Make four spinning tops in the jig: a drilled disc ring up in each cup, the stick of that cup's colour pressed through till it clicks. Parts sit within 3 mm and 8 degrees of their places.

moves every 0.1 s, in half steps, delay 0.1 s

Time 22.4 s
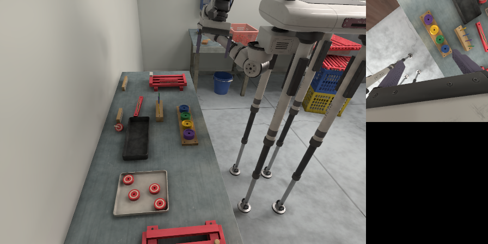C537 R532570462487594469403495524110e536561558

hold
B500502500
B500508500
B499517500
B499525500
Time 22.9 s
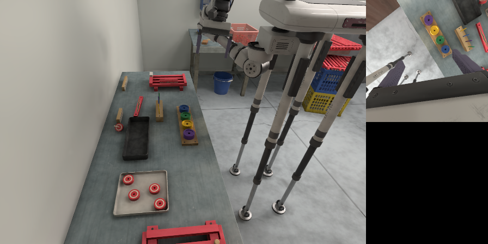C537 R532570461487594469403495524110e536561557

B499532500
B499536500
B499539500
B499540500
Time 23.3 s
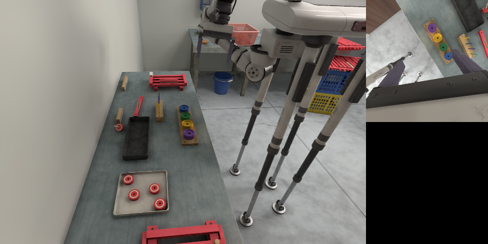C537 R532570449487594469403495524110e536561544

B498539500
B498535500
B499530500
B500524500
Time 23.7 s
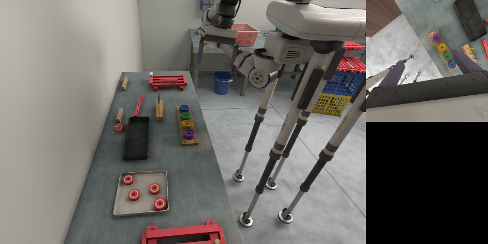C537 R532570432487594469403495524110e536561528

B500516500
B500508500
hold
hold
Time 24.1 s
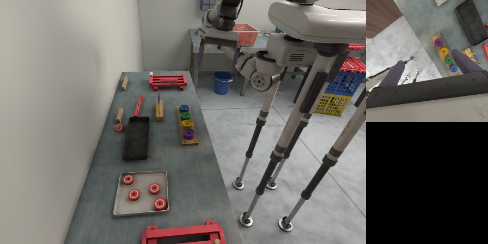C537 R532570425487594469403495524110e536561521

hold
hold
R490514485500504500497
R477530468498508499490
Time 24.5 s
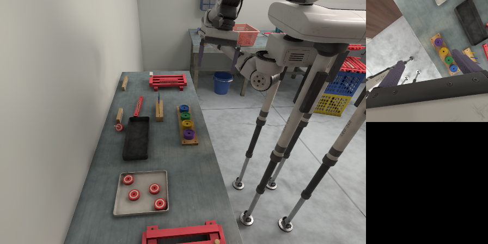C537 R532571425487594469403495524110e536561521

R463548448498510499500
R454558436497512501485
R449564428497514501500
R448566427497516501494
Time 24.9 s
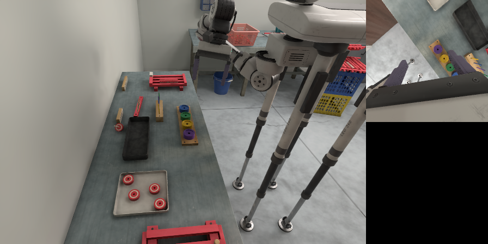C537 R525579416486594469405496531094e532560516

R448566427497516501500e465508449
R448566427495516501493e451536441
R449566426496516500500e450542436
R449568426496516500495e460530434
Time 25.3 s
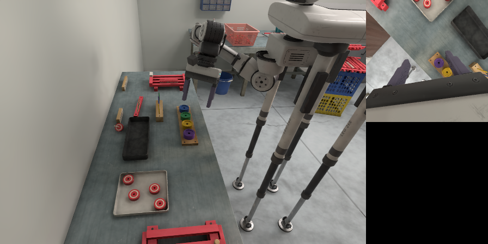C537 R514593401482593469409496541081e524563506

R449566426497516501500e469518438
R449566428497516501493e472518437
R448566427497516501500
R448566427495516501493
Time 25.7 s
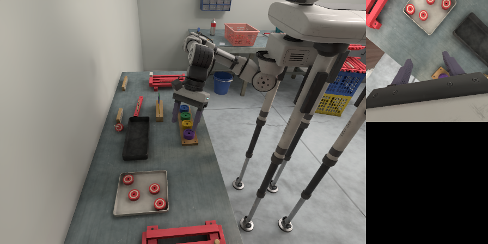C537 R503608384479593470415497552069e517568492

R448566427495516501500
R448568427497516501495
R449566426497516501500
R447564425497516501491
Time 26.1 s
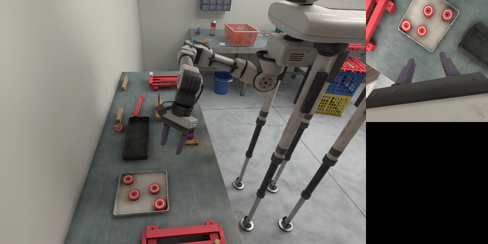C537 R492622370475592471421498562057e512573478

R448562427497516501500
R450558431496516500500
R459546443497512501500
R470532459497510501500
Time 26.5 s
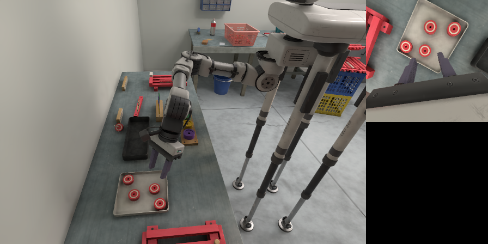C537 R482633357473592472428500569048e510580462

R485516477
hold
R498500499
hold
R500502500
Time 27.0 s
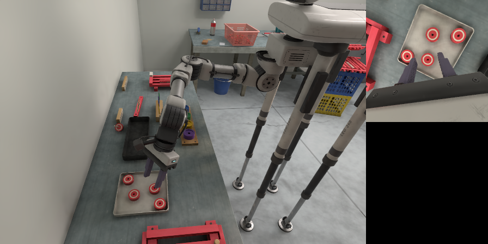C537 R478638351471592472431500572048e510583456

R504512500
R506522501
R506524501500498500500
R506520501
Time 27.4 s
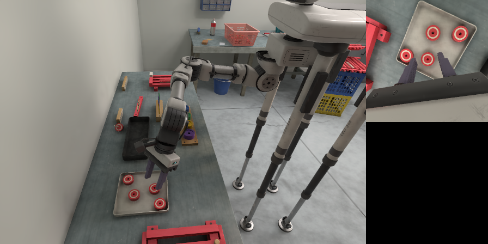C537 R479641351471592472431500572048e510584456

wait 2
R500500500
hold
R498502499
R498512496
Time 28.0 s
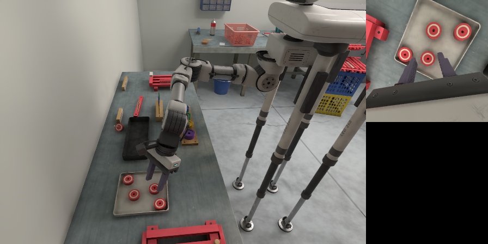C537 R480642352471592472430500572048e510585457

R496522495
R496528495
R497524498
R500514500
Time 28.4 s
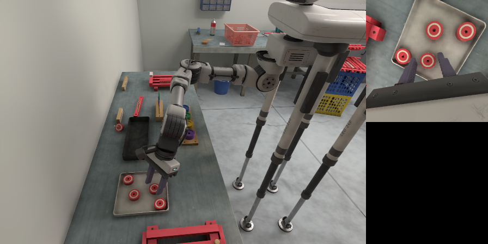C537 R479647351472592472430500571048e510587456

hold
hold
R500498500500500500478
hold
hold
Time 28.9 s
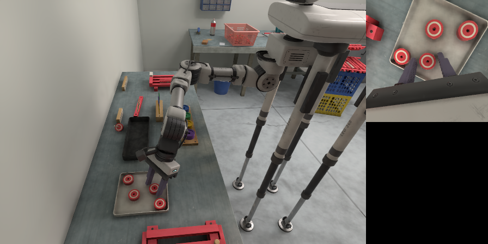C537 R479648351471592472430500571048e510588456

hold
hold
hold
R499478502
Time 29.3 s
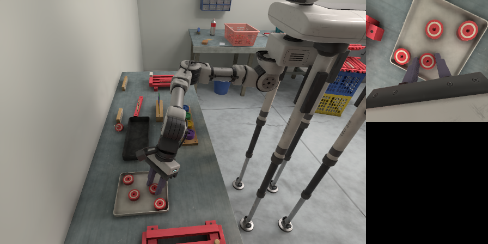C537 R479648351471592472430500571036e510588456

R501452505
R509428524500502500500
R520426544501504498500
R530446571502508497500
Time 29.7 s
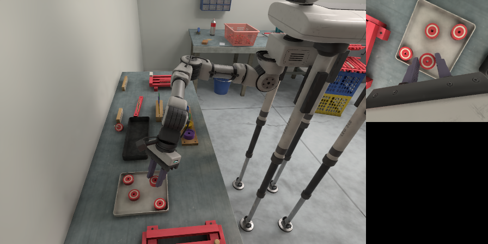C537 R480637354471592472431500572037e510583458

R539474592505510496500
R543494604505512496500
R545500605503512495500
R545502605503514495500
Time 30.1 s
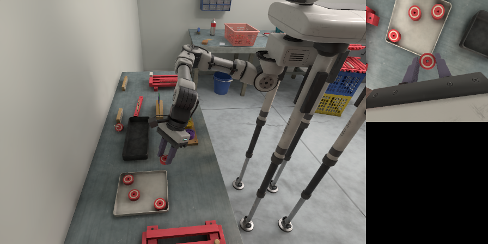C537 R488632373471593476436500577037e511577474

R545502605503514495500e520492588
R545502605505512496500e524494589
R543502604503512495500e530496587
R543502604503512495500
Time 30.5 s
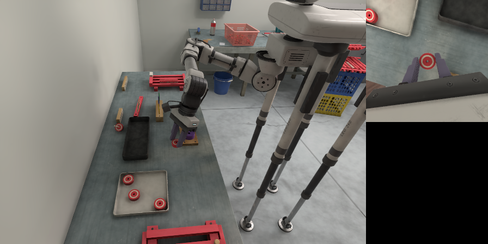C537 R497632391471594480443500582037e515575493

R544502603503514495500
R543506597505512496500
R536510584505510496500
R523522555502506497500
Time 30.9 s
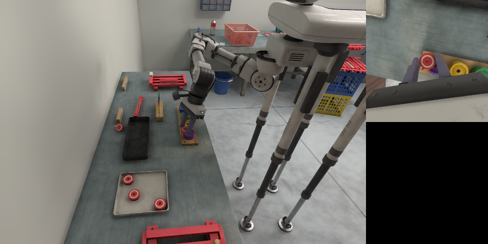C537 R507633414473595485451500587036e524573511

R511530525
R503524506
hold
hold
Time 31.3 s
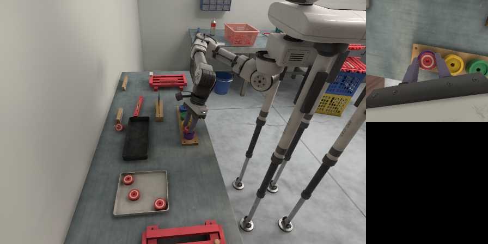C537 R509637420473595486453500588036e527575518

hold
R503504499
R507508500
R505510499
R504512498
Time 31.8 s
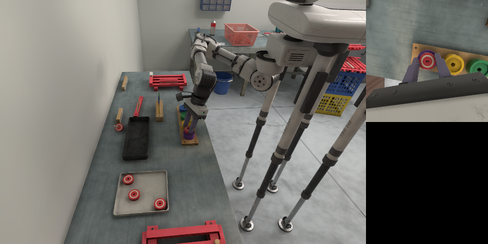C537 R510638420473595486453500588036e527575518

R499512497499500502500
R498510499497500505500
R498506499493500512500
R502506501491500516500
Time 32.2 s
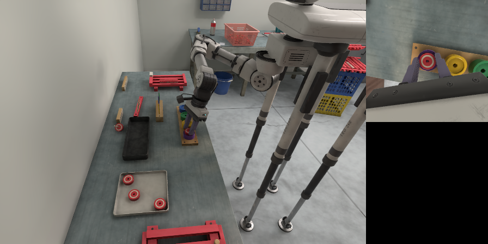C537 R510640419472595485453500588036e527576518

R502504501494500510500
hold
hold
R500500500500500500512
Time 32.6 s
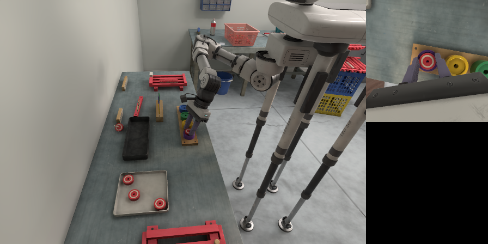C537 R510641419465592481453500588037e528577520

hold
hold
hold
R498496499
R498476496
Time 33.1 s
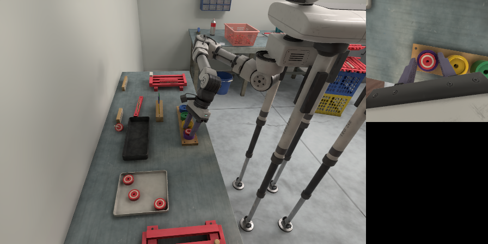C537 R510641419465592481453500588049e528577520

R491456488
R474458457500496500500
R456472425500494500500
R442488405500492500500
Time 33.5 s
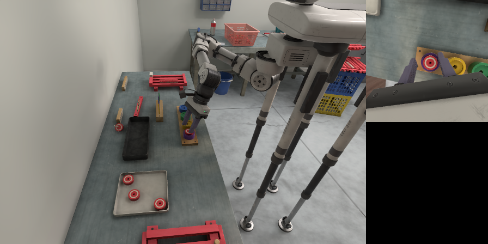C537 R507634416465592481452500588049e527574517

R439496402500490500500
R439500402500490500500
R439500402500492500500
R438500401500492500500
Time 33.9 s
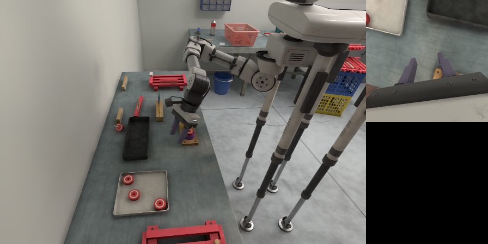C537 R495633396467592479446500584049e517574498

R438500401500490500500
R438500401500490500500
R438502401500490500500
R439510399500490500500
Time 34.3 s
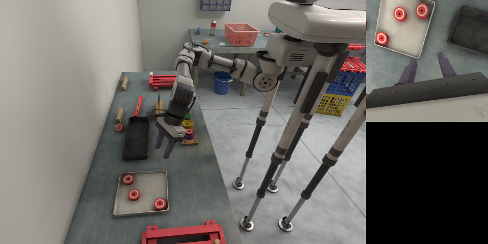C537 R482632376469593478441500581049e511577478

R439518402500490500500
R442530405499492502500
R446540415499492502503
R458542433499494502500
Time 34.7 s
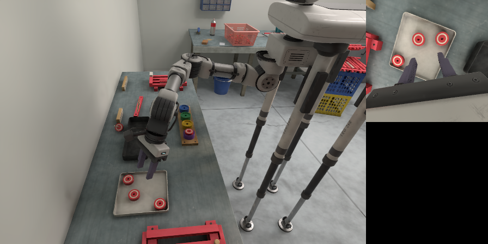C537 R470636356472593476436500577049e511582456

R471536455500496500500
R484520479
R494506494499498502500
R497500501
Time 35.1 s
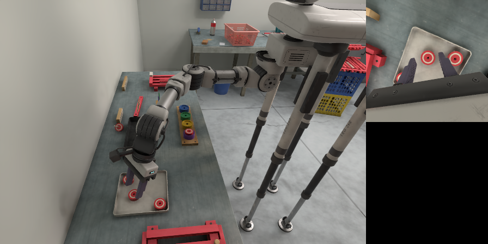C537 R464643345473593475433500575052e512588444

hold
hold
hold
hold
R498512499
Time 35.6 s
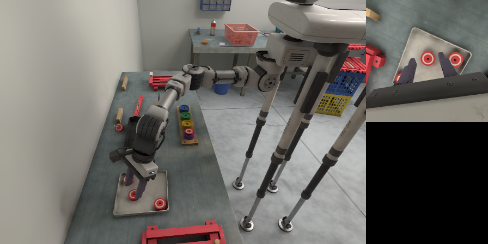C537 R463643345472593475433500574052e512588444

R496522495
R496528495
R498524499
R500514500
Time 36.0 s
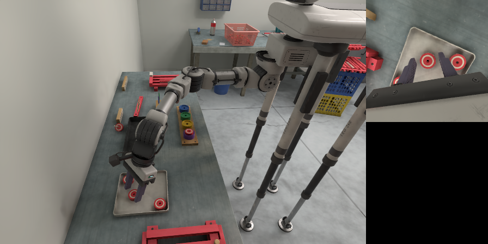C537 R463646345472593475433500574052e512590443

hold
hold
R500500500500500500475
hold
hold
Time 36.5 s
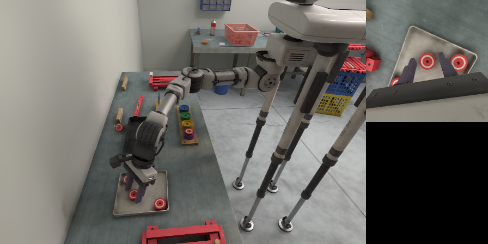C537 R463648345472593475433500574052e512591443

hold
hold
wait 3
R500474500
R504448505
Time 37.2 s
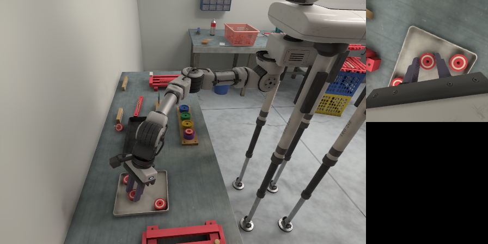C537 R463648345472593475433500574036e512591443

R513424526500502500500
R525426552501504498500
R535446579502508497500
R545476596502512497500
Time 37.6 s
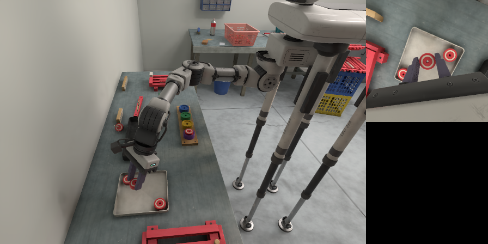C537 R465635350472593475434500575036e512583449

R552494605502514497500
R553500608503514495500
R553502608503514495500e507488599
R553504608503514495500e513490600
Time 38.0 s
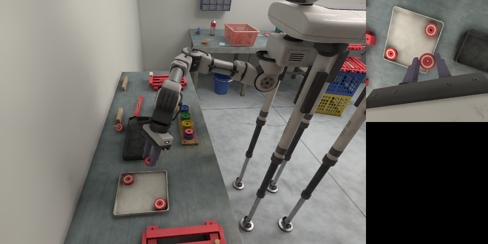C537 R474632367471593478440500580036e511578471

R553502608503514495500e518490599
R551502607503514495500
R551502607503514495500
R553502608503514495500
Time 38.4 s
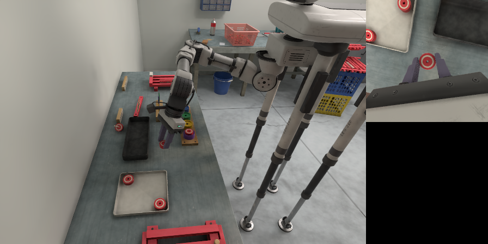C537 R485632389472594482448501585036e514575491

R553502608502514497500
R553502608502516497500
R553502608503516495500
R551502607503514495500
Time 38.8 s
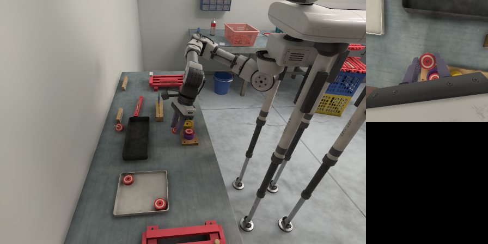C537 R496632411472595486457501590036e523573511

R547506597502512497500
R540512582502510497500
R525524552502506497500
R511532525
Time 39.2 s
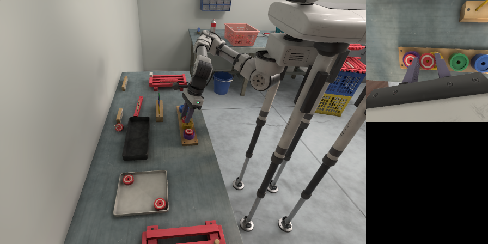C537 R507633433473596490466500594036e536573528

R503526506
hold
hold
hold
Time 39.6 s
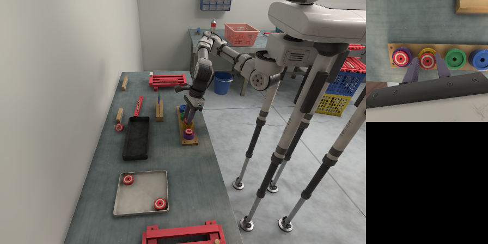C537 R508638436474596491467500594036e538575530

R497508501
R497514501
R497514498498502503500
R497510498498500508500
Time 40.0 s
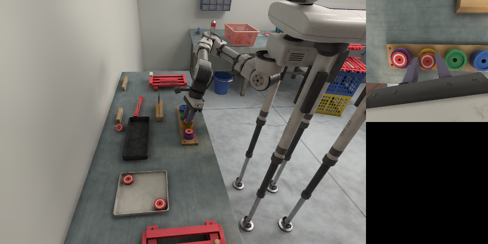C537 R508639436474596491467500594036e537576530

R500508500496500511500
R502506501494500515500
R500504500496500511500
R501500498
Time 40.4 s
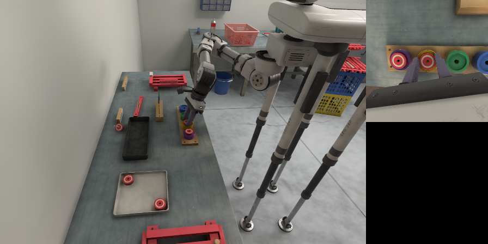C537 R508641436466593488467500595036e539577532

hold
hold
R500500500500500500513
hold
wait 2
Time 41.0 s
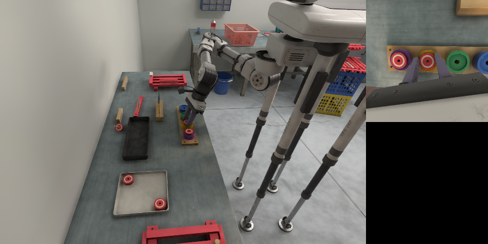C537 R508641436465593488467500594036e539577532

hold
hold
R500496500
R498478499
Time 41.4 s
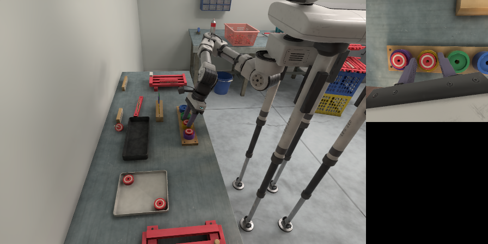C537 R508641436465593488467500594049e539577532

R493460491
R475458464500494500500
R455470434500488500500
R443484415500484500500
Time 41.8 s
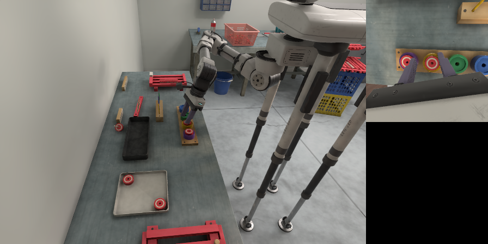C537 R505634432465593487465500594049e538574530

R441494412500482500500
R439500411500482500500
R438502408500482500500
R438500408499480502500
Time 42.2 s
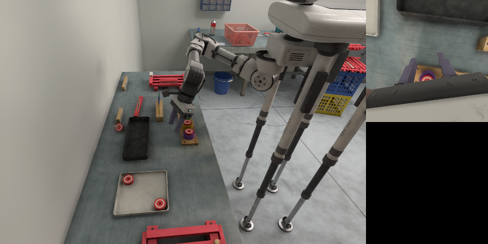C537 R492633413468593483453500588049e525574514

R438500408499480502500
R437500410499482502500
R438502408500482500500
R438500408500482500500
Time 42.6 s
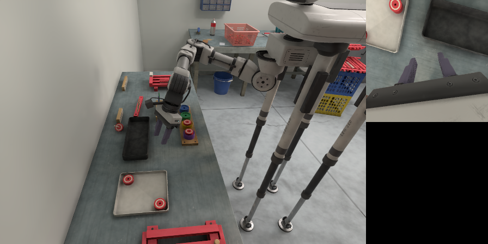C537 R479633395470593479442500581049e516577497

R438502408499482502500
R439510411499482502500
R440520413499482502500
R442532417499482502500
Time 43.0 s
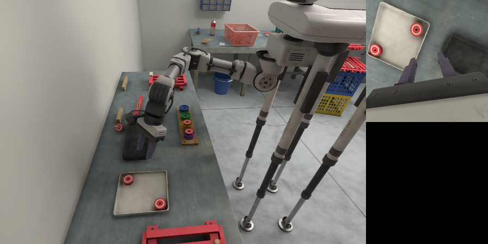C537 R467634376474593475432500573049e511580478

R446540422499482502496
R458540441500486500500
R472532460500490500500
R485518482
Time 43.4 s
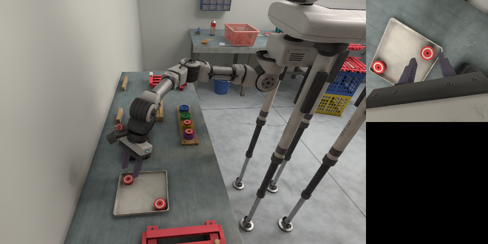C537 R458640362477593473424500565049e509587460

hold
hold
hold
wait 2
R497510498
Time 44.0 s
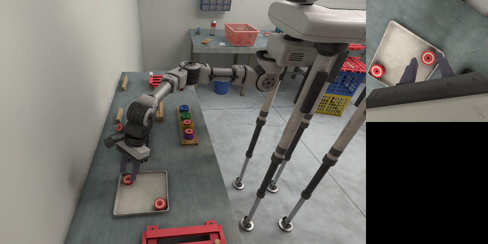C537 R456643360477593472423500564045e510589457

R494522494
R496528495
R499524497
R500514500
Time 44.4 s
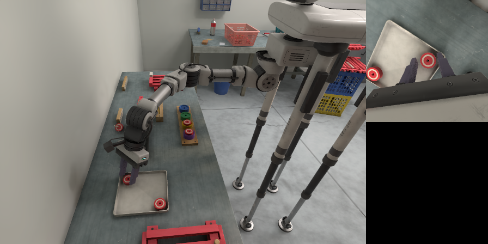C537 R455646359477593472423500564045e510591456

hold
hold
R500500500500500500482
hold
hold
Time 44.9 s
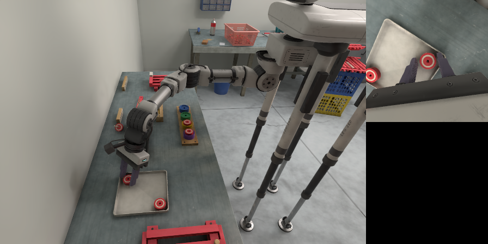C537 R455648359477593472423500564045e510592456

hold
hold
hold
R499476502
R501452505
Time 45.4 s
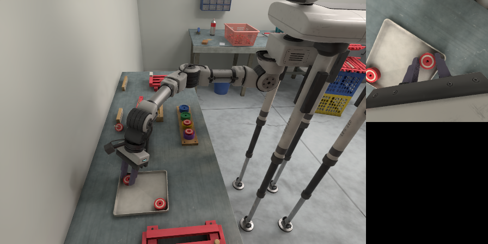C537 R455648359477593472423500564036e510592456

R511428520500502500500
R522426541500506500500
R537444568501514498500e501466577
R546472587502518497500e503480594
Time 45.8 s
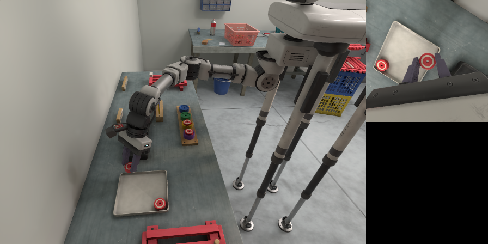C537 R457635363476593472424500565036e510585461

R552492598502522497500e507484602
R553500599502522497500e514480599
R553504599503522495500
R552502600503522495500
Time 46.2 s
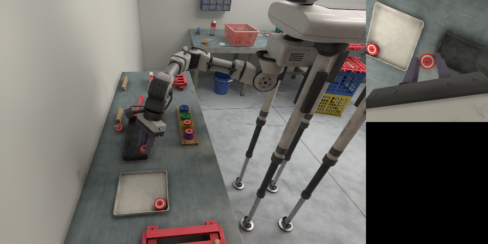C537 R469632385473594477436500577036e511580481

R552502600503524495500
R555502600502524497500
R553502599500522496500
R553502599501522494500
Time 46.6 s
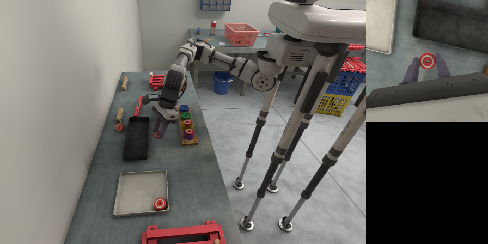C537 R479632403472594482448500585036e517577500

R553502599503522495500
R555500600502522497500
R554500601502524497500
R552500600502524497500
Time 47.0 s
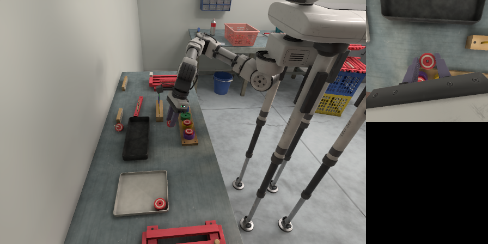C537 R490632423472595487461501592036e527574518

R553502599503522495500e569500576
R553504596503522495500
R547508586502520497500
R539514572502516497500
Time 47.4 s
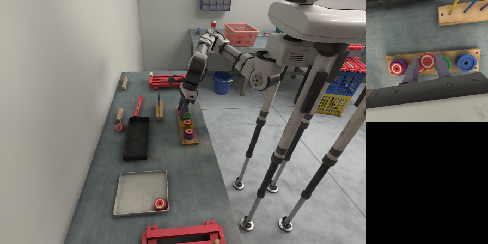C537 R502632445473596494479500598036e542573534

R525524545501510498500
R511530520
R503522506
hold
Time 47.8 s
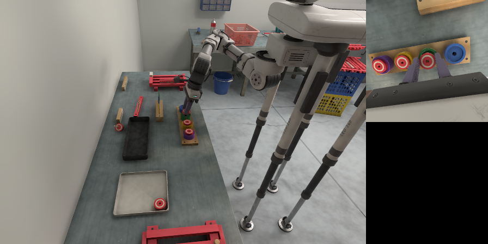C537 R507636453473596496485500599036e551575541

hold
hold
R497508498
R496514500
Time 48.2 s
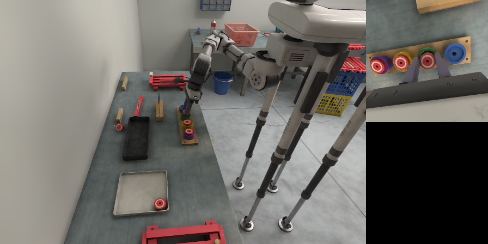C537 R507638454473596496485500599036e551576541

R496514500499500502500
R497510501499500506500
R500508500499500513500
R501506498497500517500
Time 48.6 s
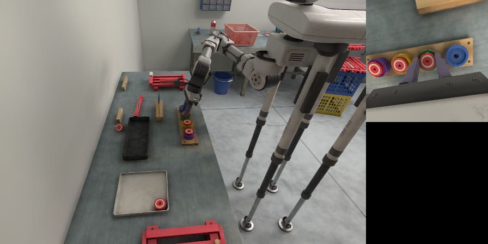C537 R506640454472596495485500599036e551577541

R501504498497500512500
hold
hold
R500500500500500500513
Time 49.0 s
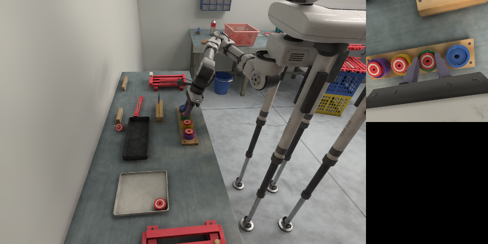C537 R506641453464593494485500599036e553578543

hold
hold
hold
R500498500
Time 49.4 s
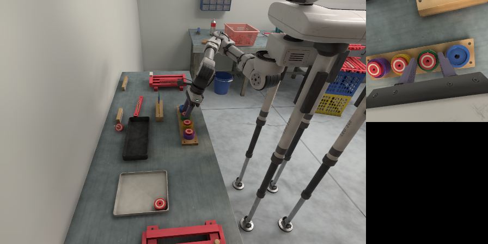C537 R506641453464593494485500599049e553578543

R499478497
R497458489500498500500
R492458458500492500500
R486472422500484500500
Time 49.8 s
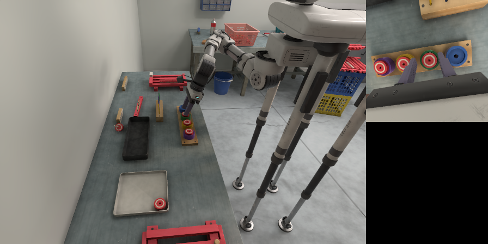C537 R506635452464593494484500599049e553576542

R482486397500480500500
R482494389500478500500
R482498389500478500500
R480500388499478502500
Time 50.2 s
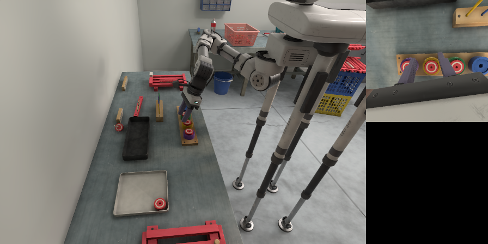C537 R503633434465593490472500596049e537572528

R480500388499478502500
R482500389499476502500
R482500389498476499500
R482500389498478499500
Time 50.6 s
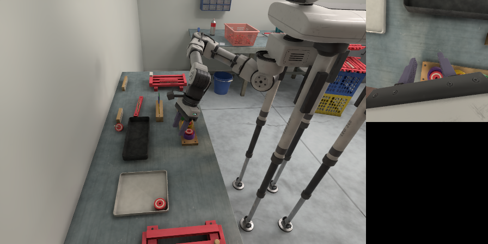C537 R498633408467593483455500589049e523572510

R482500389499478502500
R482500389499476502500
R481500391499476502500
R481500391497478501500
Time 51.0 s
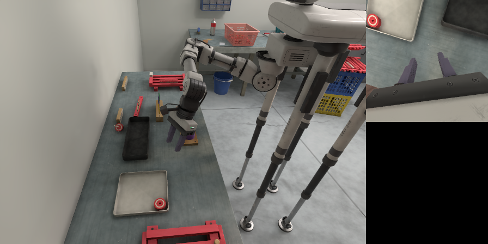C537 R494633388469593479443500582049e514574490

R482500389497478501500
R482502389499478502500
R481508391499478502500
R481518394499478502500
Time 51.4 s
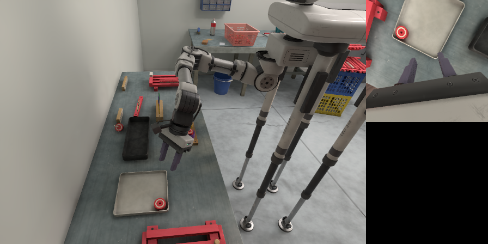C537 R490633362474593473429500570049e511577470

R481530398499478502500
R483538407499478502496
R486538429499482502500
R491532453497488501500
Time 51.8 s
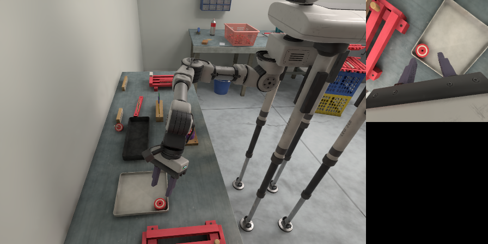C537 R486639342478593470419500558049e511583451

R494516478
hold
R500500500500500500500
hold
hold
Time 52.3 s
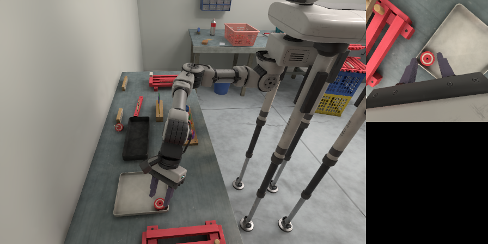C537 R486643338479592468417500555045e512587445

hold
R497510498
R494520494
R494526494
R498524499
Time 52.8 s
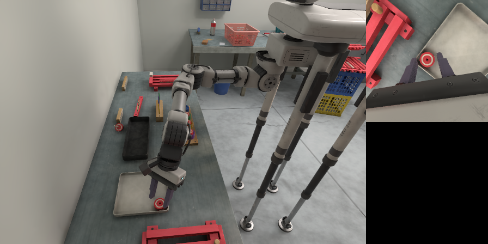C537 R485645337479592468417500555045e512588444

hold
hold
R500506500
R500506500502500501482
hold
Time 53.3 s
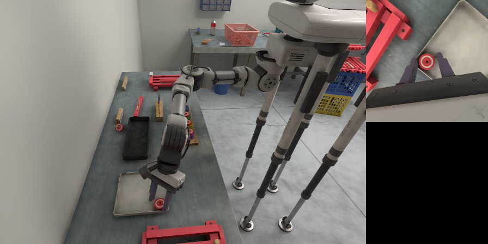C537 R485647337479592468417500555045e512589444

hold
hold
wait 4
R499480502
R499454506
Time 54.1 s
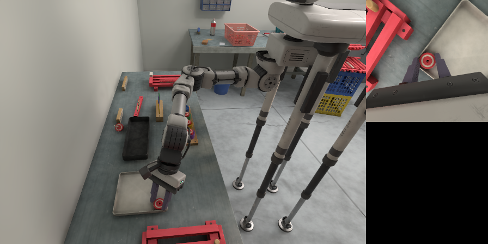C537 R485647337479592468417500555036e512589444

R502428524500502500500
R507422551501508498500
R511442581501516498500
R513470600501522498500
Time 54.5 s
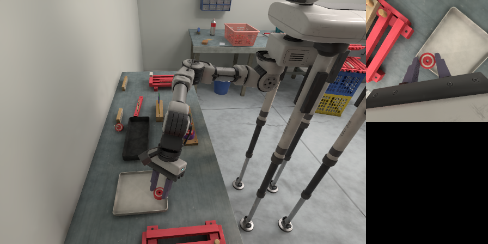C537 R485637340478592468417500556036e512582449

R515492613502524497500e494484601
R515498616502526497500
R515500616502526497500
R516502614502526497500
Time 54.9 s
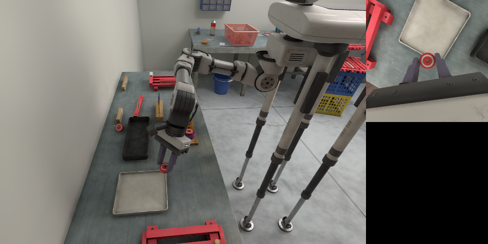C537 R489631363474593473429501570036e511578469

R518504615503526495500
R517502617502526497500
R515500616502526497500
R515500616502526497500
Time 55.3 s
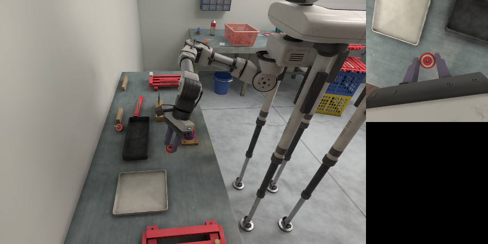C537 R492631387472594479442501582036e514574489

R515502616502526497500
R516502614502526497500
R518502615502526497500
R518500615502526497500
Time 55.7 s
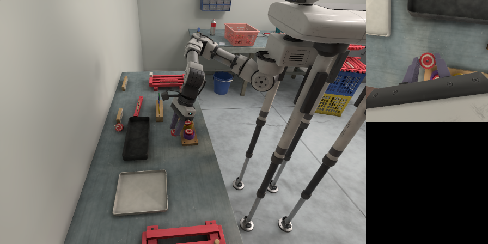C537 R496631411470594485458501591036e523572509

R515500616502526497500e564504589
R515500616502526497500
R516502614502526497500
R516502614502526497500
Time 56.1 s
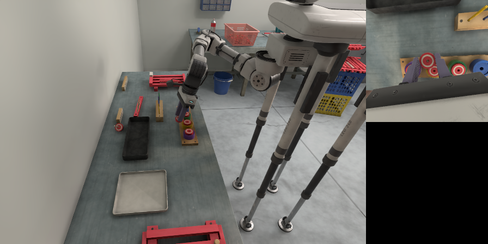C537 R499631432470595490474501596036e536572528

R517500612502524497500
R517502612502524497500
R516506602502524497500
R514514587501520498500
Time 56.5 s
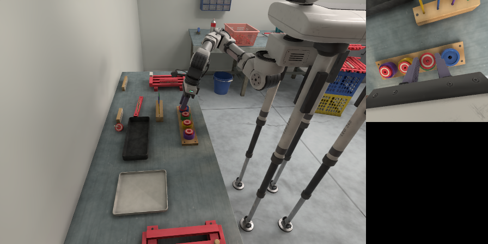C537 R503631458471596497494501600036e555573543

R508524553503512499500
R504530525
R499522506
R499510502
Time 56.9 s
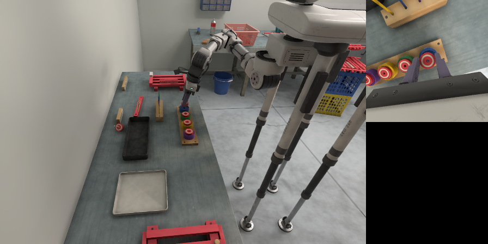C537 R505635470472596501503500600036e565576549

hold
hold
R498506499
R496512500
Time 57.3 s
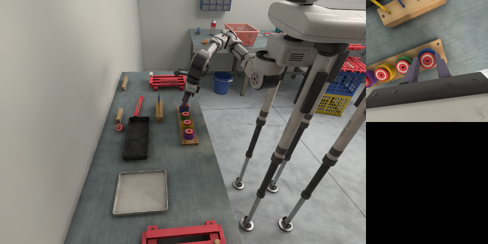C537 R505637471472596501503500600036e565576549

R496514500498500503500
R497512501499500506500
R500508500499500513500
R503504499502500517500
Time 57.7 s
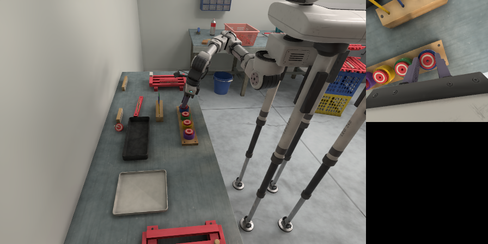C537 R504639471470595501503500600036e565578549

R501502498502500513500
hold
hold
R500500500500500500513
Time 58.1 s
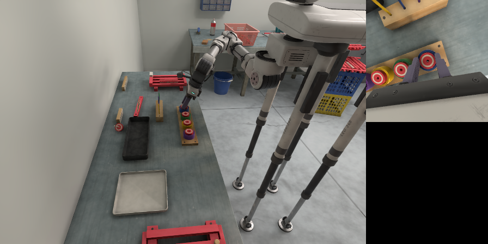C537 R505640471462592502503500600036e567578550

hold
hold
hold
hold
hold
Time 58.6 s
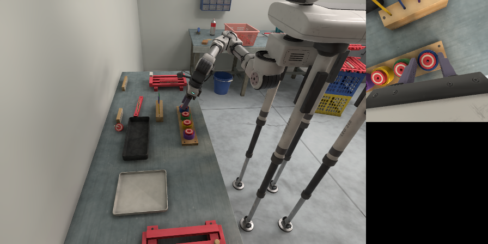C537 R505640471462592502503500600049e567578550

R500498500500500500495
R500478500
R496452502500500500488
R483428509
R463420515498502499489
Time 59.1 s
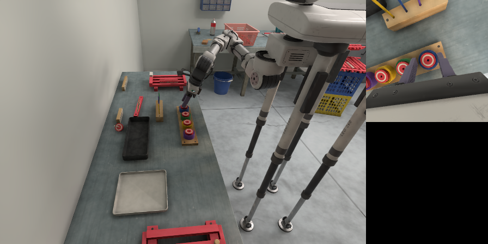C537 R504635471462592502503500600039e568576550

R435442524499504495500
R412470532500508493493
R402494537501510491500
R404502537500508493496
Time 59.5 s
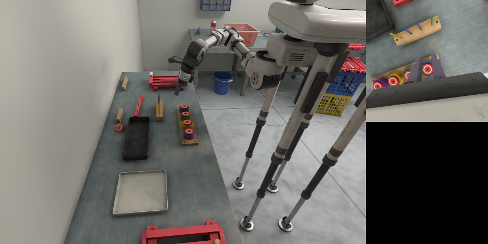C537 R492623475465594502506500600021e565572548

R422506531500506493500
R443506522500506496500
R471504511
R491502504
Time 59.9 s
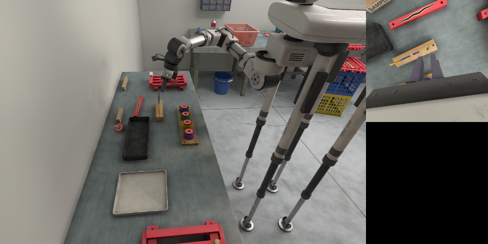C537 R476624482470595503511500599017e557573544

hold
hold
R495514501
R489530503
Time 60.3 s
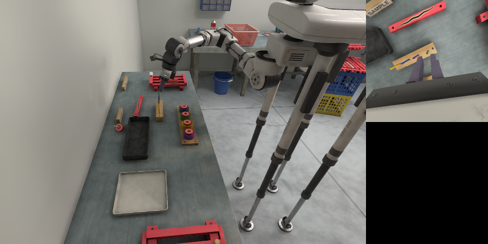C537 R475624483470595504512500599017e556573544

R489542503e492530505
R495546501e494532506
R500540500e496520502
R501530498
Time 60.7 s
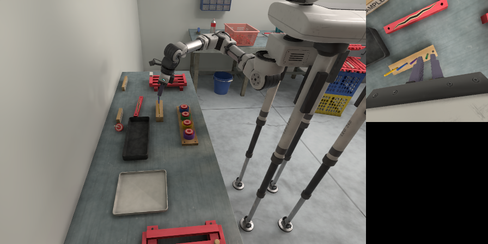C537 R473632483470595504512500599017e555578544

R500516500
hold
hold
R500500500500500500483
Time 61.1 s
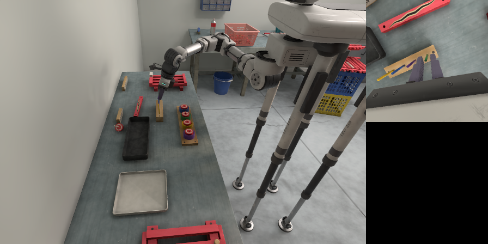C537 R473636483470595504512500599017e555579544

hold
hold
hold
hold
hold
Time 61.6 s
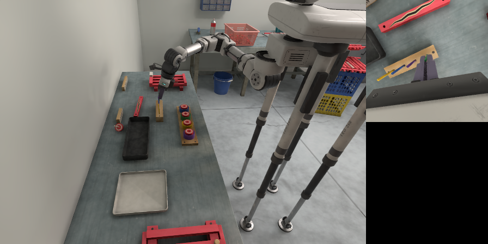C537 R473636483470595504512500599003e555579544

hold
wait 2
R500478500
R502454501
R506428497
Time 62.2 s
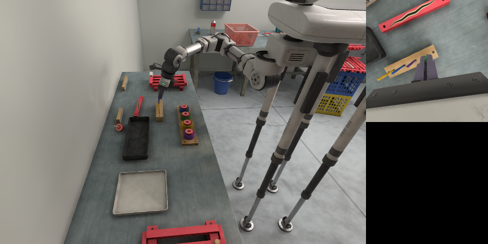C537 R473635483470595504512500599003e555578544

R515420490500498500500
R539440469500492500500
R564472450500486500500
R579492437500484500500
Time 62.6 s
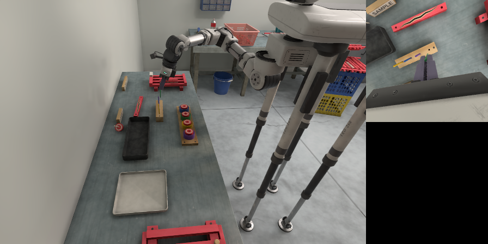C537 R477620480469595503510500600003e557571543

R582498435498482499500
R582502435499482497500
R581506437501482498500
R578510439500484500500
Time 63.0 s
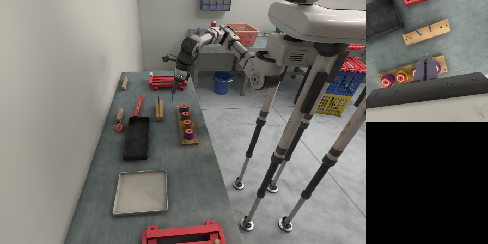C537 R494619467469595499497500600003e559569544

R572514445498484499500
R555514458498488499500e487506495
R535512472500492500500
R515508486500496500500
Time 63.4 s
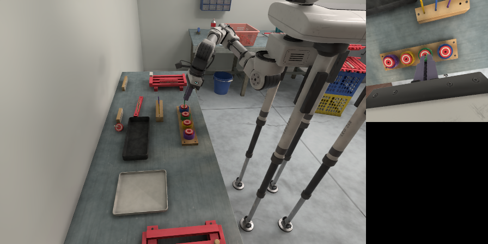C537 R507621457470595496487500599003e557568542

hold
R500500500
hold
R500502500
R496514500
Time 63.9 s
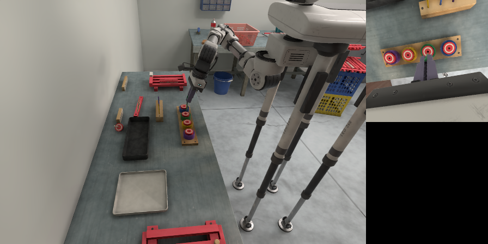C537 R510623454470595495485500599003e556568542

R492526498
R494534499
R497534498
R500536500
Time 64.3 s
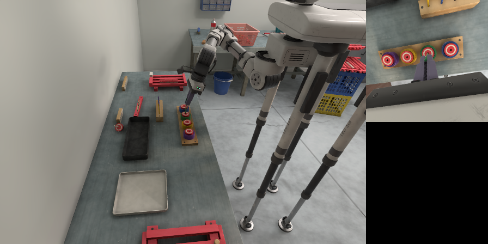C537 R509627454470595495485500599003e555570542

R500538500
R500534500
R500526500
R500522500
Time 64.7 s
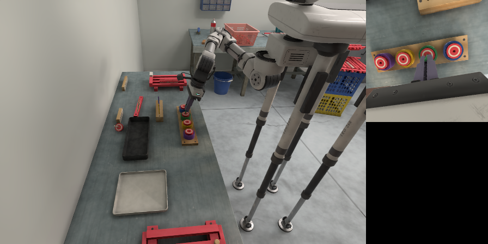C537 R509634454469595496485500599003e554573542

hold
hold
hold
R502512501
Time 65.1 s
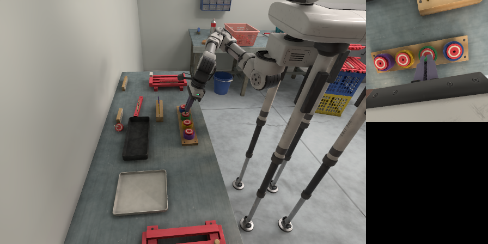C537 R509634454468595495485500599003e554573542

R502504501500500496514
hold
R502502501500500496500
hold
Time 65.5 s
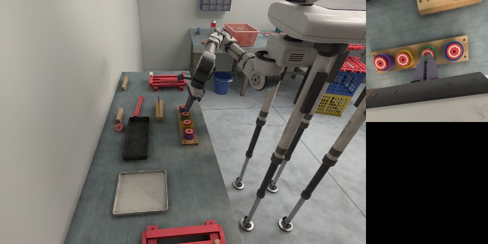C537 R509634454468595495485500599004e554573542

hold
hold
R500496500
R500478500
R496456500
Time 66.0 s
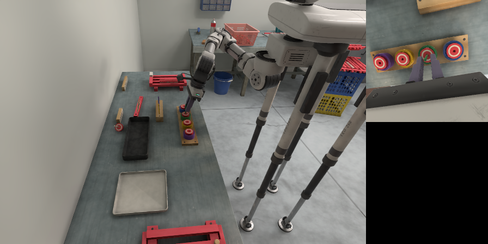C537 R509634454470595495485500599017e554573542

R478440501
R457440502500502500500
R426460503500504500500
R405486504500504500500
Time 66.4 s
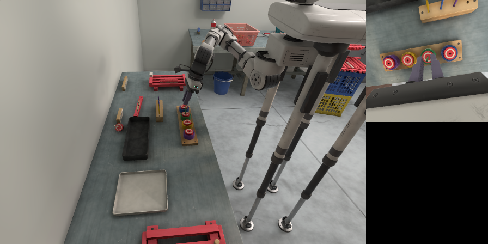C537 R505624454470595496486500599017e554569541

R396506506500504500500
R401512507500506500500
R421514504
R442512503
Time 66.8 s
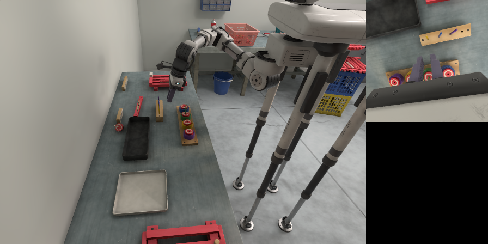C537 R485623455471596496489500599017e546569536

R471508502501502503500
R490504501
hold
R500500500
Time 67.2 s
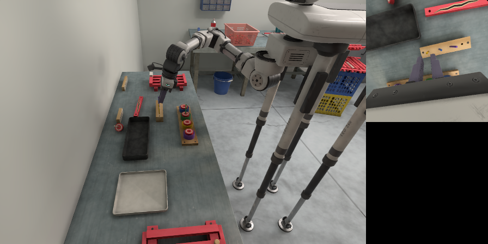C537 R477624456470595497490500600017e543571533

R500502500
R494512499
R488526500
R491540499
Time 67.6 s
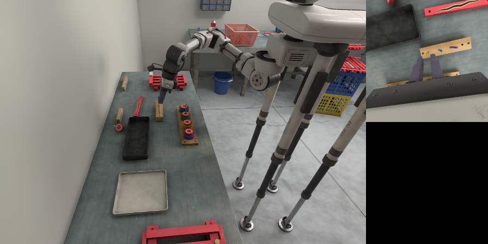C537 R476626456470595497491500600017e543571533

R496548500
R500542500
R500530500
R500514500
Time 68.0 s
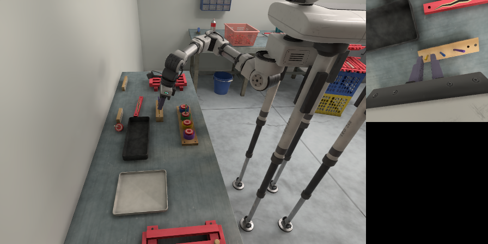C537 R475635456470595497491500600017e541575533

hold
R500500500
R500500500500500500482
hold
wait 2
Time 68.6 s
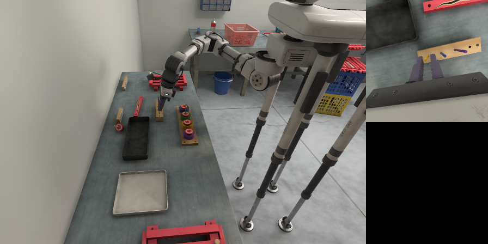C537 R475636456470595497491500600012e541576533

hold
hold
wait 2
R500476500
R501450498e504486500
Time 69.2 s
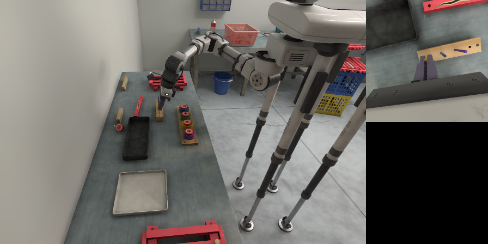C537 R475636456470595497491500600003e541576533

R510424494500498500500
R526418487500496500500
R555442474500490500500
R583476461500484500500
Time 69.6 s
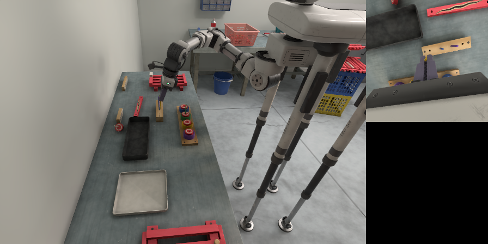C537 R478622455470595497489500599003e543570533

R598498451500482500500
R601504450501482498500
R598510451499482497500
R589516455499482497500
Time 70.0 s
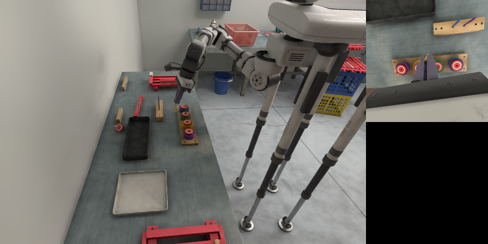C537 R499620444470595493476499597003e545567534

R569516466498486499500
R546512476500490500500
R523508488
hold
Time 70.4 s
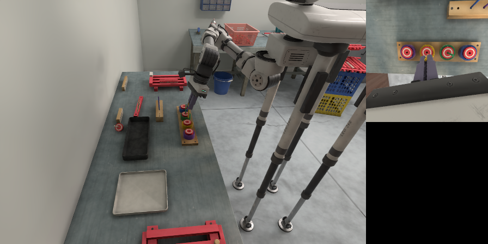C537 R511622438471595490468500595003e544566532

hold
hold
R492512498
R487526495
R490534494
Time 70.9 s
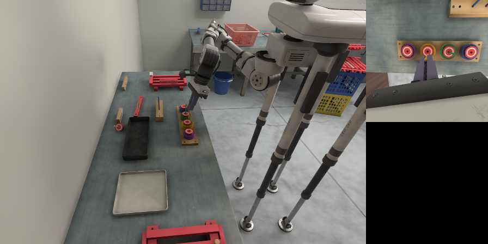C537 R511623437471595490467500595003e543566532

R495534497
R500536500
R500538500
R500536500
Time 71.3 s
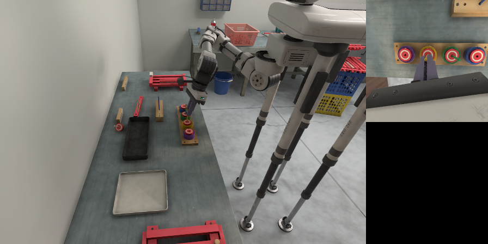C537 R510631437471595490468500595003e541569531

R500528500
R502520501
R500520500
hold
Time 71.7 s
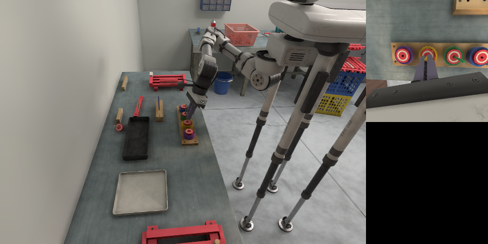C537 R510634437470595490468500595003e541570531

hold
R500512500
R500504500500500496514
R500502500
hold
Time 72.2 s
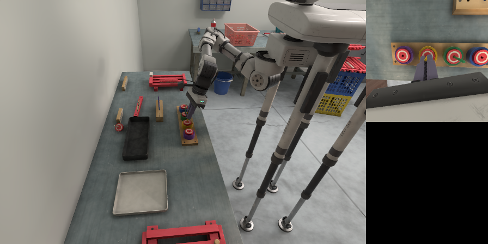C537 R510634437470595490468500595003e541570531

hold
hold
hold
R500496500
R500478500
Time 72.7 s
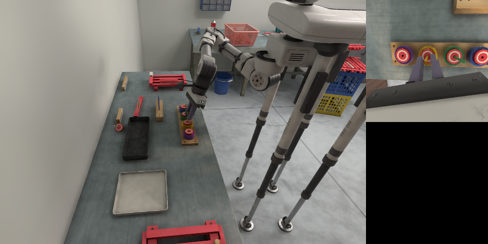C537 R510634437471595490468500595017e540570531

R496456502
R482440515500504500500
R464440530500508500500
R441460549500514500500
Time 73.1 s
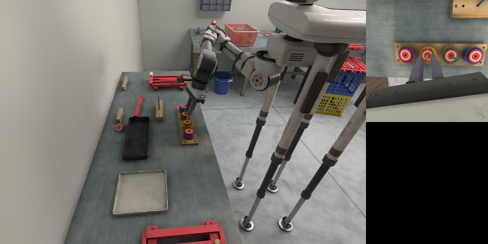C537 R509627438471595490468500595017e543567532

R424486562500520500500e520512521
R416500569500522500500e516518521
R416504569500522500500e511514513
R418506565500522500500e505512508
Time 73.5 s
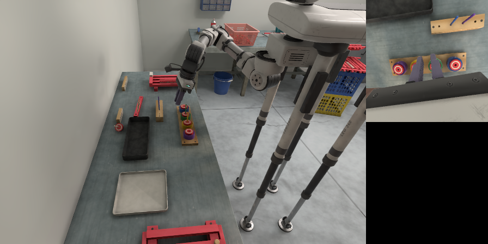C537 R494622450471595494480500598017e547569536

R421512563500522500500
R437514551502518501500
R457512537501512503500
R478504517
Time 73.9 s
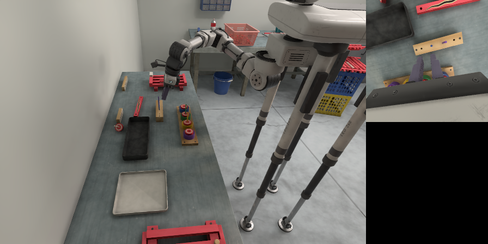C537 R479624463471596498495500600017e548571537

hold
hold
hold
R496514500
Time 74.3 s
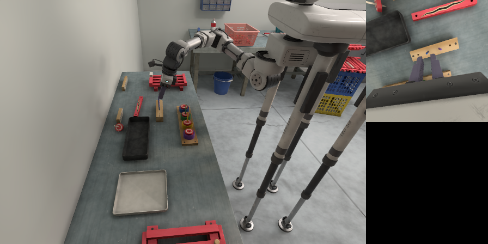C537 R476624465470595499497500600017e548572538

R488530500
R491544499
R496546500
R500540500
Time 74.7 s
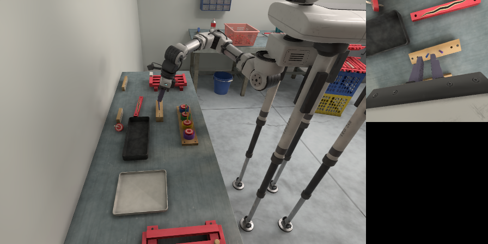C537 R475629465469595499497500600017e546574537

R500530500
R501516498
hold
hold
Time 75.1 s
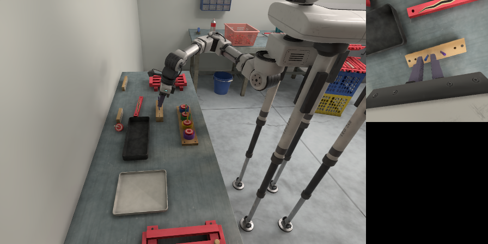C537 R475636465469595499497500600017e546577538

R500500500500500500482
hold
hold
hold
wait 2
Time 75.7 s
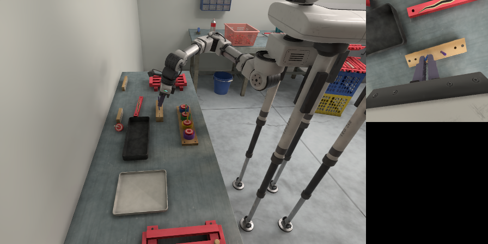C537 R475636465469595499497500600004e546577538

hold
hold
R500480500
R500456500
R504430500
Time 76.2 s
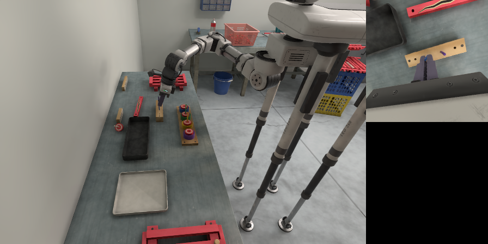C537 R475635465469595499497500600003e546576538

R515420502
R548438510501502498500
R580468514501504498500
R597492517500506500500
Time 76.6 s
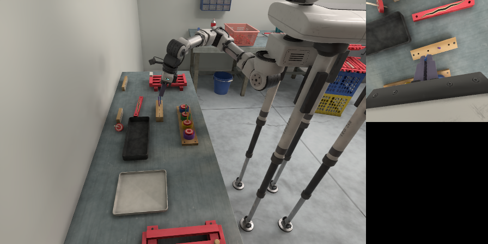C537 R477622465469595499497500600003e550569538

R598502518500506500500
R594512518
R586516516499504497500
R566518511499504497500e541512522
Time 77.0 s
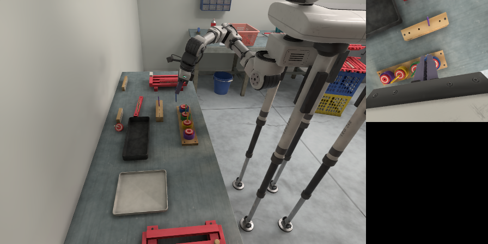C537 R496620468469595500501500600003e563568545

R544512508
R521508503
hold
hold
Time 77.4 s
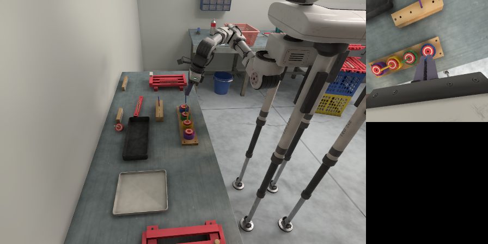C537 R509623471470595501503500600003e570569549

R500500500
R500502500
R493514500
R484526500
R487532499
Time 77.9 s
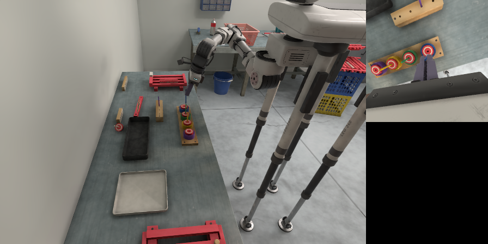C537 R508624471470595501503500600003e570570549

R496532500
R502536501
R502540501
R500536500
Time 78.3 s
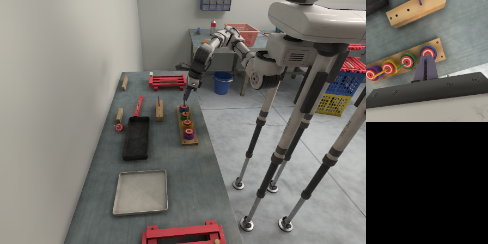C537 R507630471470595501503500600003e568572549

R501528498
R501522498
hold
hold
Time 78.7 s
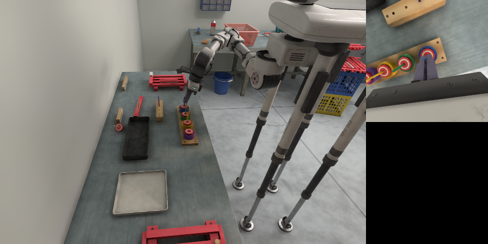C537 R507634471468595501503500600004e567574549

hold
R500512500
R500504500500500496514
hold
R500504500499500497500
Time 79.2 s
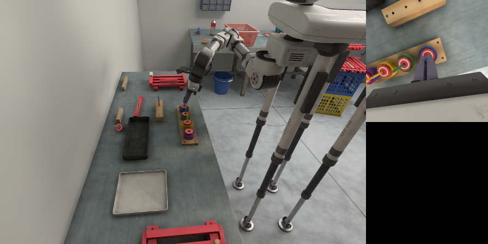C537 R507634471469595501503500600003e567574549

R500500500
R500494500
R500476500
R496456500
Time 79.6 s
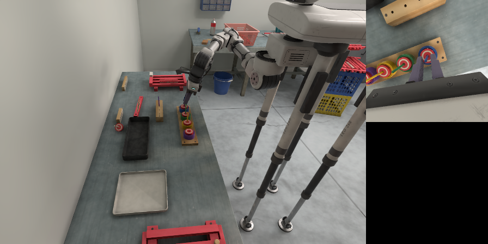C537 R507635471470595501503500600017e567574549

R480440502
R459438503
R429460507500502500500
R405486507
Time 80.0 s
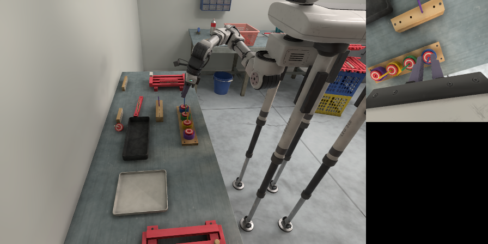C537 R503624471470595501503500600017e567569547

R395506508
R400512508
R422514507500502500500
R444512504
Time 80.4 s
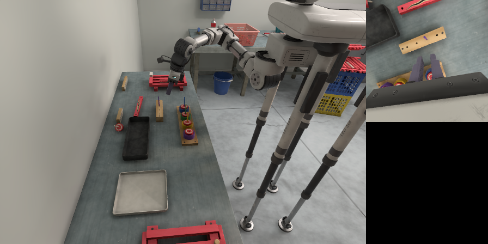C537 R483623473470595501504500600017e556570542

R471508502
hold
hold
hold
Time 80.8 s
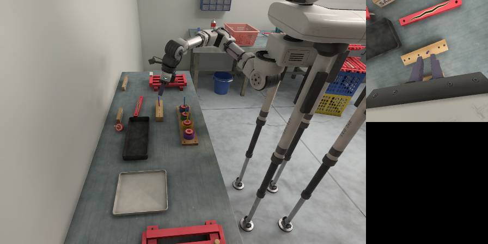C537 R475624473470596501505500600017e552571540

hold
R495514501
R489528503
R490542501
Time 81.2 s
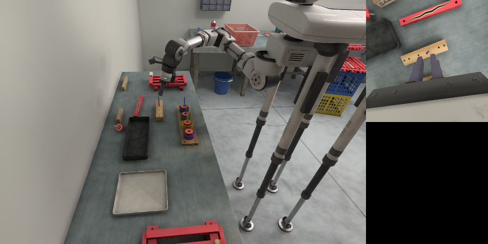C537 R475625474470595502505500600017e552572540

R496546500
R498540499
R500530500
R501516498
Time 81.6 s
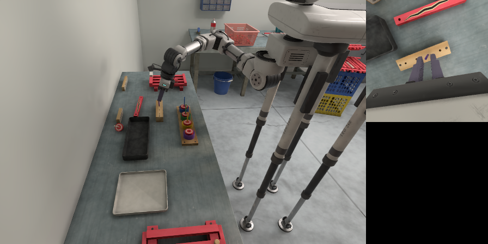C537 R474633474470595502505500600017e550575541

hold
hold
R500500500500500500482
hold
hold
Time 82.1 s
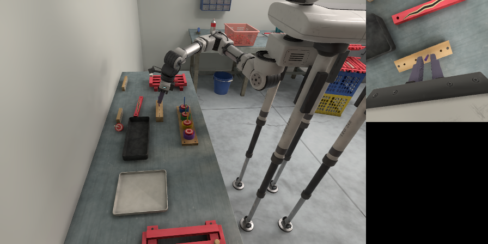C537 R474636474470595502505500600017e550576541

hold
hold
hold
hold
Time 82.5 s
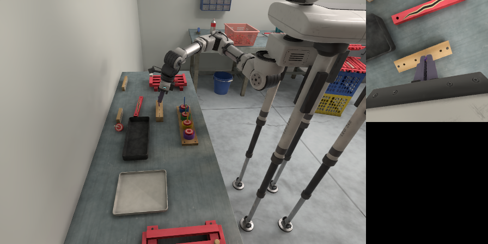C537 R474636474470595502505500600003e550576541

hold
R500476500
R501448498e505482499
R509422489499498502500e506472494
R520418474499496502500
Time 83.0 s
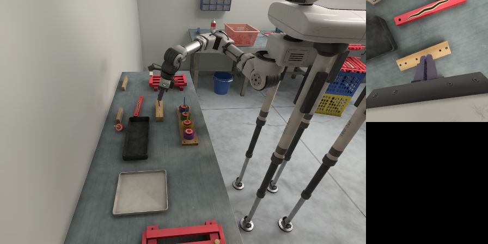C537 R474631474470595502505500600003e550574540

R539444449500490500500
R559478423501484498500
R569498411501480498500
R570500409500480500500
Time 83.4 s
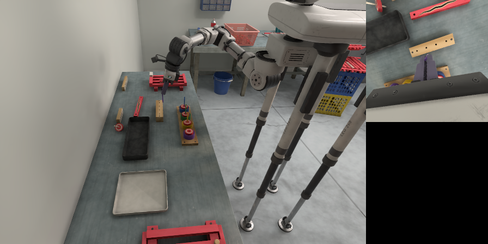C537 R481620464469595499498500600003e550568538

R570500409498480499500
R570500409498482499500
R570502409500482500500
R570502409500480500500e447506452
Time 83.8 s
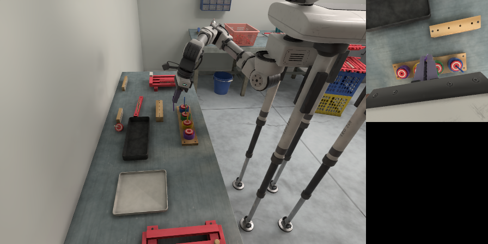C537 R494619447470595496486500599003e544565532

R568508412500480500500e435528448
R562516418498482499500e442520445
R548518438498486499500e460504453
R533512459500490500500e475498467
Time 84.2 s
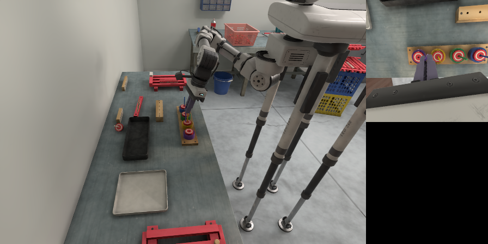C537 R508621428470595492473500596003e533567521

R517506480
hold
hold
hold
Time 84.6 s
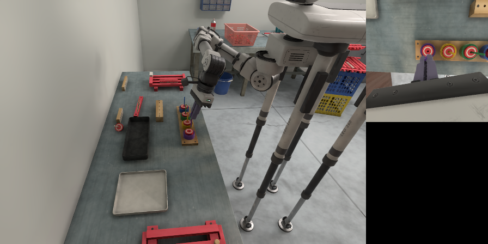C537 R514623421471595490467500594003e529567516

hold
R492514498
R487526495
R489534496
R497534498
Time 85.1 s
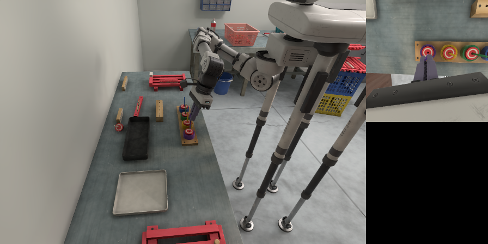C537 R513624421471595490467500594003e528568516

R500536500
R502538501
R500536500
R500528500
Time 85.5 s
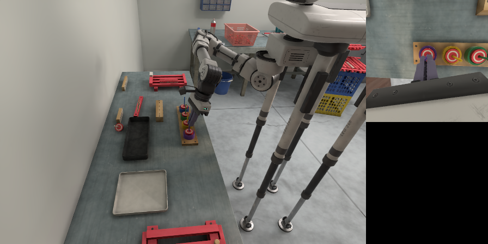C537 R512632420471595490467500594003e527571516

R500522500
hold
hold
hold
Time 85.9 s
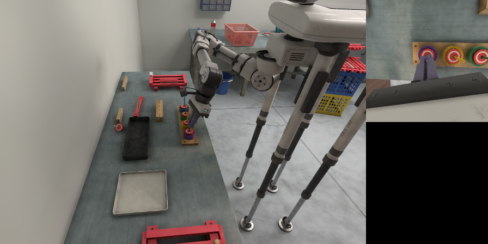C537 R512634420469595490467500594004e527571516

R500512500
R500504500501500494514
hold
R500502500
hold
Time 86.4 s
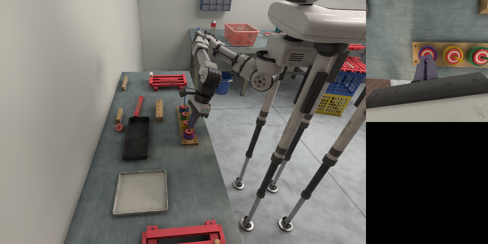C537 R512634420471595490467500594003e527571516

hold
R500500500500500500500
R500496500
R500478500
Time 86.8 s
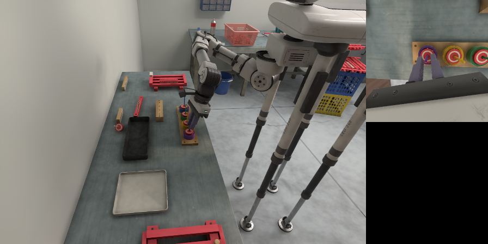C537 R512635420471595490467500594017e527571515

R499452502499500502500
R505424503
R515408506499500502534
R537408512e522468510
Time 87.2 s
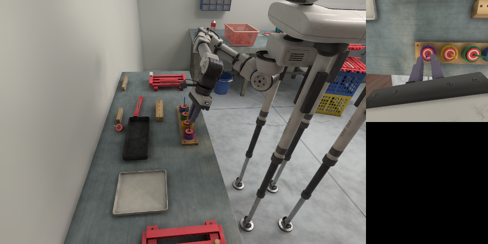C537 R513623420471595489467500594017e529568516

R553418520501500503540e509500512
R555438521501500503540e504508509
R544460516500500500540
R525480508500500500536
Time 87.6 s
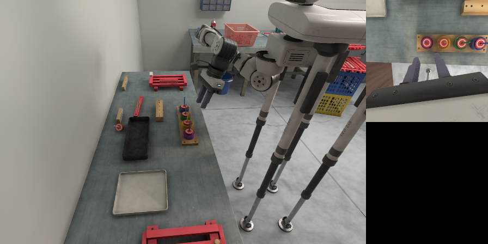C537 R522607424469594489467500594041e532565519

R510494503
R502500501
hold
hold
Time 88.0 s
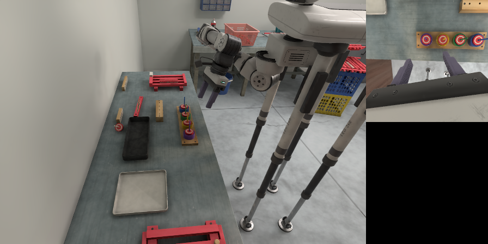C537 R525606425469594489467500594070e533564519

hold
hold
hold
hold
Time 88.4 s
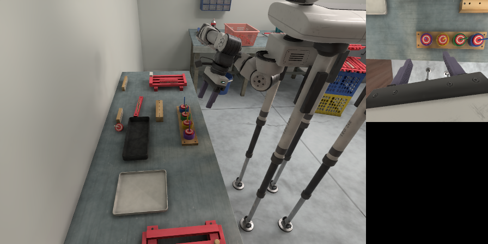C537 R525606425469594489467500594070e533564519

hold
hold
hold
hold
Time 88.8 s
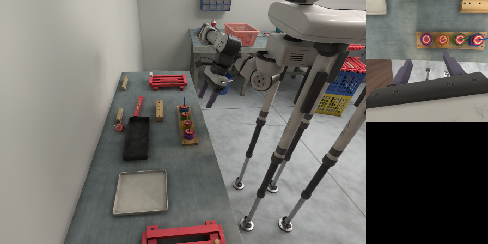C537 R525606425469594489467500594070e533564519

done
